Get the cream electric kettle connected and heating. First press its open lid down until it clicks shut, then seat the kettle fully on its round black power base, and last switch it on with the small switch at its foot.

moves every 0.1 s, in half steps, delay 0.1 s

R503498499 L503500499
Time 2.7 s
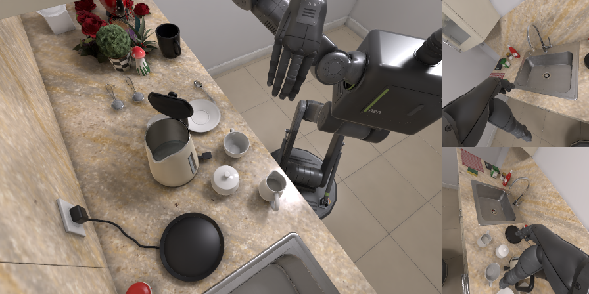C562 R542589340500600500476500403096t515488623i521606624m504606625r487607622l472604602e524588421 L612580274500600500524500597096t515512623i521394624m504394625r487393622l472396602e692562304

Rt507504501i500503499m500501500
Rt537527501i501509496m500509499r500504499
Rt557557487i503525486m500522495r499513495l497504497
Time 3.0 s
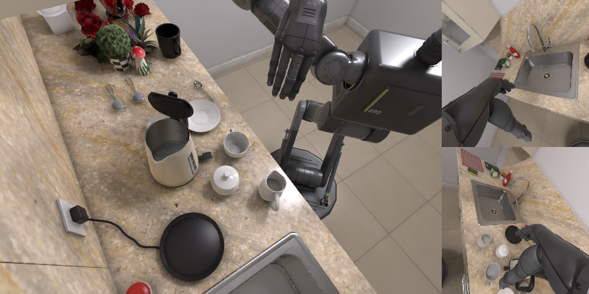C562 R542589340500600500476500403096t517489623i521606624m504606625r487607622l472604602e524588421 L612580274500600500524500597096t515512623i521394624m504394625r487393622l472396602e692562304

Rt549581466i505530479m500538483r497528485l494509493
Rt509586453i504527478m500535479r496530480l490516486
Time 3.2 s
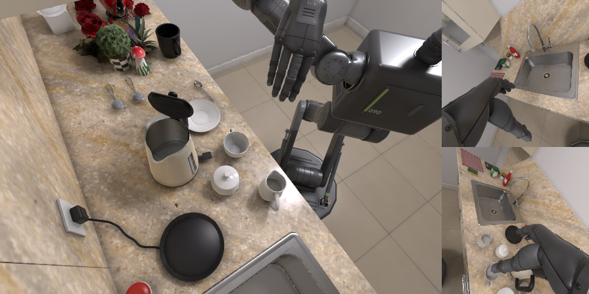C562 R542589340500600500476500403088t553514623i522616620m504617624r487612620l471605602e524588421 L612580274500600500524500597096t515512623i521394624m504394625r487393622l472396602e692562304

Rt485559465r496520484l491516485
Rt479529483i501505494m501508492r498509492l495507493
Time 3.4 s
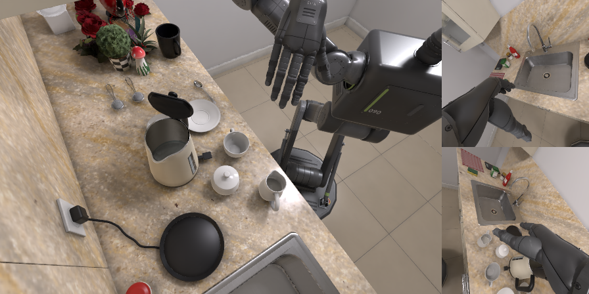C562 R542589340500600500476500403053t580572593i525635607m504645610r485634608l466612597e524588421 L612580274500600500524500597096t515512623i521394624m504394625r487393622l472396602e692562304

Rt489509496m501501498l498503497
Ri499483509m500489509r500496504l499502497
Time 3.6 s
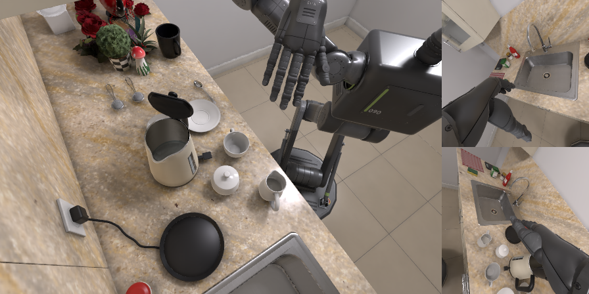C562 R542589340500600500476500403032t562599577i526639603m504652603r483642600l462619590e524588421 L612580274500600500524500597096t515512623i521394624m504394625r487393622l472396602e692562304

Rt502498502i498460509m500464517r502476513l501492505
Rt501497503i498449501m500445510r503453513l504471510
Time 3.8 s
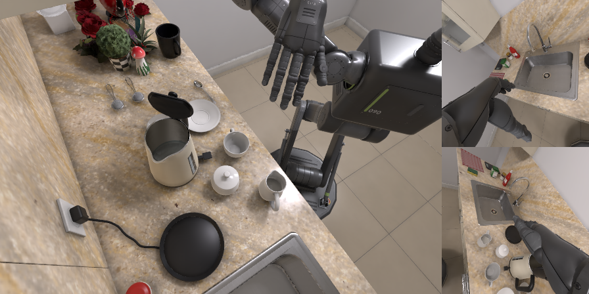C562 R542589340500600500476500403025t559601576i526634607m504649606r483642601l461619590e524588421 L612580274500600500524500597096t515512623i521394624m504394625r487393622l472396602e692562304

Rt502497502i499463492m500450497r503451503l506456504
Rt504497500m500471492r502465494l505464495
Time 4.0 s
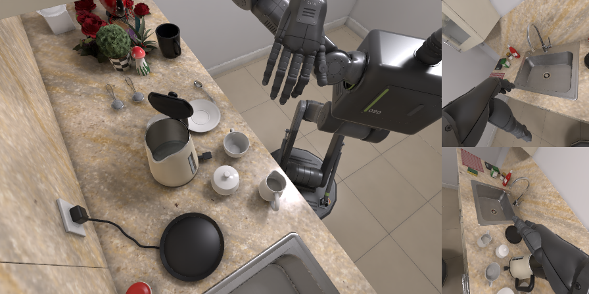C562 R542589340500600500476500403000t561599578i524597613m504614620r485616614l463606598e524588421 L612580274500600500524500597096t515512623i521394624m504394625r487393622l472396602e692562304

Ri499495496r501484494
Rt503498501m500496499r500493496
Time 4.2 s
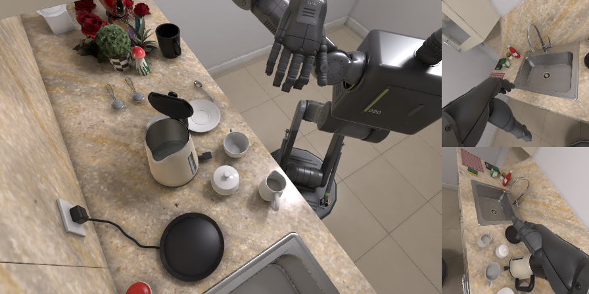C562 R542589340500600500476500403000t562598579i524582606m504588612r486586610l468576596e524588421 L612580274500600500524500597096t515512623i521394624m504394625r487393622l472396602e692562304

Rr500496498l501497497
R497498497497502501500t500499501
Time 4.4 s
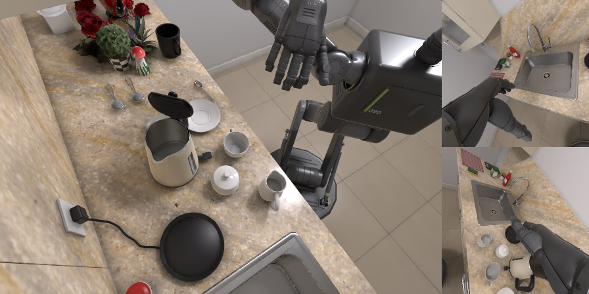C562 R542589340500600500476500403000t564597578i523580605m504585612r487580607l468571593e524588421 L612580274500600500524500597096t515512623i521394624m504394625r487393622l472396602e692562304

R489498495493506501500r500499499
R475498492486514503500
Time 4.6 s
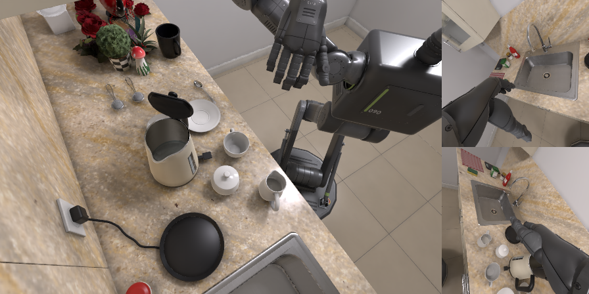C562 R542589340500600499476499403000t564596579i523580605m504584611r487578606l469569591e524588421 L612580274500600500524500597096t515512623i521394624m504394625r487393622l472396602e692562304

R463496489479522504500
R454496485474526505500
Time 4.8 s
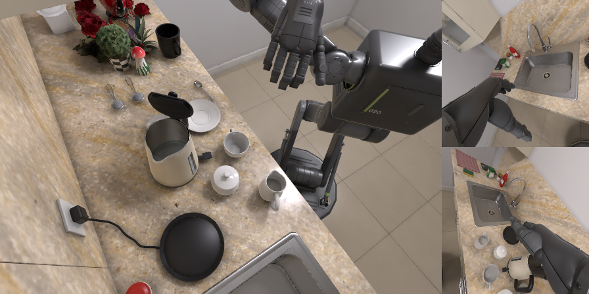C562 R539589339499600495472495404000t564596579i523580605m504584611r487578606l469568591e523590421 L612580274500600500524500597096t515512623i521394624m504394625r487393622l472396602e692562304

R450496484472528506500
R447496482471528507500
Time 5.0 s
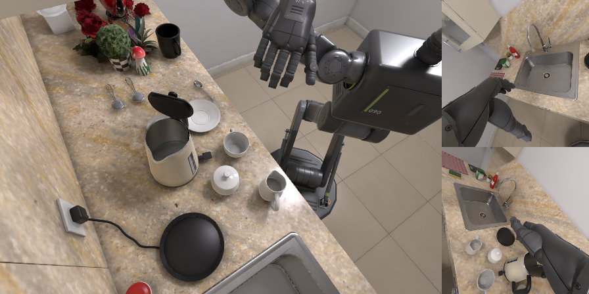C562 R535588338497599487464487408000t564596579i523581605m504584611r487578606l469568591e521594421 L612580274500600500524500597096t515512623i521394624m504394625r487393622l472396602e692562304

R447496482471528507500
R447496482471528507500
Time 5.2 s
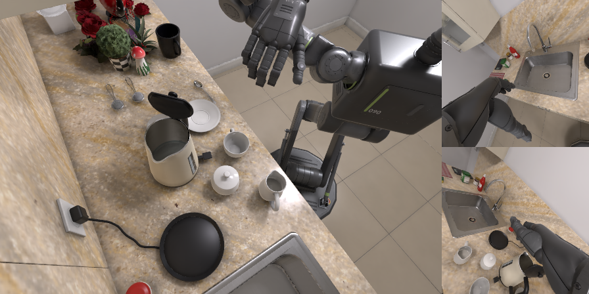C562 R529588336494597478456477413000t564596579i523581605m504584611r487578606l469568591e519599421 L612580274500600500524500597096t515512623i521394624m504394625r487393622l472396602e692562304

R447496480472530506500
R446494480472530506500
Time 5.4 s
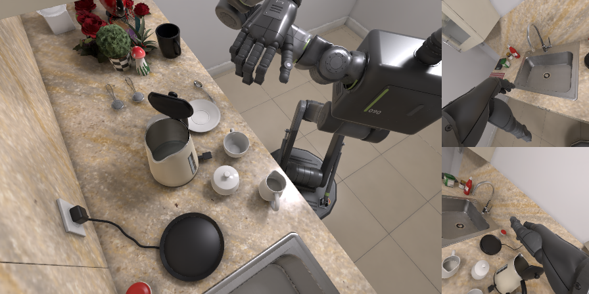C562 R524588334489594469449468420000t564596579i523581605m504584611r487578606l469568591e517604419 L612580274500600500524500597096t515512623i521394624m504394625r487393622l472396602e692562304

R446492480471530507500
R446492480471528507500
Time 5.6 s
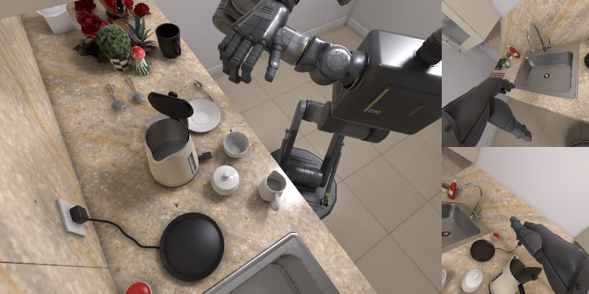C562 R518587332484591461441460429000t564596579i523581605m504584611r487578606l469568591e514609417 L612580274500600500524500597096t515512623i521394624m504394625r487393622l472396602e692562304

R446494480471528507500
R446494480472524510500 L503498499
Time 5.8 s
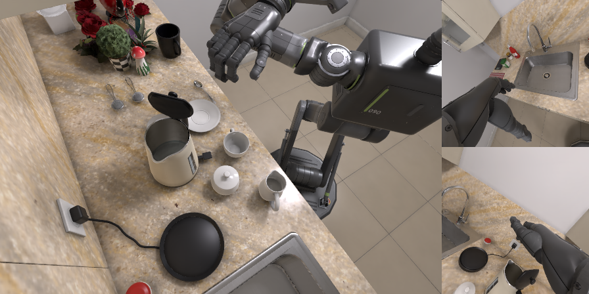C562 R512586330478586454436452440000t564596579i523581605m504584611r487578606l469568591e513613416 L612580273500600500524500597096t515512623i521394624m504394625r487393622l472396602e692562304

R449496481472518515500
R451498482474508522500
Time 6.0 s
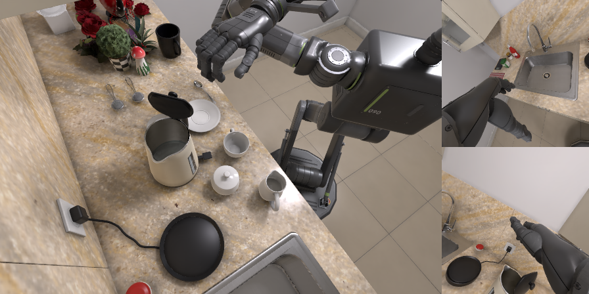C562 R506586328472581448433445450000t564596579i523581605m504584611r487578606l469568591e515613420 L612580273500600500524500597096t515512623i521394624m504394625r487393622l472396602e692562304

R455502484475500529500
R456504486478494532500
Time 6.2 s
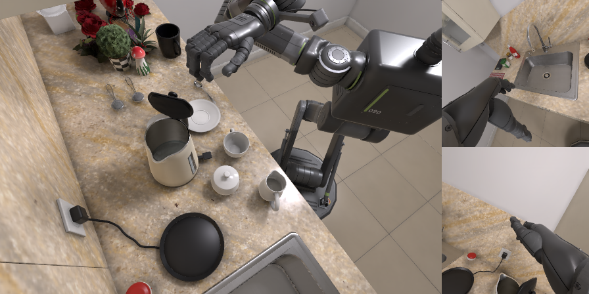C562 R501586326465574443435437458000t564596579i523581605m504584611r487578606l469568591e517614425 L612580274500600500524500597096t515512623i521394624m504394625r487393622l472396602e692562304

R458506487479492535500
R458504487479490535500
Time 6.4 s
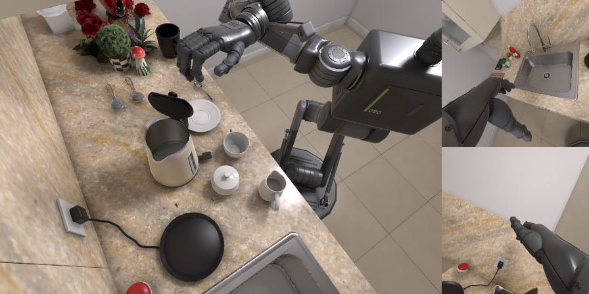C562 R496586325458565437443427462000t564596579i523581605m504584611r487578606l469568591e521615430 L612580274500600500524500597096t515512623i521394624m504394625r487393622l472396602e692562304

R460506486480488533500
R466510493485482531500
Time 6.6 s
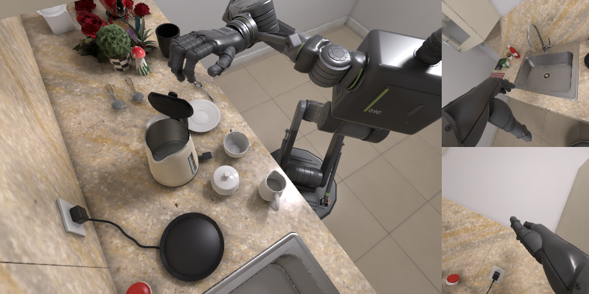C562 R492586323453556431453419466000t564596579i523581605m504584611r487578606l469568591e523617434 L612580274500600500524500597096t515512623i521394624m504394625r487393622l472396602e692562304

R476516501491476527500
R488520514499472523500
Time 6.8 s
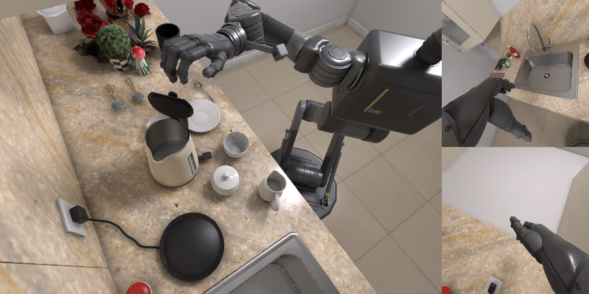C562 R488587322452547426463412469000t564596579i523581605m504584611r487578606l469568591e525619437 L612580274500600500524500597096t515512623i521394624m504394625r487393622l472396602e692562304

R495522522502468520500
R498522525504464521500
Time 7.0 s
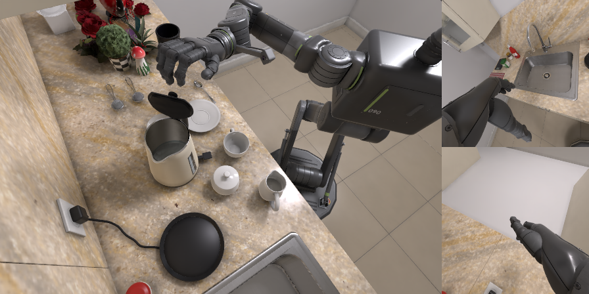C562 R486589323455542421474410467000t564596579i523581605m504584611r487578606l469568591e528621440 L612580274500600500524500597096t515512623i521394624m504394625r487393622l472396602e692562304

R498522525505464519500
R497522527507464520500
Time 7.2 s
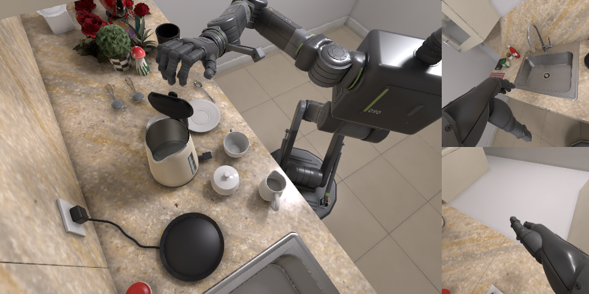C562 R486591326461541417484409463000t564596579i523581605m504584611r487578606l469568591e532617444 L612580274500600500524500597096t515512623i521394624m504394625r487393622l472396602e692562304

R497524527508464518500
R498532536512464514500
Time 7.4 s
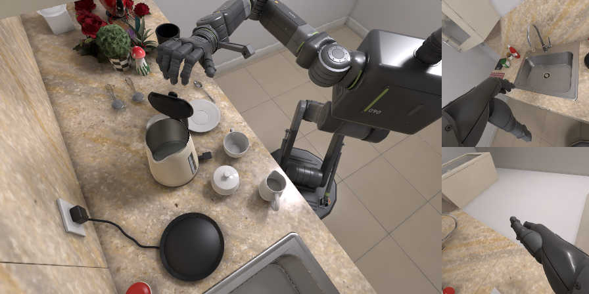C562 R485593329468540414495409460000t564596579i523581605m504584611r487578606l469568591e536610447 L612580274500600500524500597096t515512623i521394624m504394625r487393622l472396602e692562304

R497540549516468504500
R497546566522472494500
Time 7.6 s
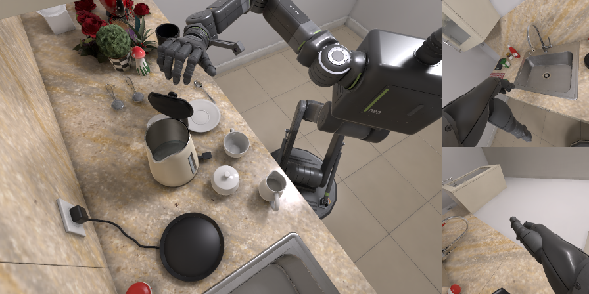C562 R485597332477541412505410457000t564596579i523581605m504584611r487578606l469568591e538604447 L612580274500600500524500597096t515512623i521394624m504394625r487393622l472396602e692562304

R495554580527474487500
R495556586530476484500
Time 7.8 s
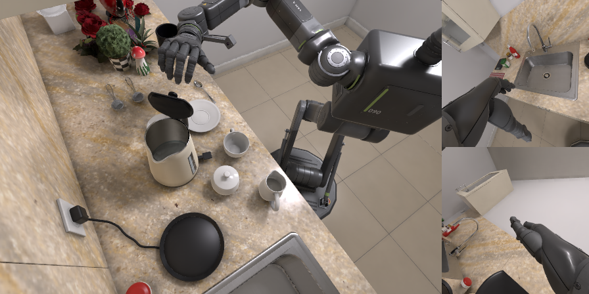C562 R485601338485547413508413451000t564596579i523581605m504584611r487578606l469568591e540599447 L612580274500600500524500597096t515512623i521394624m504394625r487393622l472396602e692562304

R495558586529478482500
R494548571526482485500
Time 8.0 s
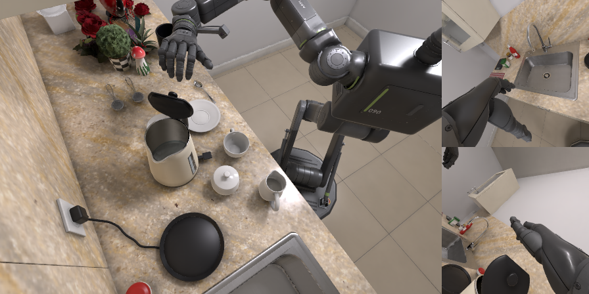C562 R485607347494556417508418444000t564596579i523581605m504584611r487578606l469568591e543594446 L612580274500600500524500597096t515512623i521394624m504394625r487393622l472396602e692562304

R496536552521486487500
R499520530512492492500
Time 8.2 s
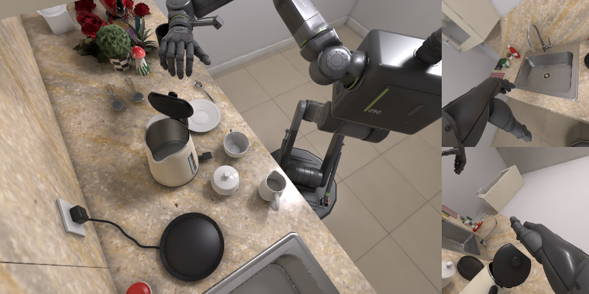C562 R484613355503563422507422437000t564596579i523581605m504584611r487578606l469568591e543591445 L612580274500600500524500597096t515512623i521394624m504394625r487393622l472396602e692562304

R502508512506496496500
hold
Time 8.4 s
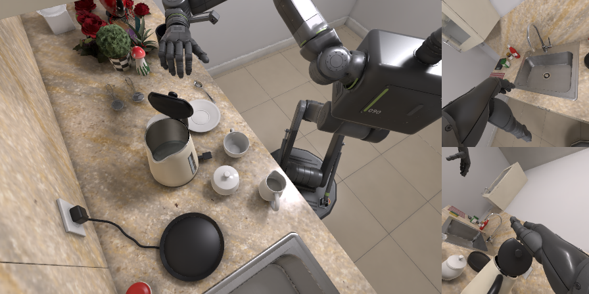C562 R484616359507566426507425434000t564596579i523581605m504584611r487578606l469568591e543589444 L612580274500600500524500597096t515512623i521394624m504394625r487393622l472396602e692562304

R502498496
hold
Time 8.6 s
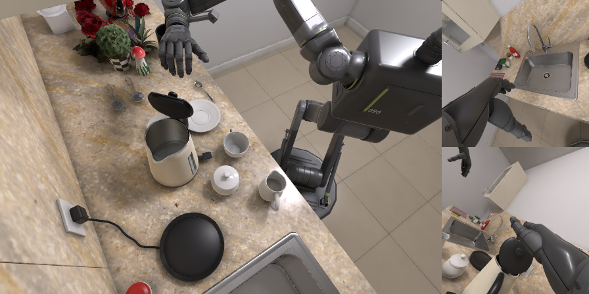C562 R484616360508567426507426433000t564596579i523581605m504584611r487578606l469568591e543589444 L612580274500600500524500597096t515512623i521394624m504394625r487393622l472396602e692562304

R500500494
R498504484
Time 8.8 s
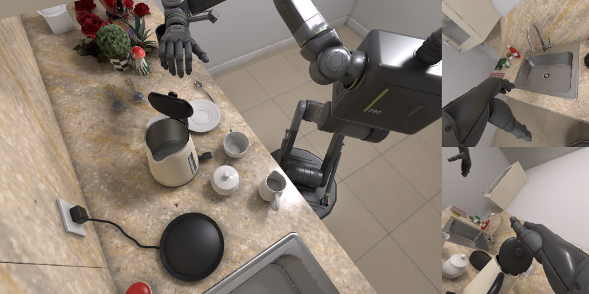C562 R484616360508567426507426433000t564596579i523581605m504584611r487578606l469568591e542589444 L612580274500600500524500597096t515512623i521394624m504394625r487393622l472396602e692562304

R493510469
R488516452
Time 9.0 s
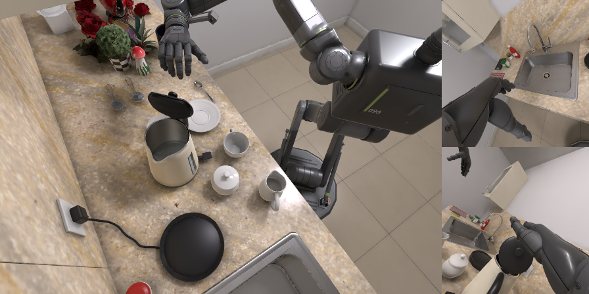C562 R483617358508567426507426433000t564596579i523581605m504584611r487578606l469568591e542590444 L612580274500600500524500597096t515512623i521394624m504394625r487393622l472396602e692562304

R482522439
R481520431
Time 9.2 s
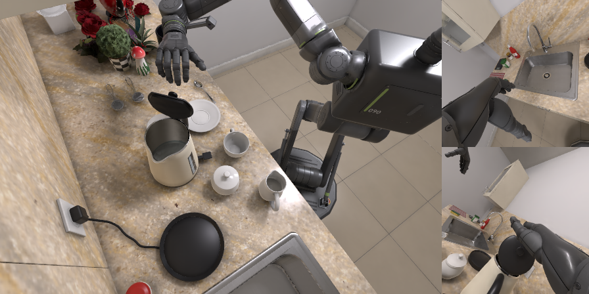C562 R482618354508567426507426433000t564596579i523581605m504584611r487578606l469568591e539590442 L612580274500600500524500597096t515512623i521394624m504394625r487393622l472396602e692562304

R481518430
R484516429
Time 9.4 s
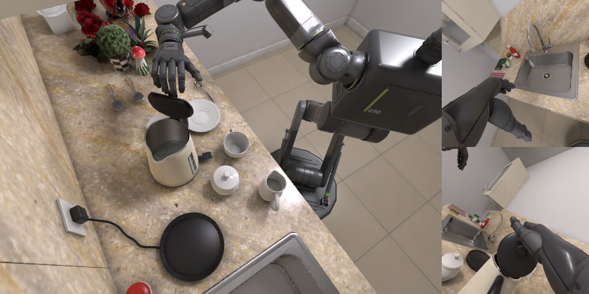C562 R480621347508567426507426433000t564596579i523581605m504584611r487578606l469568591e535592439 L612580274500600500524500597096t515512623i521394624m504394625r487393622l472396602e692562304

R488518430
R488524434
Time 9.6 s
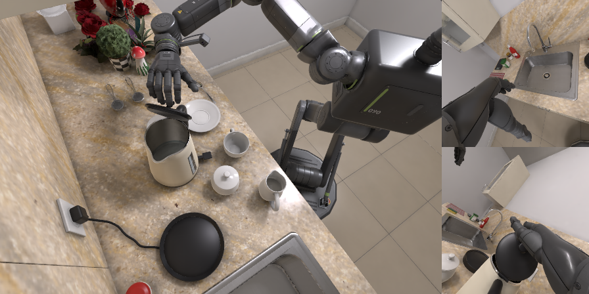C562 R478623340509567426507426433000t564596579i523581605m504584611r487578606l469568591e531593436 L612580274500600500524500597096t515512623i521394624m504394625r487393622l472396602e692562304

R488532441
R490540446
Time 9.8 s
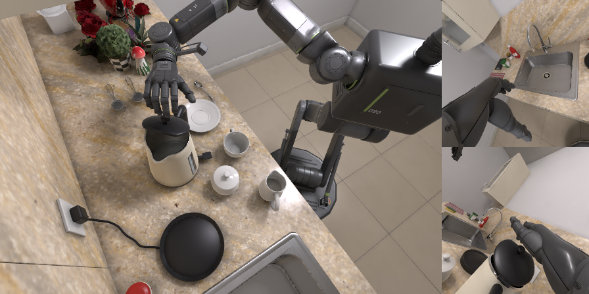C562 R477625334508567426507426433000t564596579i523581605m504584611r487578606l469568591e528595433 L612580274500600500524500597096t515512623i521394624m504394625r487393622l472396602e692562304

R491544453
R493546460
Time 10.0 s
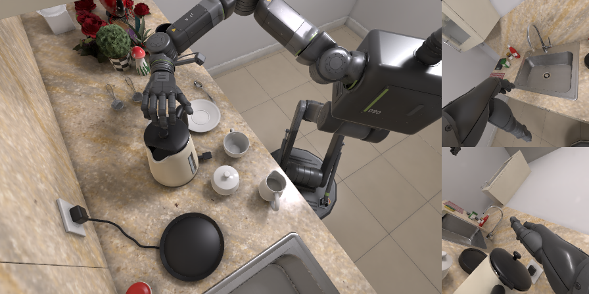C562 R476629329508567426507426433000t564596579i523581605m504584611r487578606l469568591e524598429 L612580274500600500524500597096t515512623i521394624m504394625r487393622l472396602e692562304

R494544467
R498538478
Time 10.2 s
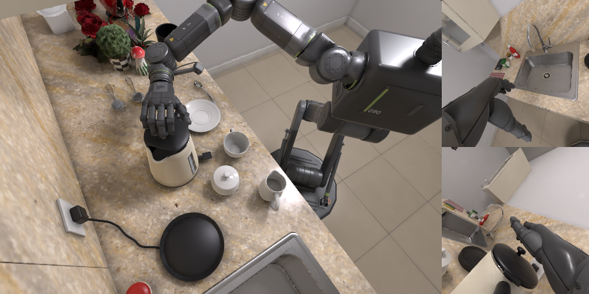C562 R475634326508567426507426433000t564596579i523581605m504584611r487578606l469568591e522600427 L612580274500600500524500597096t515512623i521394624m504394625r487393622l472396602e692562304

R500532485
R501526492
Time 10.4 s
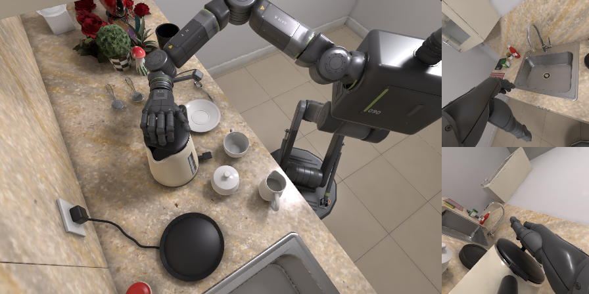C562 R474638324508567426507426433000t564596579i523581605m504584611r487578606l469568591e520603425 L612580273500600500524500597096t515512623i521394624m504394625r487393622l472396602e692562304

R502524496
R503522499
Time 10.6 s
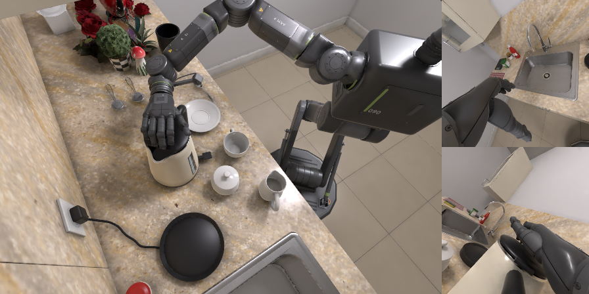C562 R474641323508567426507426433000t564596579i523581605m504584611r487578605l469568591e519604424 L612580274500600500524500597096t515512623i521394624m504394625r487393622l472396602e692562304

R503524499
R501524498i501498501
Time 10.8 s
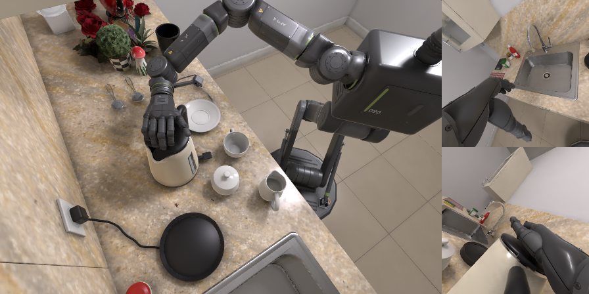C562 R474642323508566426507425434000t564596579i523582604m504585612r486580606l469568591e519605424 L612580274500600500524500597096t515512623i521394624m504394625r487393622l472396602e692562304

R501522498
Ri501496501m501498499r501497500l499500500
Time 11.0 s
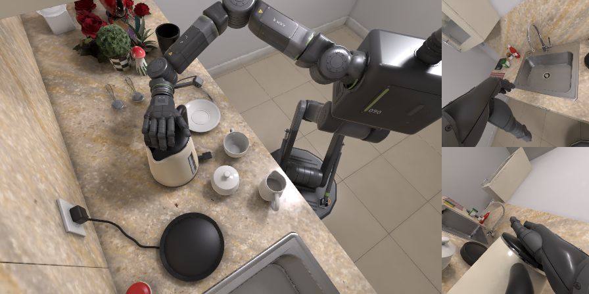C562 R474642324508566425507425435000t564596579i523584605m504586612r486581606l469569591e519605424 L613580274500600500524500597096t515512623i521394624m504394625r487393622l472396602e692562304

Ri500495501m501497499
Ri500494500r501496500l499499500
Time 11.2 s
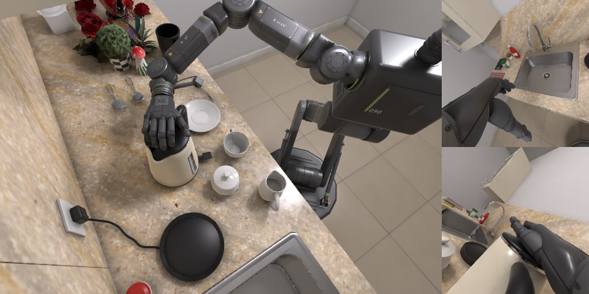C562 R474642324508565425507424435000t564596579i524584605m505586612r487581606l468569591e518606424 L613580274500600500524500597096t515512623i521394624m504394625r487393622l472396602e692562304

Ri500493500m500496499r500495500
Ri499492500m500495499
R502506494r500494500l500498500
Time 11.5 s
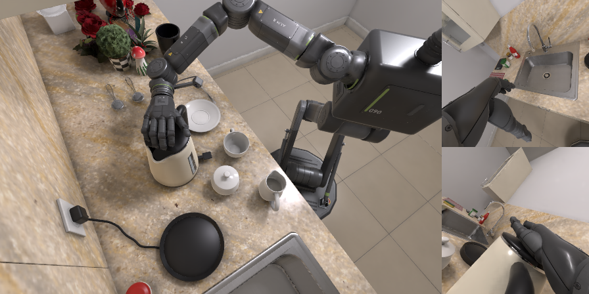C562 R474642324508565425507424435000t564596579i524584605m505586611r487581606l468569591e518606424 L612580274500600500524500597096t515512623i521394624m504394625r487393622l472396602e691562304

R500486494i499491500
R502466501500502494500m500495499r501494500
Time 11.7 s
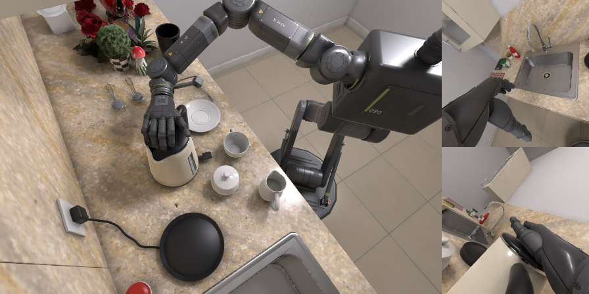C562 R474642323508566425507425435000t564596579i523582605m505584611r487579606l468568591e518606424 L612580274500600500524500597096t515512623i521394624m504394625r487393622l472396602e691562304

R504448510494504489500m500498499l500501500
R509446525486504481500i500501500m500502500r500502500
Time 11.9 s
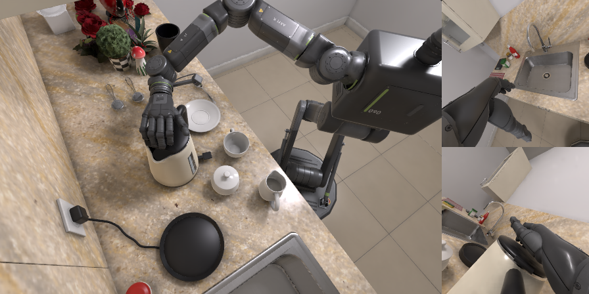C562 R474639324509566425505425435000t564596579i523576605m505581610r487575606l468568591e519604424 L612580273500600500524500597096t515512623i521394624m504394625r487393622l472396602e691562304

R510458539481506477500i500504500r499504500e517504531
R506478552477506471500i500505500e519512534
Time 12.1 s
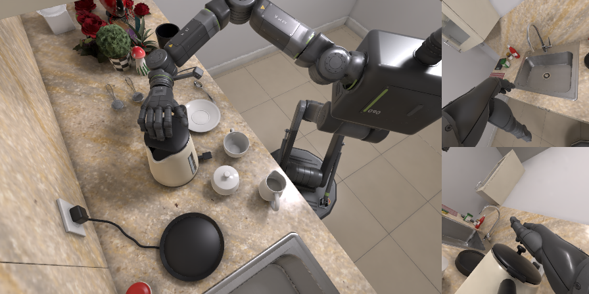C562 R474634326512561422499421438000t564596579i523576605m505582610r487576606l468569591e521603426 L612580273500600500524500597096t515512623i521394624m504394625r487393622l472396602e692562304

R498496562476508469500e517520533
R492508566477508467500
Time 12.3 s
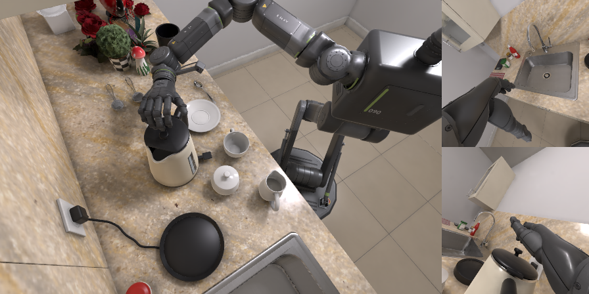C562 R475632331515553417490417445000t564596579i523580605m505583611r486578606l468569591e523604430 L612580274500600500524500597096t515512623i521394624m504394625r487393622l472396602e692562304

R490512565476508469500
R490510565476508469500
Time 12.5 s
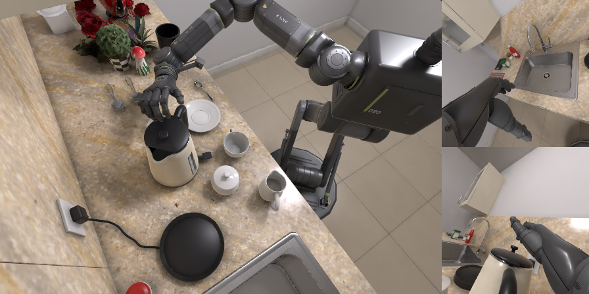C562 R474633338518545412479415452000t564596579i523580605m505583611r486578606l468569591e525606433 L612580274500600500524500597096t515512623i521394624m504394625r487393622l472396602e692562304

R492510566476508469500
R492510566476508469500
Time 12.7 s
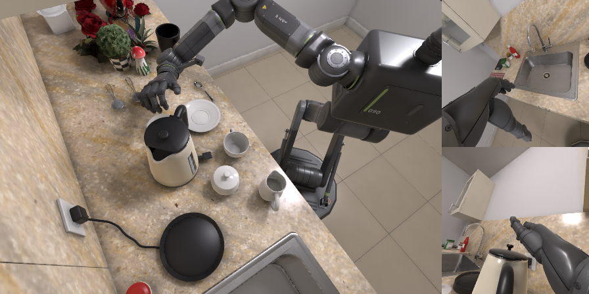C562 R473633344520535409468414460000t564596579i523580605m505583611r486578606l468569591e526607436 L612580274500600500524500597096t515512623i521394624m504394625r487393622l472396602e692562304

R492510566476508469500
R490508565476508469500
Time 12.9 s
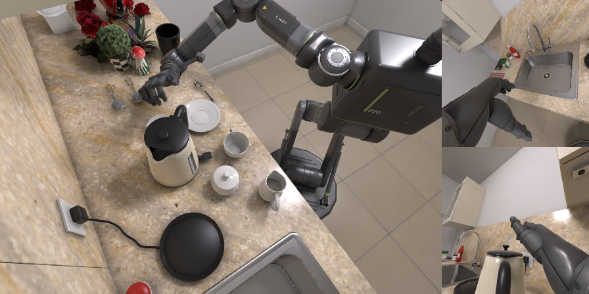C562 R472634351521525405458415468000t564596579i523580605m505583611r486578606l468569591e528609438 L612580274500600500524500597096t515512623i521394624m504394625r487393622l472396602e692562304

R490508565476506469500
R489508564476506469500
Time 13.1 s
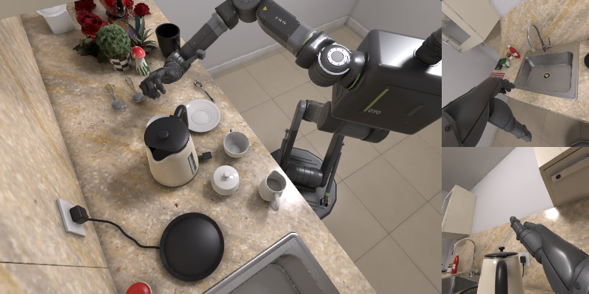C562 R471635358520515403448418476000t564596579i523580605m505583611r486578606l468569591e529611440 L612580274500600500524500597096t515512623i521394624m504394625r487393622l472396602e692562304

R490506565478508469500
R492506555479510467500
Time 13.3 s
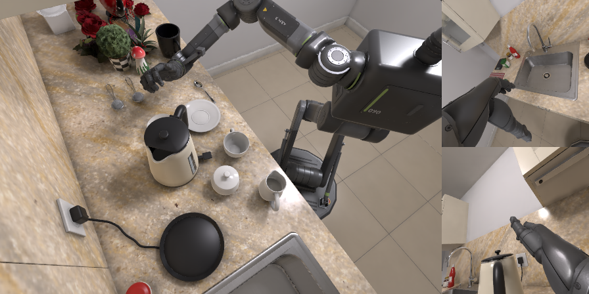C562 R470635364519505402439422484000t564596579i523580605m505583611r486578606l468569591e530612442 L612580274500600500524500597096t515512623i521394624m504394625r487393622l472396602e692562304

R498508542481512468500
R504512521483514469500
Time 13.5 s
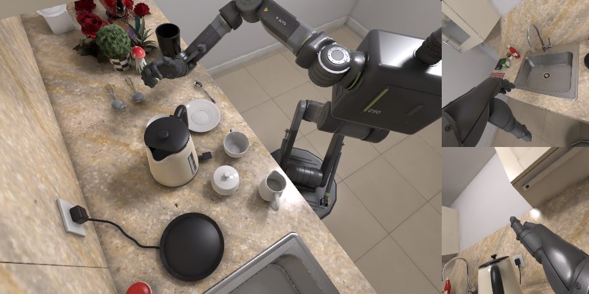C562 R469636370516496401431428492000t564596579i523580605m505583611r486578606l468569591e532613444 L612580274500600500524500597096t515512623i521394624m504394625r487393622l472396602e692562304

R509516499487518469500
R513518484490520468500e525514523
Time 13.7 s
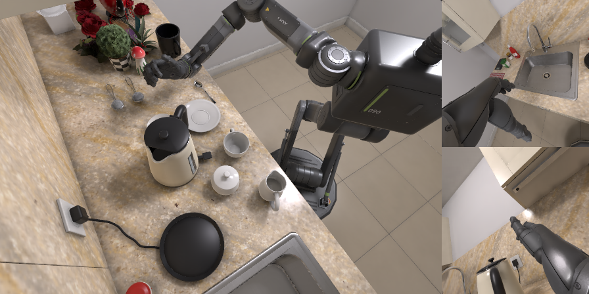C562 R469637372510489401424436500000t564596579i523580605m505583611r486578606l468569591e535614446 L612580274500600500524500597096t515512623i521394624m504394625r487393622l472396602e692562304

R516518476490520468500
R517518475490522468500
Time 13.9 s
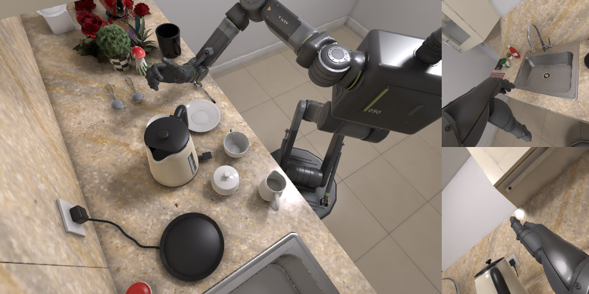C562 R469639370502485401417445507000t564596579i523580605m505583611r486578606l468569591e537615448 L612580274500600500524500597096t515512623i521394624m504394625r487393622l472396602e692562304

R516518472492522466500
R513518473492522466500
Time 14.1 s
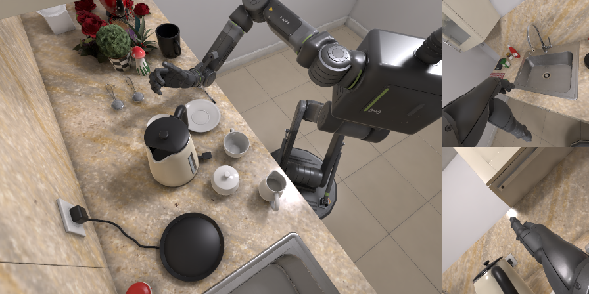C562 R471641368492481402412455516000t564596579i523580605m505583611r486578606l468569591e539617450 L612580274500600500524500597096t515512623i521394624m504394625r487393622l472396602e692562304

R513516473491520468500
R511518472491522468500
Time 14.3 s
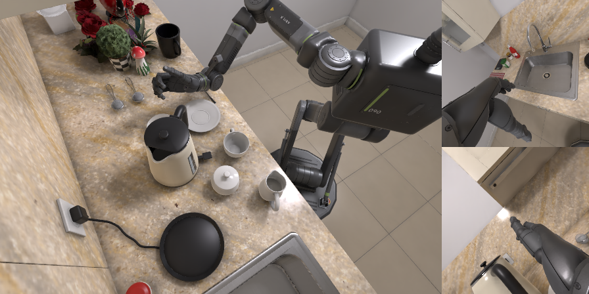C562 R471642366483480403409465523000t564596579i523580605m505583611r486578606l468569591e541618452 L612580274500600500524500597096t515512623i521394624m504394625r487393622l472396602e692562304

R511518472491522468500
R511518474491522468500
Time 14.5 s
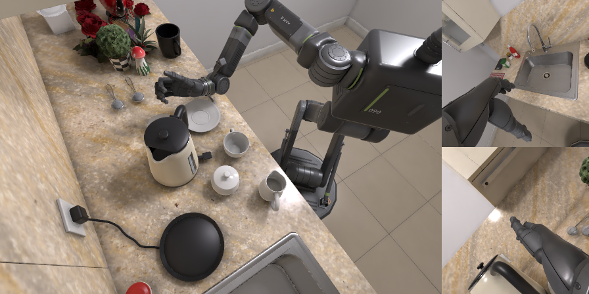C562 R472644364474479406408476531000t564596579i523580605m505583611r486578606l468569591e542620453 L612580274500600500524500597096t515512623i521394624m504394625r487393622l472396602e692562304

R510516476491520468500
R507512479492518473500
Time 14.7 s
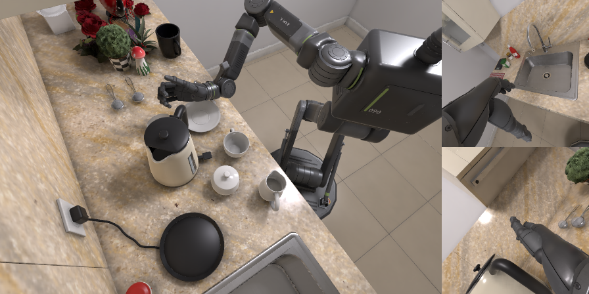C562 R473646361465480409408487538000t564596579i523580605m505583611r486578606l468569591e542622453 L612580274500600500524500597096t515512623i521394624m504394625r487393622l472396602e692562304

R505508483495512481500
R503506488496508488500
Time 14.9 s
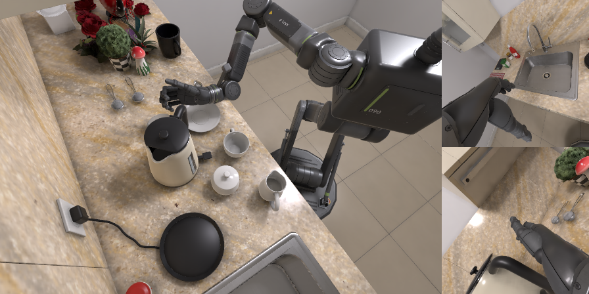C562 R473648360457481412410497544000t564596579i523580605m505583611r486578606l468569591e540623451 L612580274500600500524500597096t515512623i521394624m504394625r487393622l472396602e692562304

hold
hold
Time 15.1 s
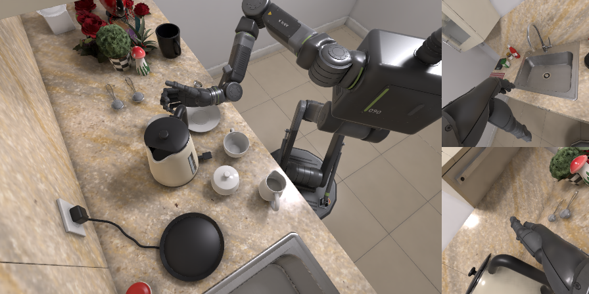C562 R473648359455481412411500545000t564596579i523580605m505583611r486578606l468569591e540623451 L612580274500600500524500597096t515512623i521394624m504394625r487393622l472396602e692562304

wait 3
R503496497
R504496495
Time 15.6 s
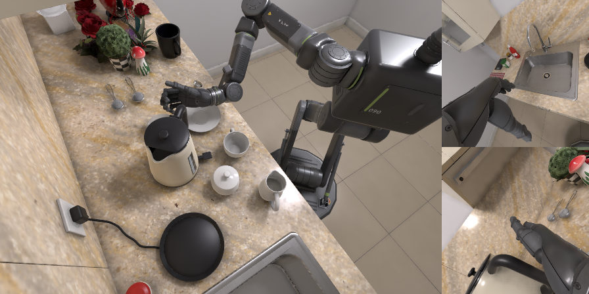C562 R473648359455481413411500546000t564596579i523580605m505583611r486578606l468569591e540623451 L612580274500600500524500597096t515512623i521394624m504394625r487393622l472396602e692562304

hold
hold
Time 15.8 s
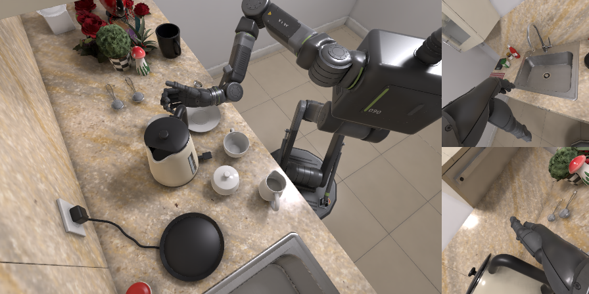C562 R473648359455481413411500546000t564596579i523580605m505583611r486578606l468569591e540623451 L612580274500600500524500597096t515512623i521394624m504394625r487393622l472396602e692562304

hold
R502498486
R504498476503502499500
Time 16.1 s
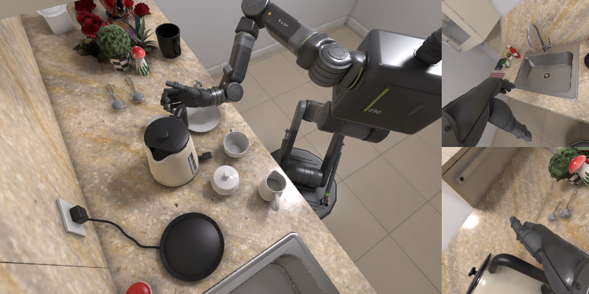C562 R473648359455481413411500546000t564596579i523580605m505583611r486578606l468569591e540623451 L612580274500600500524500597096t515512623i521394624m504394625r487393622l472396602e692562304

R504500458503504499500
R505500450
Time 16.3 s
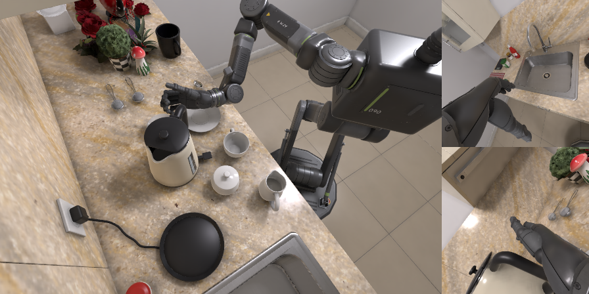C562 R473648356455482413411500546000t564596579i523580605m505583611r486578606l468569591e538623450 L612580274500600500524500597096t515512623i521394624m504394625r487393622l472396602e692562304

R505502450500504500500
R505500457e469518470
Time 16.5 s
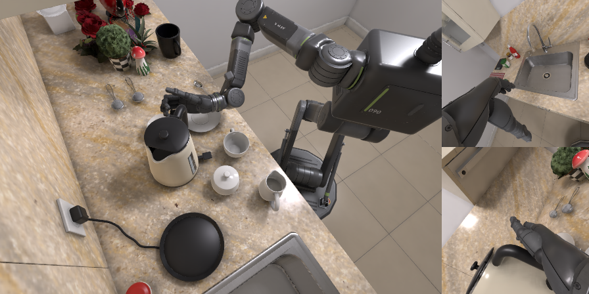C562 R474648351454482413412500547000t564596579i523580605m505583611r486578606l468569591e534624446 L612580274500600500524500597096t515512623i521394624m504394625r487393622l472396602e692562304

R504500469
R504498480
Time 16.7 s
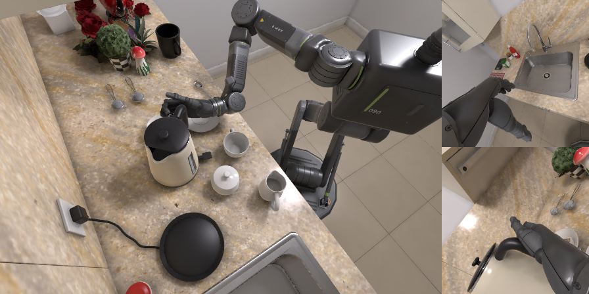C562 R474649348453482414412500548000t564596579i523580605m505583611r486578606l468569591e531626443 L612580274500600500524500597096t515512623i521394624m504394625r487393622l472396602e692562304

hold
hold
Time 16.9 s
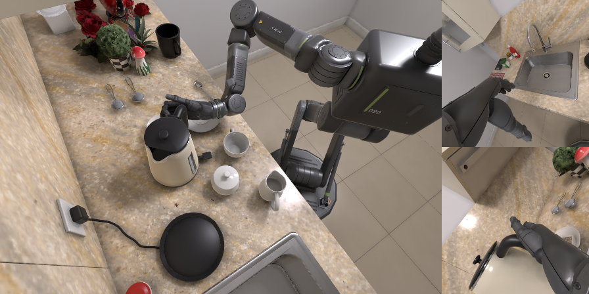C562 R474649346452482414412500548000t564596579i523580605m505583611r486578606l468569591e530627442 L612580274500600500524500597096t515512623i521394624m504394625r487393622l472396602e692562304

hold
hold
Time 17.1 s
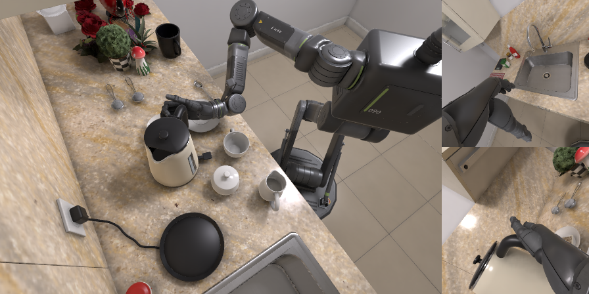C562 R474649346453482414412500548000t564596579i523580605m505583611r486578606l468569591e530627442 L612580274500600500524500597096t515512623i521394624m504394625r487393622l472396602e692562304

hold
hold
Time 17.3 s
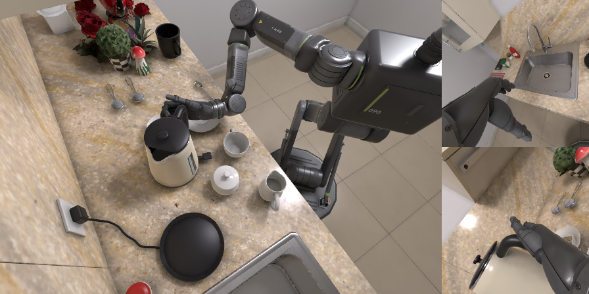C562 R474649346453482414412500548000t564596579i523580605m505583611r486578606l468569591e530627442 L612580274500600500524500597096t515512623i521394624m504394625r487393622l472396602e692562304

R502498496
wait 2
R502498496i501493504m499492504r499493504l498494503
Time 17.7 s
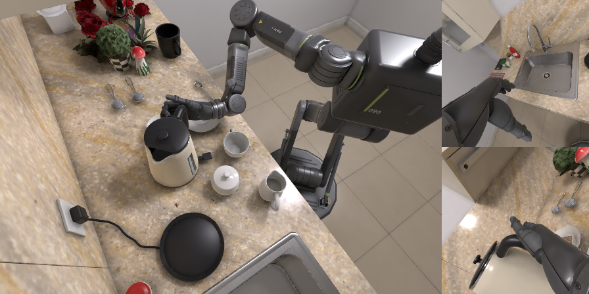C562 R474649346453482414412500548000t564596579i523580605m505583611r486578606l468569591e530627442 L612580274500600500524500597096t515512623i521394624m504394625r487393622l472396602e692562304

Rl499490497
Ri501487495m500486495r500487495l500489495
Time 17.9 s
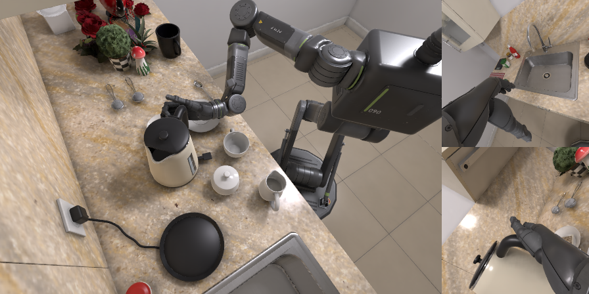C562 R474649346453482414412500548000t564596579i523577607m504580613r486575608l467565593e530627442 L612580274500600500524500597096t515512623i521394624m504394625r487393622l472396602e692562304

Ri500487495m501486494r501487494l502490495
Ri499488494m501487493r502487493l503492494
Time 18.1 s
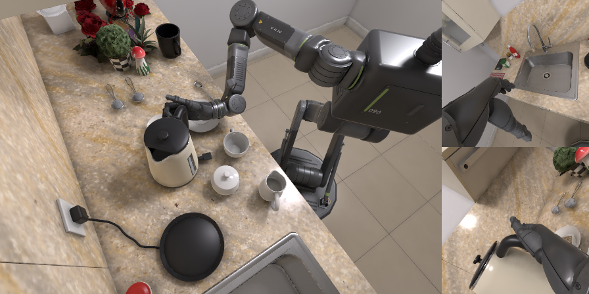C562 R474649346453482414412500548000t564596579i524569604m504571610r486567605l467558588e529627442 L612580274500600500524500597096t515512623i521394624m504394625r487393622l472396602e692562304

Ri499489493m500488492r502489492l503493494
Ri499490492m500489491r502490492l503493493
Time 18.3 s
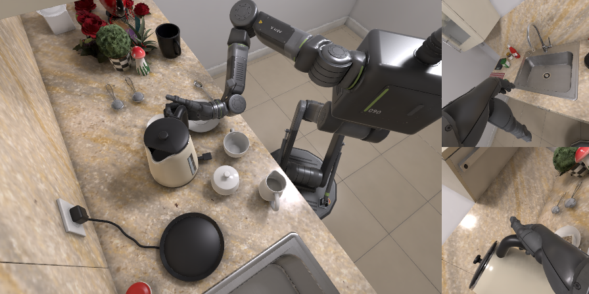C562 R474649346453482414412500548000t564596579i523561601m505562606r487558602l469552584e529627442 L612580274500600500524500597096t515512623i521394624m504394625r487393622l472396602e692562304

Ri499491492m500490491r501491491l503494493
Ri498492491m500491490r501492491l502495492
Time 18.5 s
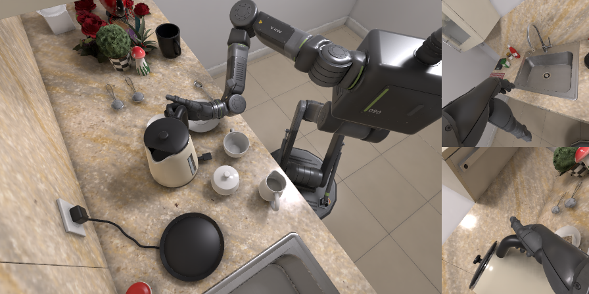C562 R474649346453482414412500548000t564596579i523554596m505555600r488552596l471548580e529627442 L612580274500600500524500597096t515512623i521394624m504394625r487393622l472396602e692562304

Ri498493491m500492490r501492490l502495492
Ri498494491m500493490r501494490l501496492
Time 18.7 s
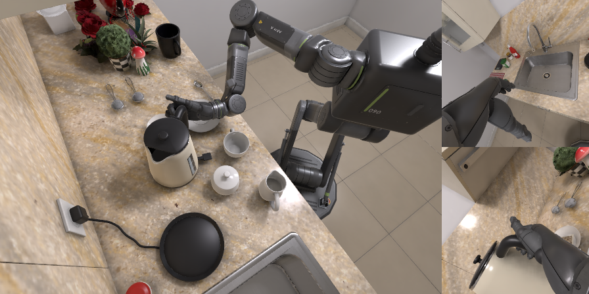C562 R474649346453482414412500548000t564596579i521549590m505549593r489547589l472545575e529627442 L612580274500600500524500597096t515512623i521394624m504394625r487393622l472396602e692562304

Ri500495490m500494489r501495490l501497492
Ri501495490m500495489r500496490l501498492
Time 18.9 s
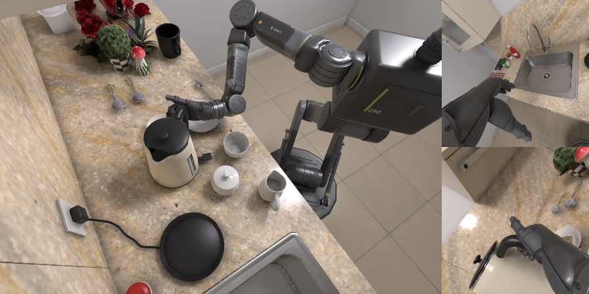C562 R474649346453482414412500548000t564596579i520546585m505545587r489543582l473542570e529627442 L612580274500600500524500597096t515512623i521394624m504394625r487393622l472396602e692562304

R503494499i502496490m500496489r500497490l502499492
R504488502499500502500i502496490m501497489r500497490l502499492
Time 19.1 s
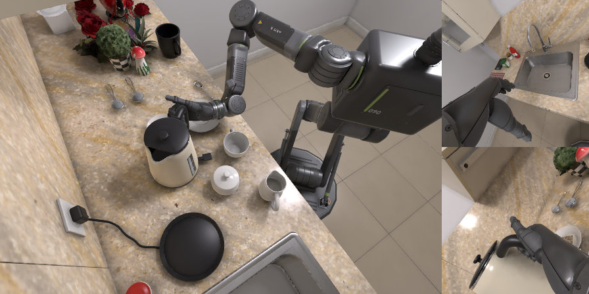C562 R474649345453482414412500548000t565596579i521543581m505542579r490540576l474541567e529627441 L612580273500600500524500597096t515512623i521394624m504394625r487393622l472396602e692562304

R500478500498500504500i501497491m501498490r500498490l503500492
R491462496498500506500m501499490r501499490l502500492
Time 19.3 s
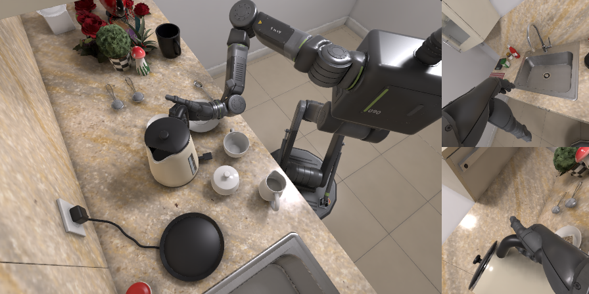C562 R474648346452482414413499548000t565596579i522541579m505540574r490538570l475540565e529627441 L612580273500600500524500597096t515512623i521394624m504394625r487393622l472396602e692562304

R478450491498498506500m501499490r501500490l501500492
R462440488
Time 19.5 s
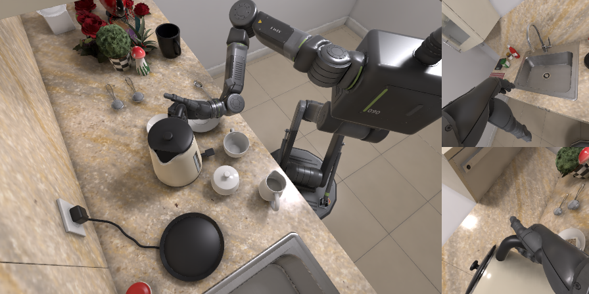C562 R472646345453482414413497548000t565596579i522540578m506538572r490536566l476538563e530626442 L612580274500600500524500597096t515512623i521394624m504394625r487393622l472396602e692562304

R455440488497500503500m500501493r500501492
R459448490m499501492r499501492
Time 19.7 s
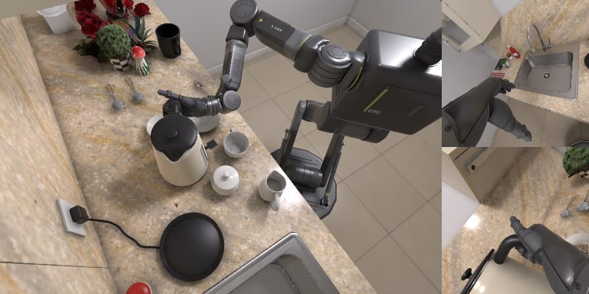C562 R468641344454482413412496547000t565596579i522539576m506536570r491535563l477536561e530625442 L612580273500600500524500597096t515512623i521394624m504394625r487393622l472396602e692562304

R473464493494502500500m498501492r499501491
R489480495m498501491
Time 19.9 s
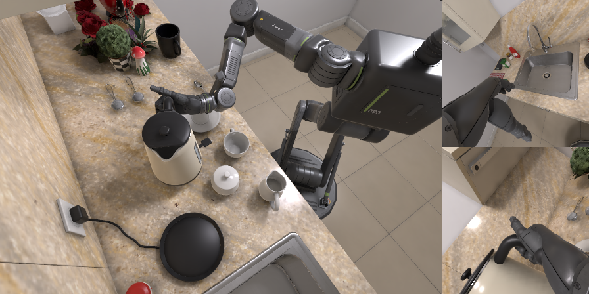C562 R464637344454481413412494548000t565596579i522539576m505536569r490533561l477536561e529625441 L612580273500600500524500597096t515512623i521394624m504394625r487393622l472396602e692562304

Rm499502493r500503495
Rm501504497r500505500
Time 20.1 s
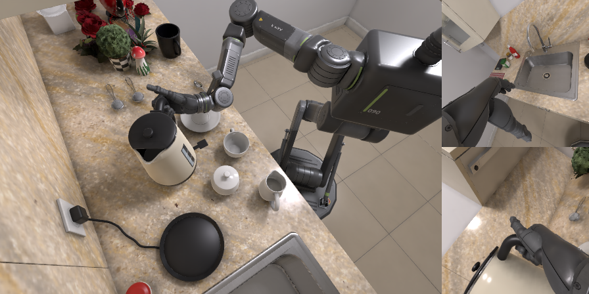C562 R463636343453481414413495548000t565595579i522539576m504535563r490534556l476537561e529625441 L612580273500600500524500597096t515512623i521394624m504394625r487393622l472396602e692562304

hold
R503490497493498497500
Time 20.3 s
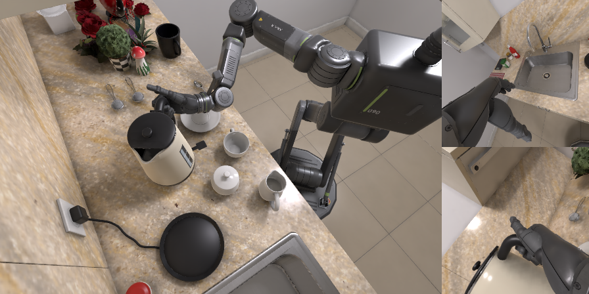C562 R463636343453481414413495548000t565595579i522539576m505536563r490535557l476537561e528625441 L612580273500600500524500597096t515512623i521394624m504394625r487393622l472396602e692562304

R500492489493494497500m501505501r500504502
R497492477492490499500m501507503r499506503
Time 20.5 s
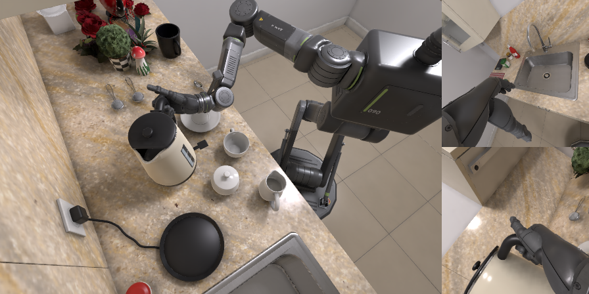C562 R463636343454480413412495548000t565595579i522539576m505536563r490535557l476537561e528625441 L612580273500600500524500597096t515512623i521394624m504394625r487393622l472396602e692562304

R497494455491480501500m501508503r499507503
R495494439490472502500m501508503r499507503e477512473
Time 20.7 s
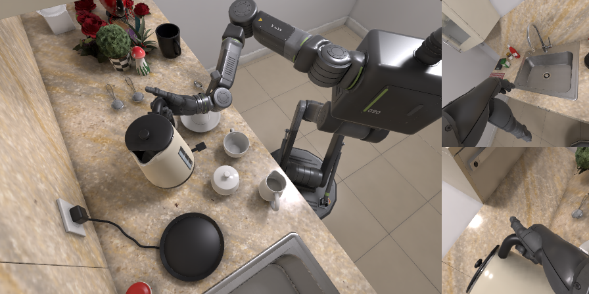C562 R463636340458480412410495544000t565595579i522540576m506538566r490536559l476537561e528625440 L612580274500600500524500597096t515512623i521394624m504394625r487393622l472396602e692562304

R493494423490466502500e468514461
R491492416492464503500m500505499r500506500e466514456
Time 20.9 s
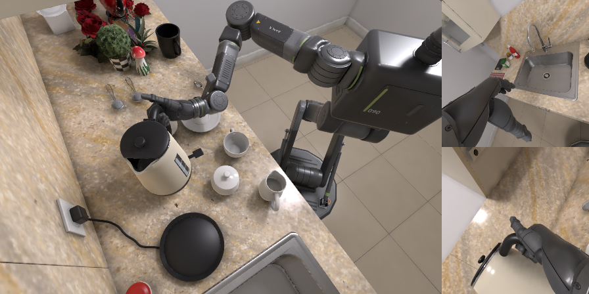C562 R462636334467478408406495535000t565595579i522541577m506539568r490537561l476537561e526625437 L612580273500600500524500597096t515512623i521394624m504394625r487393622l472396602e692562304

R493492413492462503500e462512450
R495492412492462503500
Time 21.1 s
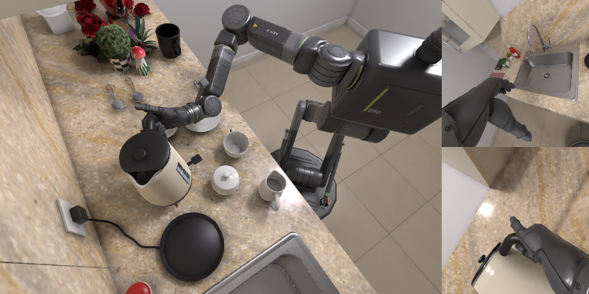C562 R461636326479476405403494523000t564595579i522541577m506539568r490537561l476537561e522627433 L612580273500600500524500597096t515512623i521394624m504394625r487393622l472396602e692561304

R501490409490462502500
R506486407490462502500
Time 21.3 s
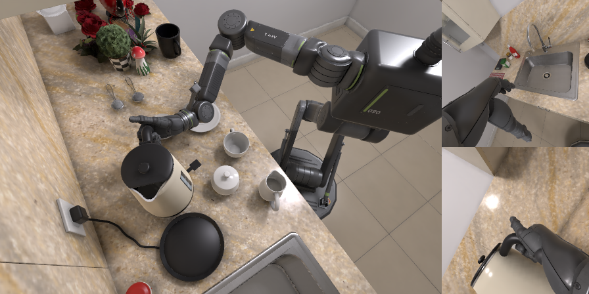C562 R461636317492475404401492510000t564596579i522541577m506539567r490537561l476538561e519628428 L612580273500600500524500597096t515512623i521394624m504394625r487393622l472396602e692562304

R516484405493462501500
R522480401494460500500
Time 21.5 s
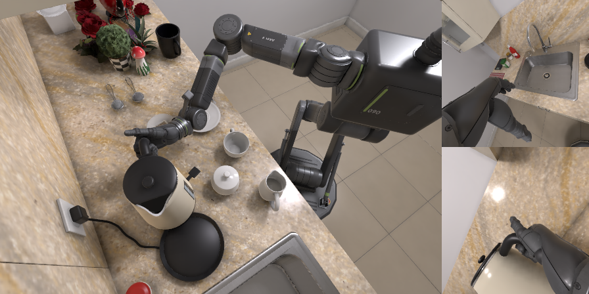C562 R462636308505474404400491498000t564596579i522542577m506539567r490537561l476537561e515627421 L612580273500600500524500597096t515512623i521394624m504394625r487393622l472396602e692562304

R529480399494462498500
R531482398495462496500
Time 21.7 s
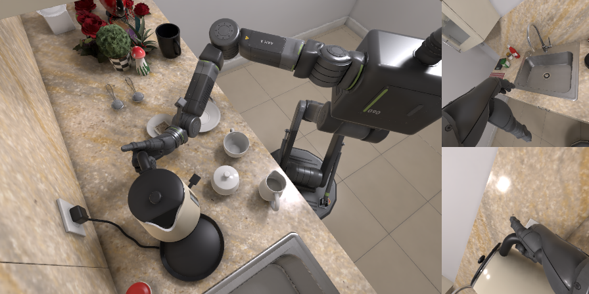C562 R464635298518473405402490484000t564596579i522541577m506539567r490537561l476537561e512626414 L612580273500600500524500597096t515512623i521394624m504394625r487393622l472396602e692562304

R533486405495468496500
R531492415495472496500
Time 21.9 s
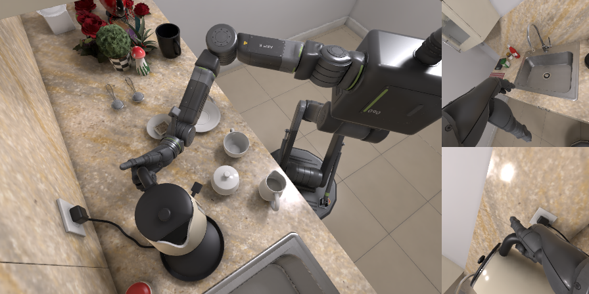C562 R468635288530474408405490472000t564596579i522542577m506539567r490537561l476537561e509625405 L612580273500600500524500597096t515512623i521394624m504394625r487393622l472396602e692562304

R526500433495482496500
R521506450495490496500
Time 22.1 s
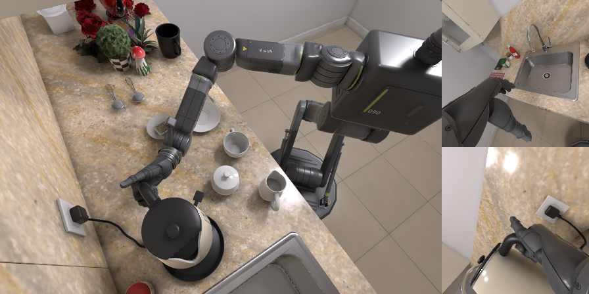C562 R471635280538473411407489464000t564596579i522542577m506539567r490537561l476537561e508624397 L612580273500600500524500597096t515512623i521394624m504394625r487393622l472396602e692562304

R515506469
R510502480
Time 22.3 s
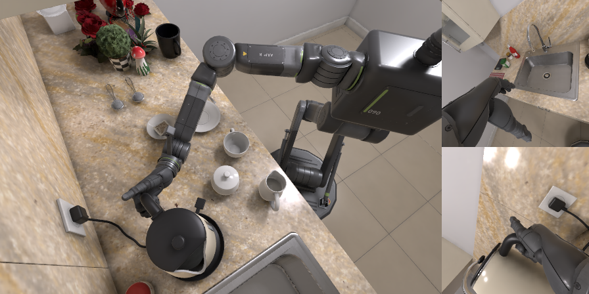C562 R472637275540473412408489461000t564596579i522542577m506539567r490537561l476537561e507624391 L612580273500600500524500597096t515512623i521394624m504394625r487393622l472396602e692562304

R508496492498500495500
hold
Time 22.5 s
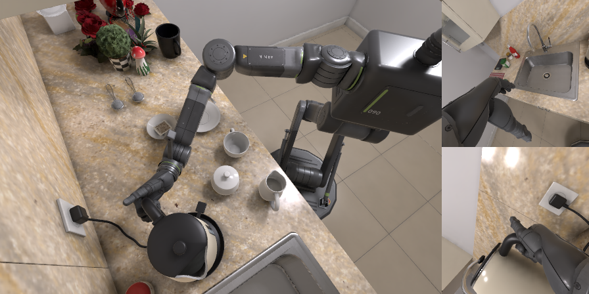C562 R473638274540473412408489461000t564596579i522542577m506539567r490537561l476537561e507624388 L612580273500600500524500597096t515512623i521394624m504394625r487393622l472396602e692562304

hold
hold
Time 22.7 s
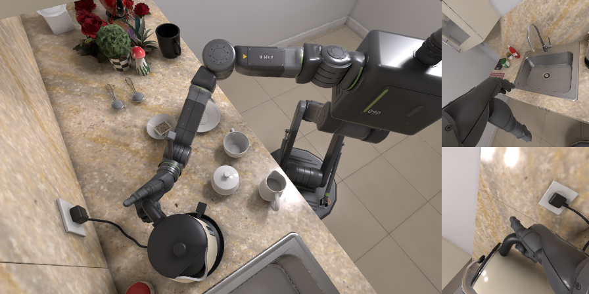C562 R473638274540473412408490461000t564596579i522542577m506539567r490537561l476537561e507624388 L612580273500600500524500597096t515512623i521394624m504394625r487393622l472396602e692562304

R504490502498500495500
R506490502
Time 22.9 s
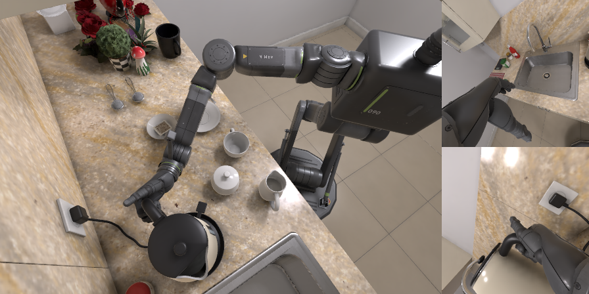C562 R473638274540473412408490461000t564596579i522542577m506539567r490537561l476537561e507624388 L612580273500600500524500597096t515512623i521394624m504394625r487393622l472396602e692562304

R508492506495500496500
R511492511
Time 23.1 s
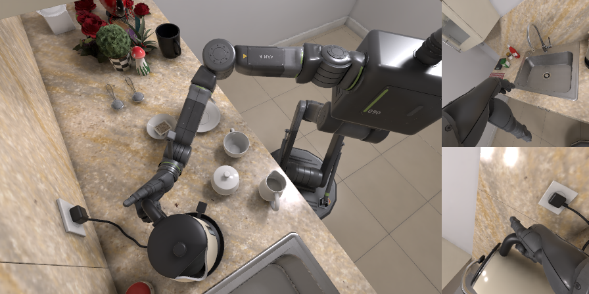C562 R473638274540474412408491461000t564596579i522542577m506539567r490537561l476537561e507624388 L612580273500600500524500597096t515512623i521394624m504394625r487393622l472396602e692562304

R511492511494500498500
R511492511
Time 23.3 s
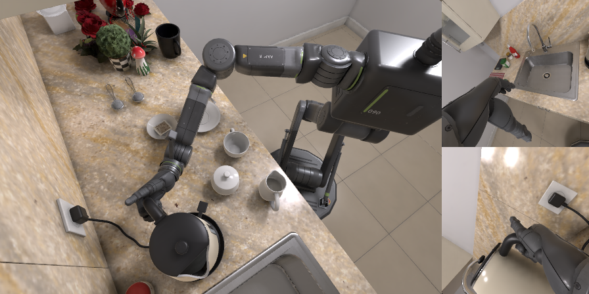C562 R474639275540473413408490461000t564596579i522542577m506539567r490537561l476537561e507624389 L612580273500600500524500597096t515512623i521394624m504394625r487393622l472396602e692562304

R511492509494500498500
R511494511494500498500
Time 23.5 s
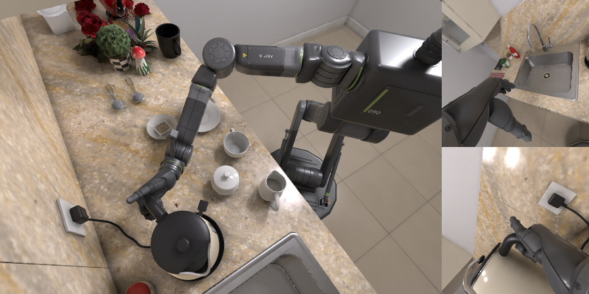C562 R474639276540473413409489461000t564596579i522542577m506539567r490537561l476537561e507624390 L612580273500600500524500597096t515512623i521394624m504394625r487393622l472396602e692562304

R511494511494500500500
R511494511
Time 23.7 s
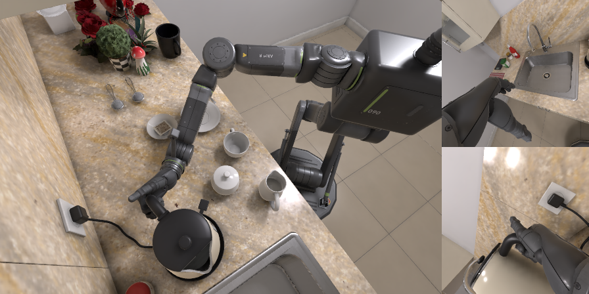C562 R475639276540472413409488461000t564596579i522542577m506539567r490537561l476537561e507624390 L612580273500600500524500597096t515512623i521394624m504394625r487393622l472396602e692562304

R513494510494500500500
R513492510
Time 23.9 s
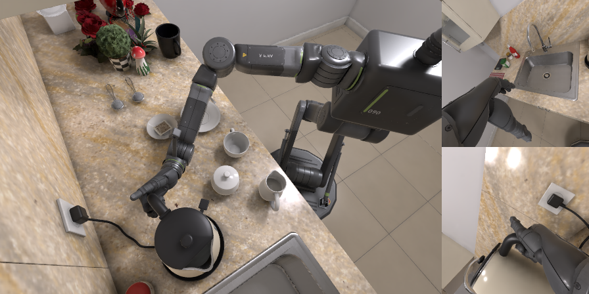C562 R475640277541472413409487461000t564596579i522542577m506539567r490537561l476537561e507625391 L612580273500600500524500597096t515512623i521394624m504394625r487393622l472396602e692562304

R512492512494500498500
R509494510494500498500
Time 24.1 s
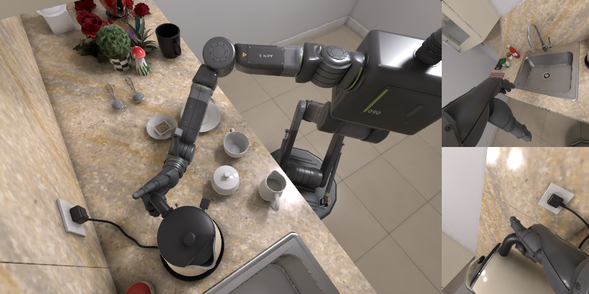C562 R476640278541472413409486462000t564596579i522542577m506539567r491537561l477537561e507625391 L612580273500600500524500597096t515512623i521394624m504394625r487393622l472396602e692562304

R506498507
R506502502
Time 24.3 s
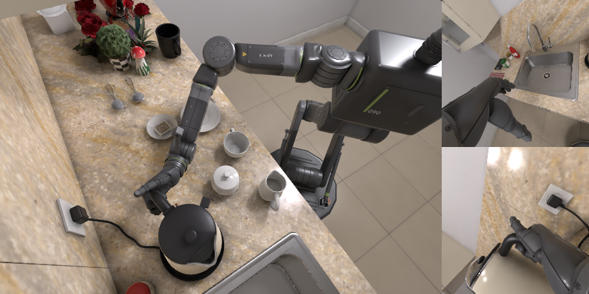C562 R477640279541472413409485462000t564596579i522542577m506539567r491537561l477537561e507625392 L612580273500600500524500597096t515512623i521394624m504394625r487393622l472396602e692562304

R504504500
R504502500
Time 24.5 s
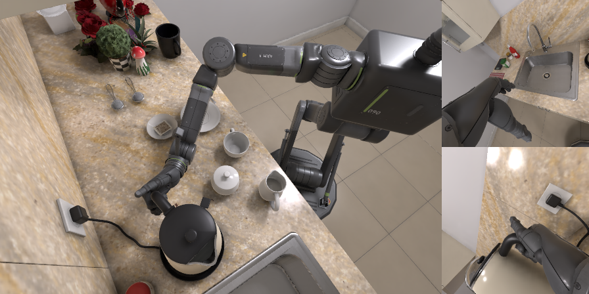C562 R477642279541472413409485462000t564596579i522542577m506539567r491537561l477537561e507625391 L612580273500600500524500597096t515512623i521394624m504394625r487393622l472396602e692562304

R504502502
R506502502
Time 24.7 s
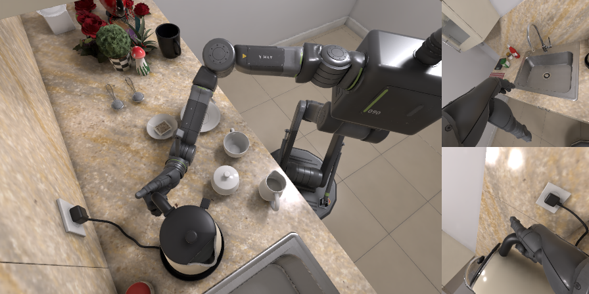C562 R477643279541472413409485462000t564596579i522542577m506539567r491537561l477537561e507625391 L612580273500600500524500597096t515512623i521394624m504394625r487393622l472396602e692562304

R506504502
R506506500
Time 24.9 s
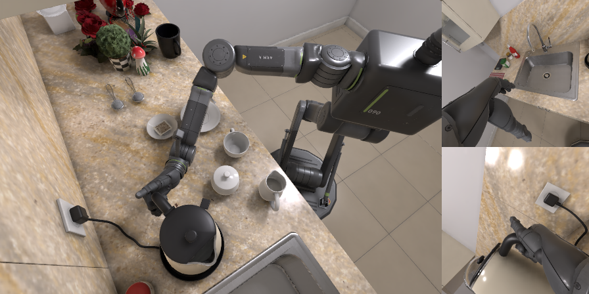C562 R477643279541471414409485462000t564596579i522541576m506539567r491537561l477537561e507625390 L612580273500600500524500597096t515512623i521394624m504394625r487393622l472396602e692562304

R504510500
R503492499497500497500
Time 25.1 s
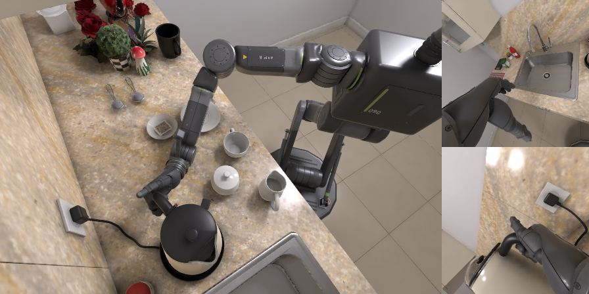C562 R477643279541471414409484462000t564596579i522541576m506539567r491537561l477537561e507626390 L612580273500600500524500597096t515512623i521394624m504394625r487393622l472396602e692562304

R500492500498500495500
hold
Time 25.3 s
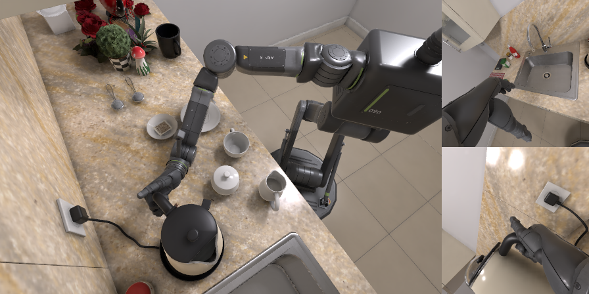C562 R477643279541471414409484462000t564596579i522541576m506540567r491538561l477537561e507626389 L612580273500600500524500597096t515512623i521394624m504394625r487393622l472396602e692562304

R501494503
L505496504
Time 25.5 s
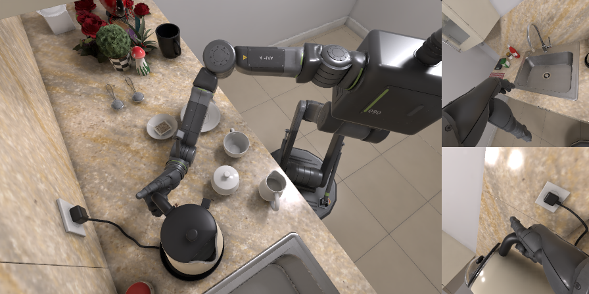C562 R477643279541471414409485462000t564596579i522541576m506540567r491537561l477537561e507626390 L612581273500600500524500597096t515512623i521394624m504394625r487393622l472396602e692562304

hold
R501498503501500503500i500501495m499502498r499501499l499503496
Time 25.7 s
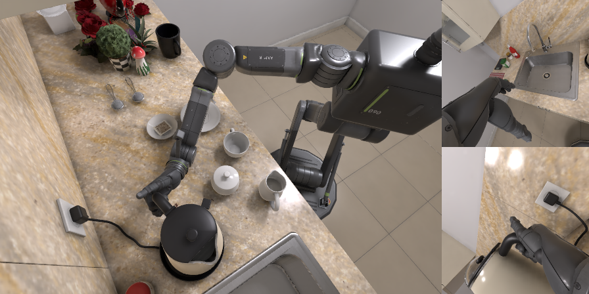C562 R477643279541470414409485462000t564596579i522541576m506540567r491537561l477537561e507626390 L612580273500600500524500597096t515512623i521394624m504394625r487393622l472396602e692562304

Ri500514505m499517517r497514518l494511508
Ri500523517m499535535r497534536l493523519
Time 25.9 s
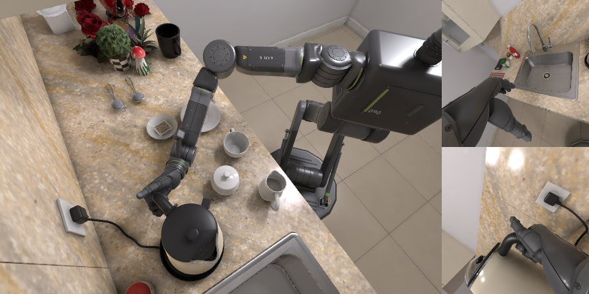C562 R477644279542472414409484461000t564596579i522542575m505539567r490537561l476538562e507626390 L612580273500600500524500597096t515512623i521394624m504394625r487393622l472396602e692562304

R501496503i502544526m501556538r498551539l494538525
Ri503542519m500545525r499539525l499532519
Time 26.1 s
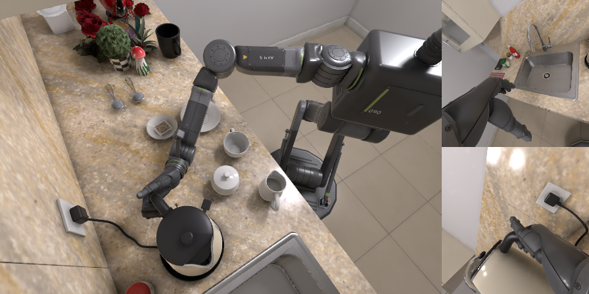C562 R477643279542472414409484461000t564596579i522557589m505562595r488558590l470553576e507626390 L612580273500600500524500597096t515512623i521394624m504394625r487393622l472396602e692562304

Ri502525508m500516509r499512507l499511508
Ri500502503m499495502r499496502l499497503
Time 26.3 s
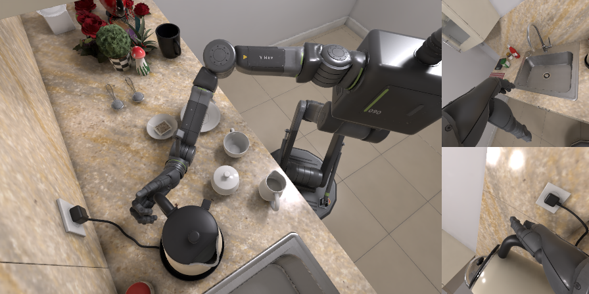C562 R477643279541471414409484462000t564596579i524588603m505594610r487586605l469575590e507626390 L612580273500600500524500597096t515512623i521394624m504394625r487393622l472396602e692562304

Ri499491502r500493501l499495501
Ri499493501m500495500r500497501l500497501
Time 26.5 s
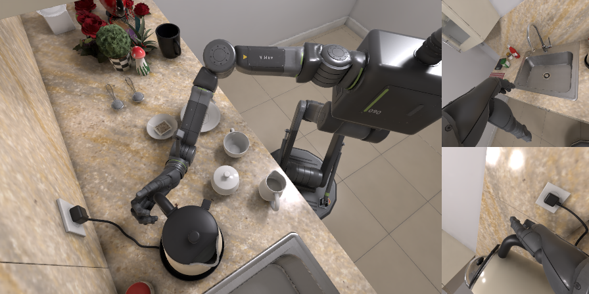C562 R477643279541471414409484462000t564596579i524587605m505588611r487580605l468571591e507626390 L612580273500600500524500597096t515512623i521394624m504394625r487393622l472396602e692562304

Ri499495500l500498500
R496498505501500498500
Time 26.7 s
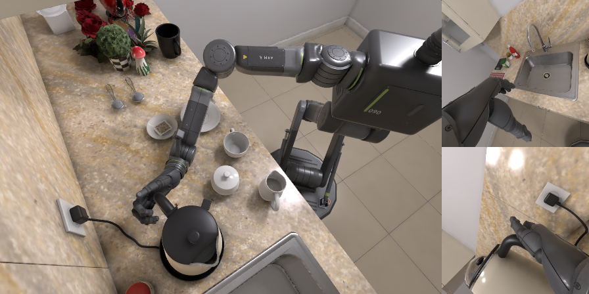C562 R477643279541471414409484462000t564596579i523582605m505585611r487579606l468570591e507626390 L612580273500600500524500597096t515512623i521394624m504394625r487393622l472396602e692562304

R485496509m500499500
R471494518
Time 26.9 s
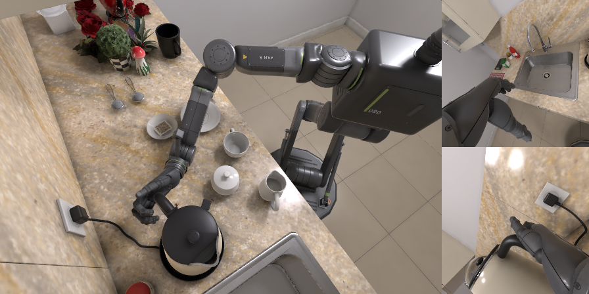C562 R476644280541471414409485462000t564596579i523581605m505585611r487578606l468569591e507626390 L612580273500600500524500597096t515512623i521394624m504394625r487393622l472396602e692562304

R457492526
R451490530
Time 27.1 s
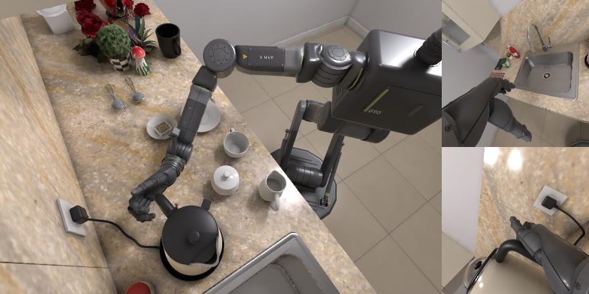C562 R473643281541471414409485461000t564596579i523580605m505584611r487578606l468568591e507626390 L612580273500600500524500597096t515512623i521394624m504394625r487393622l472396602e692562304

R451484530
R460478523499502497500
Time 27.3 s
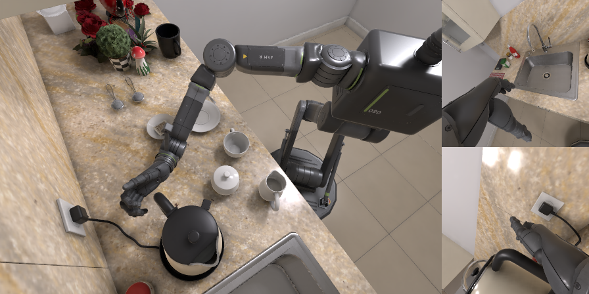C562 R468642284541471414409485461000t564596579i523580605m505584611r487578606l468568591e507626391 L612580273500600500524500597096t515512623i521394624m504394625r487393622l472396602e692562304

R472474516
R485480511
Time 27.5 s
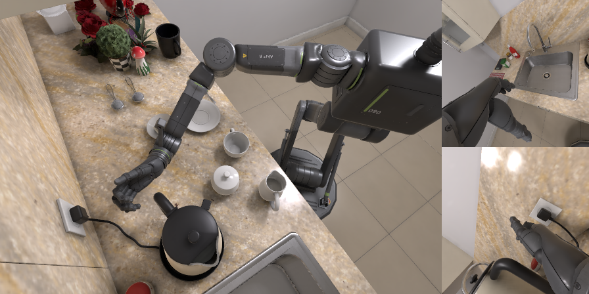C562 R464641286541470413409486462000t564596579i523580605m505584611r487578606l468568591e507626391 L612580273500600500524500597096t515512623i521394624m504394625r487393622l472396602e692562304

R495488507
hold
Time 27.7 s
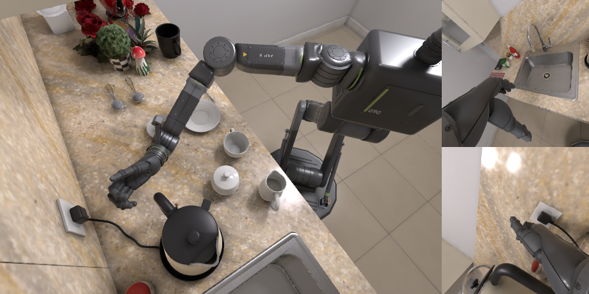C562 R462639287540470413408486462000t564596579i523580605m505584611r487578606l468568591e507625392 L612580273500600500524500597096t515512623i521394624m504394625r487393622l472396602e692562304

hold
hold
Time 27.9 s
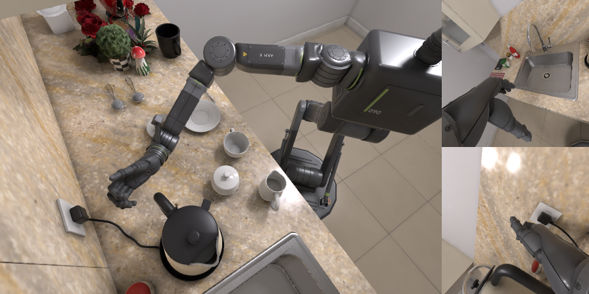C562 R462639287540470413408486462000t564596579i523580605m505584611r487578606l468568591e507625392 L612580273500600500524500597096t515512623i521394624m504394625r487393622l472396602e692562304

hold
hold
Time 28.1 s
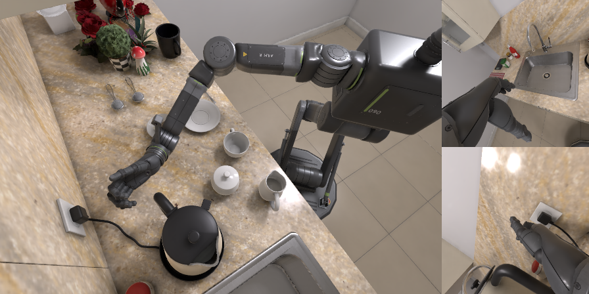C562 R462639287540470413408486462000t564596579i523580605m505584611r487578606l468568591e507625392 L612580273500600500524500597096t515512623i521394624m504394625r487393622l472396602e692562304

R504496502
R505496504
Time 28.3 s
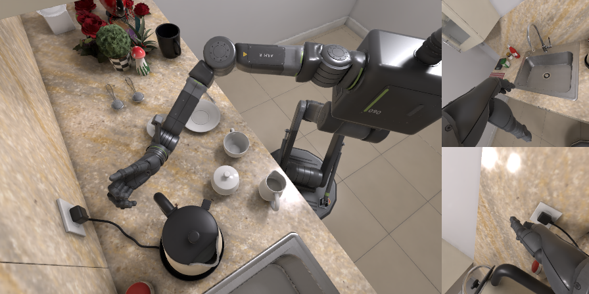C562 R462639287540470413408486462000t564596579i523580605m505584611r487578606l468568591e507625392 L612580273500600500524500597096t515512623i521394624m504394625r487393622l472396602e692562304

hold
R504496502
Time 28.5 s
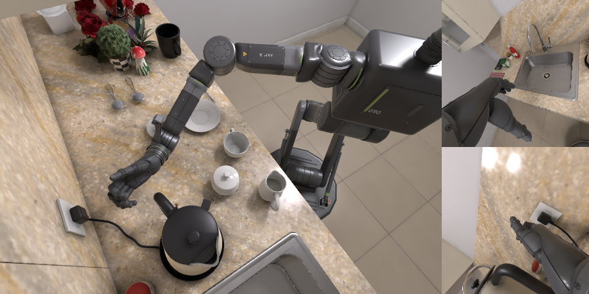C562 R462639288540470413408486462000t564596579i523580605m505584611r487578606l468568591e507625393 L612580273500600500524500597096t515512623i521394624m504394625r487393622l472396602e692562304

hold
hold
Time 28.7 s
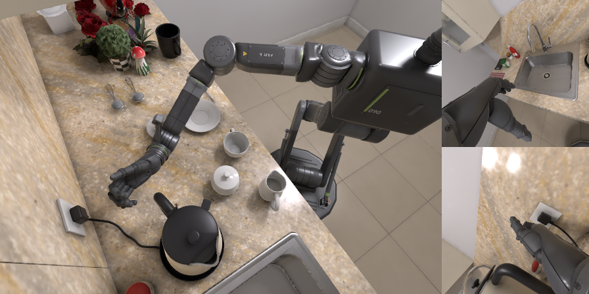C562 R462639288540470413408486462000t564596579i523580605m505584611r487578606l468568591e507625393 L612580273500600500524500597096t515512623i521394624m504394625r487393622l472396602e692562304

Ri500503502
Rt498502499i501517507m500510505r500504502l500501500
Rt497504497i502537508m500532509r499520508l499509505
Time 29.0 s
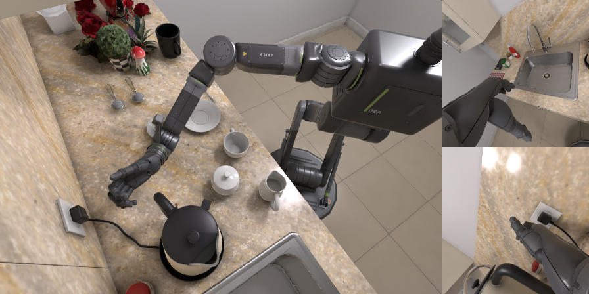C562 R462639288540470413408486462000t564596579i523583607m505585612r487579606l468568591e507625393 L612580273500600500524500597096t515512623i521394624m504394625r487393622l472396602e692562304

Rt496505497i503549496m500553500r497543506l496526508
Rt497505496i503541485m499550489r496554492l494542500
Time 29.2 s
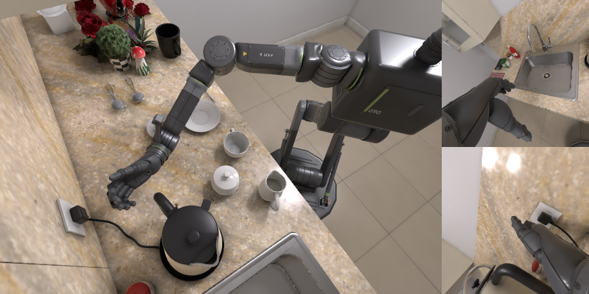C562 R462639288540470413408486462000t562598578i524610614m505607620r486592613l468575595e507625393 L612580273500600500524500597096t515512623i521394624m504394625r487393622l472396602e692562304

Rt495504497i501521487m499531485r497539487l494541489
Rt494503498i501509492m500513490r499518488
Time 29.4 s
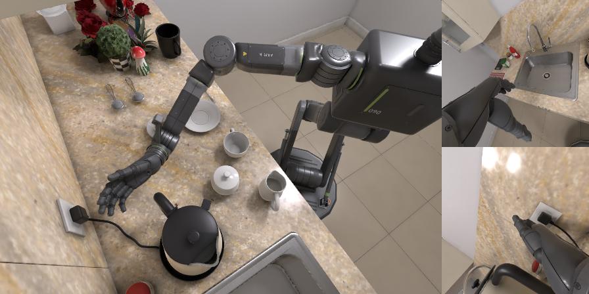C562 R462639288540470413408486462024t561601575i526637603m504643611r483631608l463605597e507625393 L612580273500600500524500597096t515512623i521394624m504394625r487393622l472396602e692562304

Rt496501501i499500501m500503497r500505496
Rt500492507i493478518m499480513r500492506l499500500
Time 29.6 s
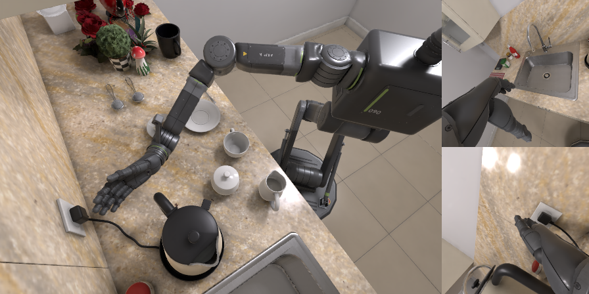C562 R462639288540470413408486462027t556603574i527641599m504649605r483640602l461620587e507625393 L612580273500600500524500597096t515512623i521394624m504394625r487393622l472396602e692562304

Rt497479512i490445529m499432518r502455519l501482513
Rt488466511i493420521m501403485r506412499l510439512
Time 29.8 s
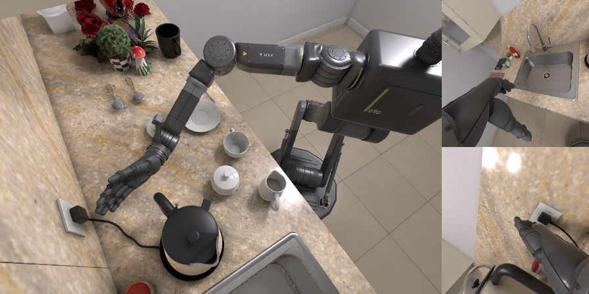C562 R462639288540470413408486462018t555599580i522628612m504635615r483634607l460619588e507625393 L612580273500600500524500597096t515512623i521394624m504394625r487393622l472396602e692562304

Rt475458502i498431506m503423458r507415460l516423483
Rt472462496i501462497m502466458r504451452l513444460
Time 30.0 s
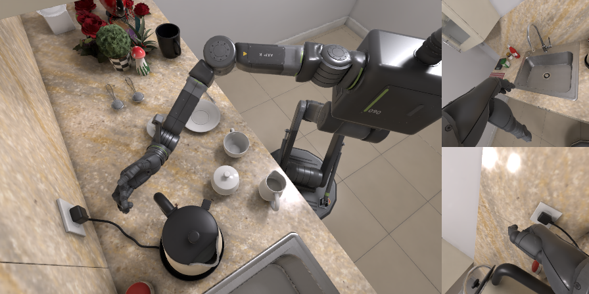C562 R462639288540470413408486462000t547577587i516573629m505560610r488568613l467576603e507625393 L612580273500600500524500597096t515512623i521394624m504394625r487393622l472396602e692562304

Rt479474494r502488470l509480463
Rt491489497i500496499m500498493l503498484
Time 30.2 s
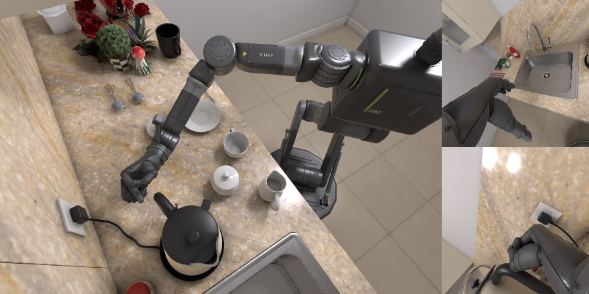C562 R463639288540470413408486462000t530552585i517549625m506544581r490540575l476539569e507625393 L612580273500600500524500597096t515512623i521394624m504394625r487393622l472396602e692562304

Rt493497496m500499495r500500494l501500495
R502498505500498504500r500500495
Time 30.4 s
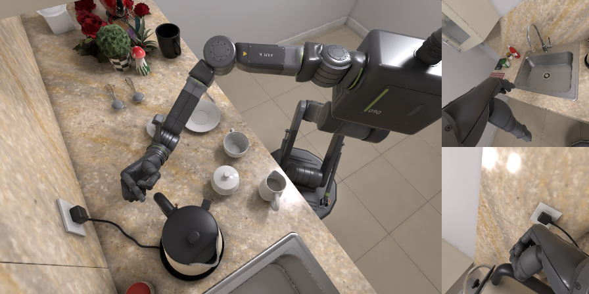C562 R462639288540470413408486462000t523545583i517549625m506543576r490540570l477538561e507625393 L612580273500600500524500597096t515512623i521394624m504394625r487393622l472396602e692562304

R506500511502496510500i500499500
R508502523504492517500t499500499
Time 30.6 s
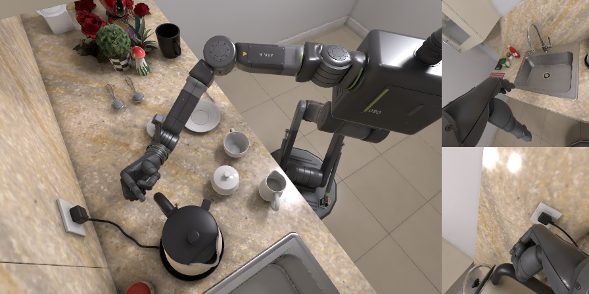C562 R462639288541471414409485462000t522545582i517549625m506543575r490540567l478539560e507625393 L612580273500600500524500597096t515512623i521394624m504394625r487393622l472396602e692562304

R510504532507488525500
R513508542509484530500t500500499
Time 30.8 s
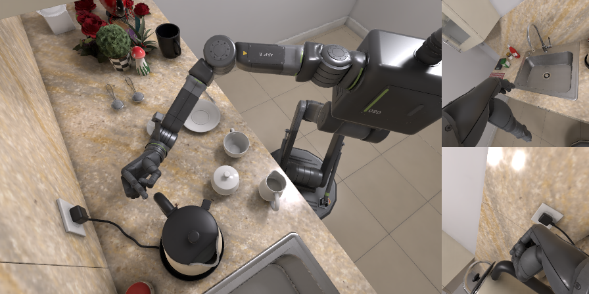C562 R463639290545475414411480459000t521544581i517547624m506543575r490540566l478539560e507625394 L612580273500600500524500597096t515512623i521394624m504394625r487393622l472396602e692562304

R513510547510482532500
R515510547510482534500
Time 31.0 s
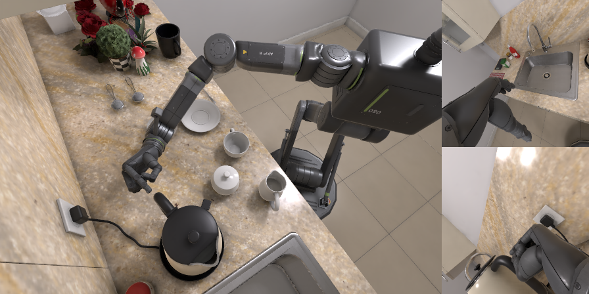C562 R465641294552483416416473453000t521544581i517547624m506543575r490540566l478539560e507625395 L612580273500600500524500597096t515512623i521394624m504394625r487393622l472396602e692562304

R516508545510482534500
R521510539510482534500
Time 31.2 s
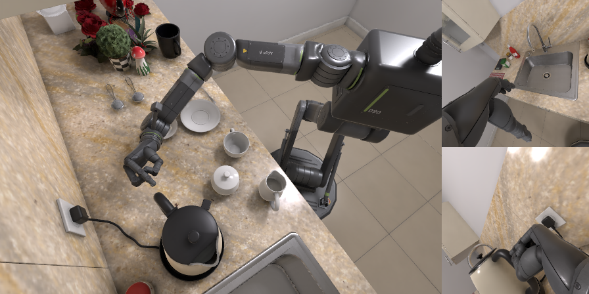C562 R466643299558492419422465447000t521544580i517547624m506543575r490540566l478539560e508625397 L612580273500600500524500597096t515512623i521394624m504394625r487393622l472396602e692562304

R527514529510482534500
R536520513509482536500
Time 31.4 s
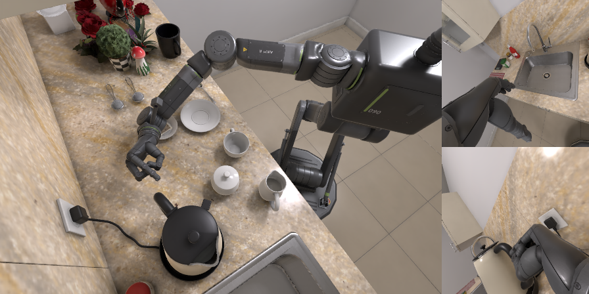C562 R468644303563502423430458442000t521544580i517547624m506543575r490540566l478539560e508625398 L612580273500600500524500597096t515512623i521394624m504394625r487393622l472396602e692562304

R546524498510482534500
R554526484510482534500
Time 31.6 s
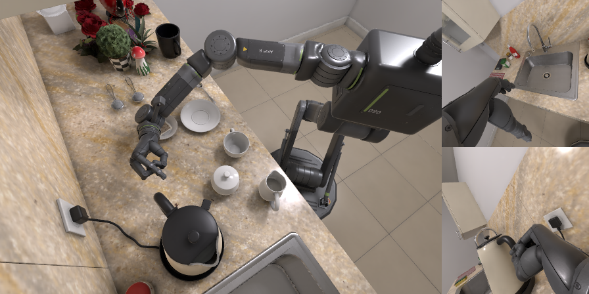C562 R472647304567512427439453437000t521544580i517547624m506543575r490540566l478539560e508625399 L612580274500600500524500597096t515512623i521394624m504394625r487393622l472396602e692562304

R557526476510482534500
R560528475509482536500
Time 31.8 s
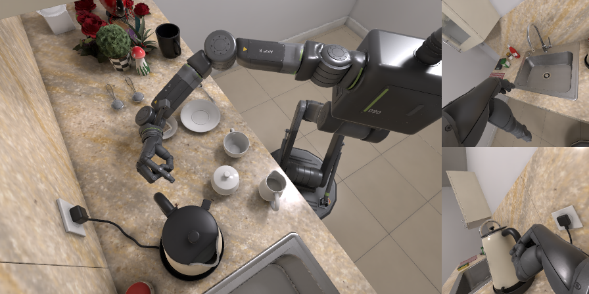C562 R477650303569522431448448432000t521544580i517547624m506543575r490540566l478539560e508625398 L612580273500600500524500597096t515512623i521394624m504394625r487393622l472396602e692562304

R557528476510482534500
R559530477511482535500
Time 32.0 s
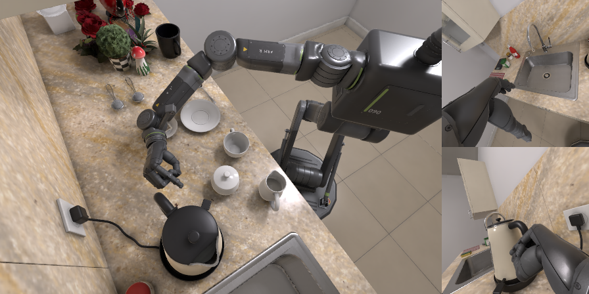C562 R482654300570532436459445427000t521544580i517547624m506543575r490540566l478539560e508625398 L612580273500600500524500597096t515512623i521394624m504394625r487393622l472396602e692562304

R559528477511484535500
R559532477510484534500
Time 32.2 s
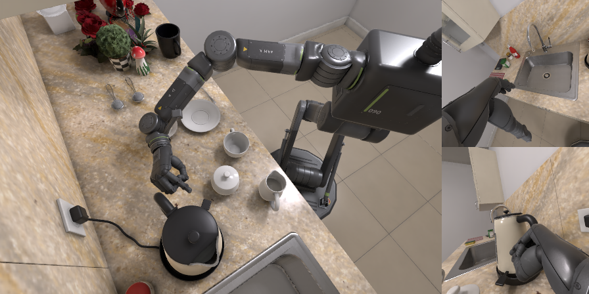C562 R488657298569543442470444423000t521544580i517547624m506543575r490540566l478539560e508625397 L612580273500600500524500597096t515512623i521394624m504394625r487393622l472396602e692562304

R554532479509484532500
R543538481507488525500
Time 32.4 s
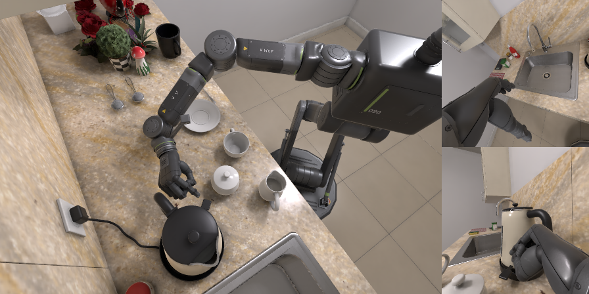C562 R493661296567552447480443420000t521544580i517547624m506543575r490540566l478539560e508624397 L612580273500600500524500597096t515512623i521394624m504394625r487393622l472396602e692562304

R528546485504492517500
R515546491502496510500
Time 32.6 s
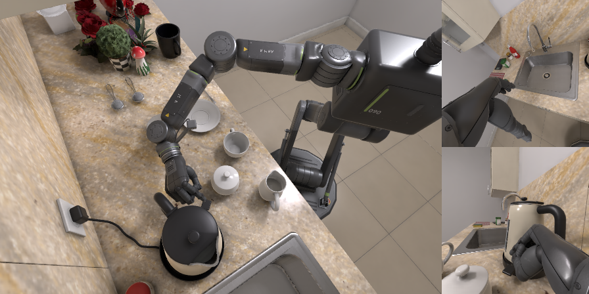C562 R497665295565558451488444418000t521544580i517547624m506543575r490540566l478539560e508625396 L612580273500600500524500597096t515512623i521394624m504394625r487393622l472396602e692562304

R509540495e495500474
R503528499
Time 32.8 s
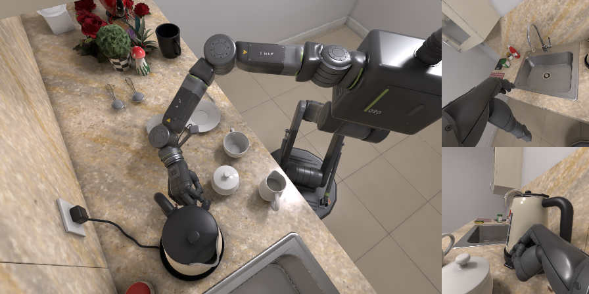C562 R498670294564560452491444418000t521544580i517547624m506543575r490540566l478539560e507625394 L612580273500600500524500597096t515512623i521394624m504394625r487393622l472396602e692562304

R502520501
R502518501
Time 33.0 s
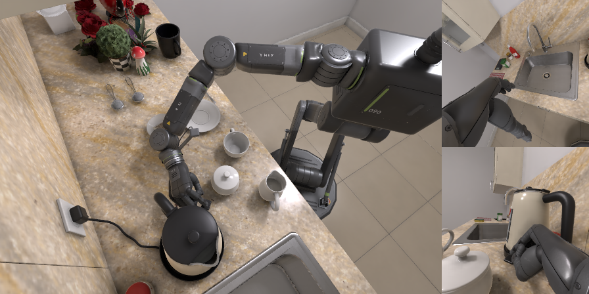C562 R498673294564560452491444418000t521544580i517547624m506543575r490540566l478539560e507625392 L612580273500600500524500597096t515512623i521394624m504394625r487393622l472396602e692561304

R502516501
R502516501
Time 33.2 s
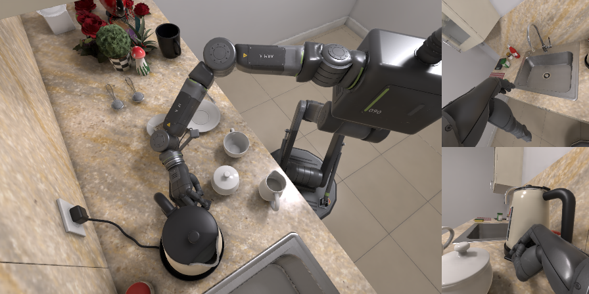C562 R498674294564560452491444418000t521544580i517547624m506543575r490540566l478539560e507625391 L612580273500600500524500597096t515512623i521394624m504394625r487393622l472396602e692561304

R503514499
R503506499
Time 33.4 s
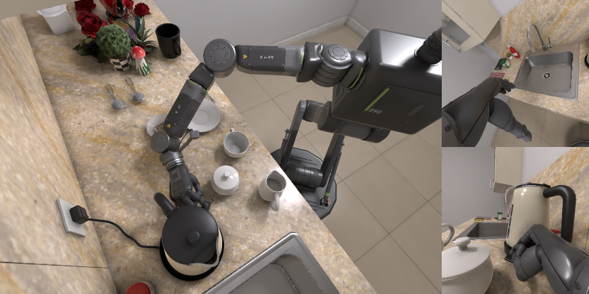C562 R498676294564560452491444418000t521544580i518547624m506543575r490540566l478539560e507626390 L612580273500600500524500597096t515512623i521394624m504394625r487393622l472396602e692561304

hold
Ri499502501
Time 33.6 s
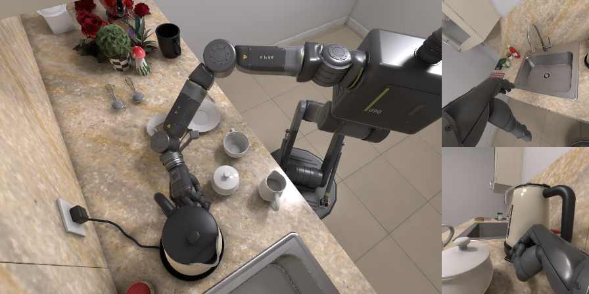C562 R498676294564560452491444418000t521544580i518547624m506543575r490540566l478539560e507626390 L612580274500600500524500597096t515512623i521394624m504394625r487393622l472396602e692561304

hold
hold
R503486499
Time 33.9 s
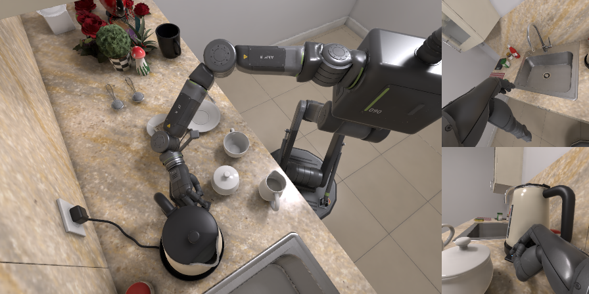C562 R498676294564560451491444418000t521544580i517548625m506543575r490540566l478539560e507626390 L612580274500600500524500597096t515512623i521394624m504394625r487393622l472396602e692561304

R504464502i500499500
R505432509501500498500i500499500
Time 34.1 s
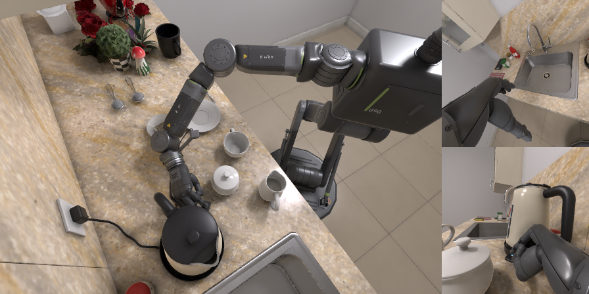C562 R498675294564560452491444418000t521544580i517549625m506543575r490540566l478539560e507626390 L612580274500600500524500597096t515512623i521394624m504394625r487393622l472396602e692561304

R505414519
R504406536
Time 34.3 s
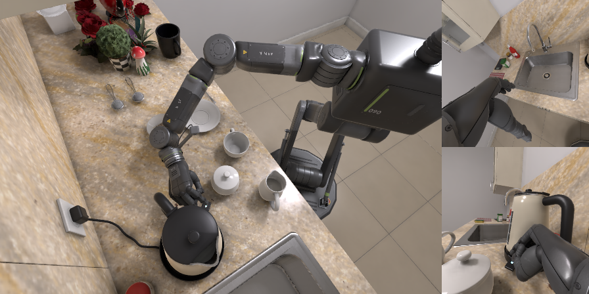C562 R498668295564560452490444417000t521544580i517548624m506543575r490540566l478539560e507625394 L612580273500600500524500597096t515512623i521394624m504394625r487393622l472396602e692561304

R501406550
R497410564e518510572
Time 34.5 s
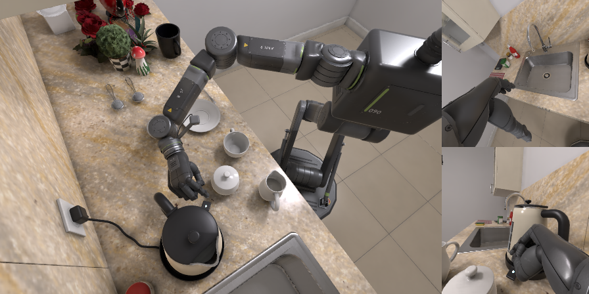C562 R498659298564560452490444417000t521544580i517548624m506543575r490540566l478539560e508624400 L612580273500600500524500597096t515512623i521394624m504394625r487393622l472396602e692561304

R496416568e521514565
R495432559e518516551
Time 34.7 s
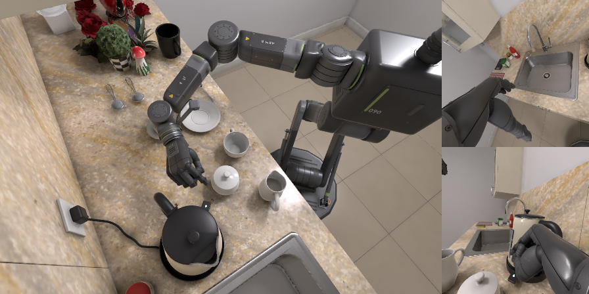C562 R498651305564560452490444417000t521544580i517548624m506543575r490540566l478539560e510624407 L612580273500600500524500597096t515512623i521394624m504394625r487393622l472396602e692562304

R498448542
R502472522
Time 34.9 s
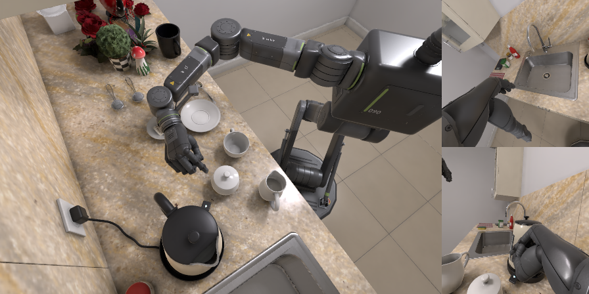C562 R497644311564560452490444418000t521544580i517548624m506543575r490540566l478539560e512626415 L612580274500600500524500597096t515512623i521394624m504394625r487393622l472396602e692562304

hold
R503496499
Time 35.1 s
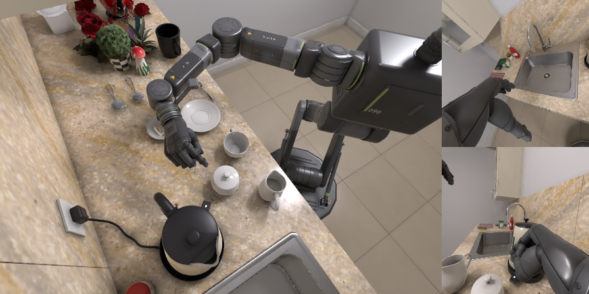C562 R497643312564560452490444417000t521544580i517548624m506543575r490540566l478539560e513626416 L612580274500600500524500597096t515512623i521394624m504394625r487393622l472396602e692562304

hold
hold
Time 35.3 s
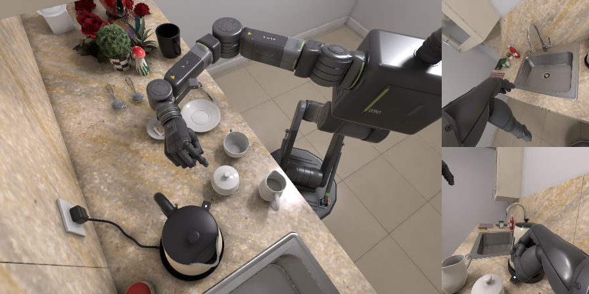C562 R497643312564560452490444417000t521544580i517548624m506543575r490540566l478539560e513626416 L612580273500600500524500597096t515512623i521394624m504394625r487393622l472396602e692562304

R503498499502500501500
hold
R503498499
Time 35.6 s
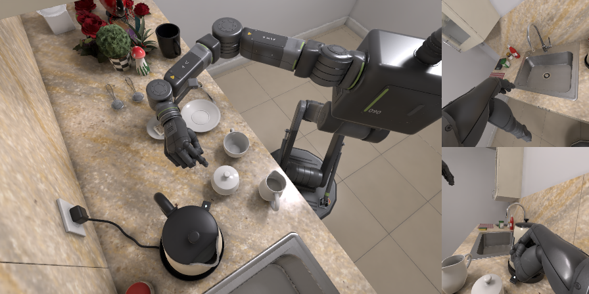C562 R497643312564560452490445417000t521544580i517548624m506543575r490540566l478539560e513626416 L612580273500600500524500597096t515512623i521394624m504394625r487393622l472396602e692562304

hold
hold
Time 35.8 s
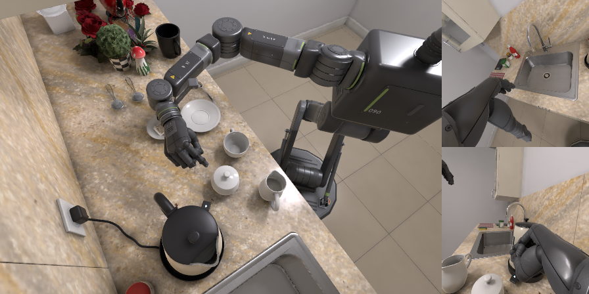C562 R497643312564561453490445417000t521544580i517548624m506543575r490540566l478539560e513626416 L612580274500600500524500597096t515512623i521394624m504394625r487393622l472396602e692562304

hold
hold
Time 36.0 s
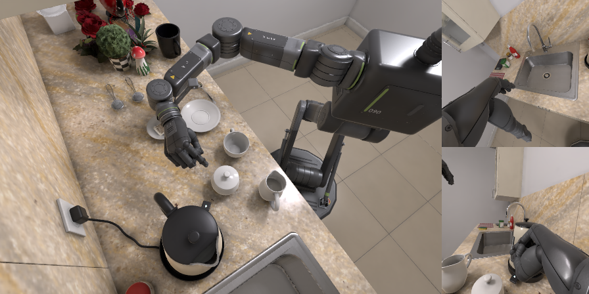C562 R497643312564561453490445417000t521544580i517548624m506543575r490540566l478539560e513626415 L612580273500600500524500597096t515512623i521394624m504394625r487393622l472396602e692562304

hold
hold
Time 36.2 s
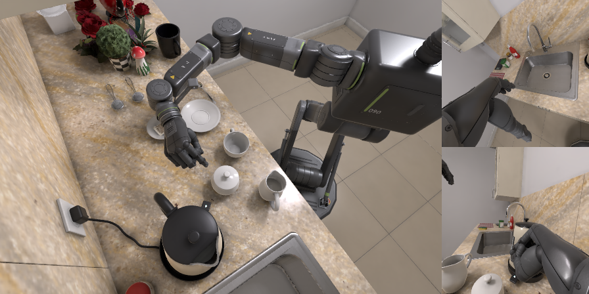C562 R497643312564561453490445417000t521544580i517548624m506543575r490540566l478539560e513626415 L612580274500600500524500597096t515512623i521394624m504394625r487393622l472396602e692562304

hold
hold
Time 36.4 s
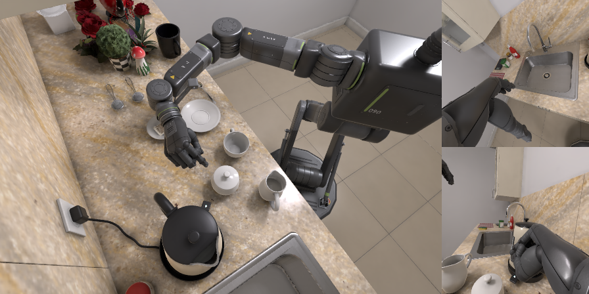C562 R497643312564561453490445417000t521544580i517548624m506543575r490540566l478539560e513626415 L612580274500600500524500597096t515512623i521394624m504394625r487393622l472396602e692562304

done
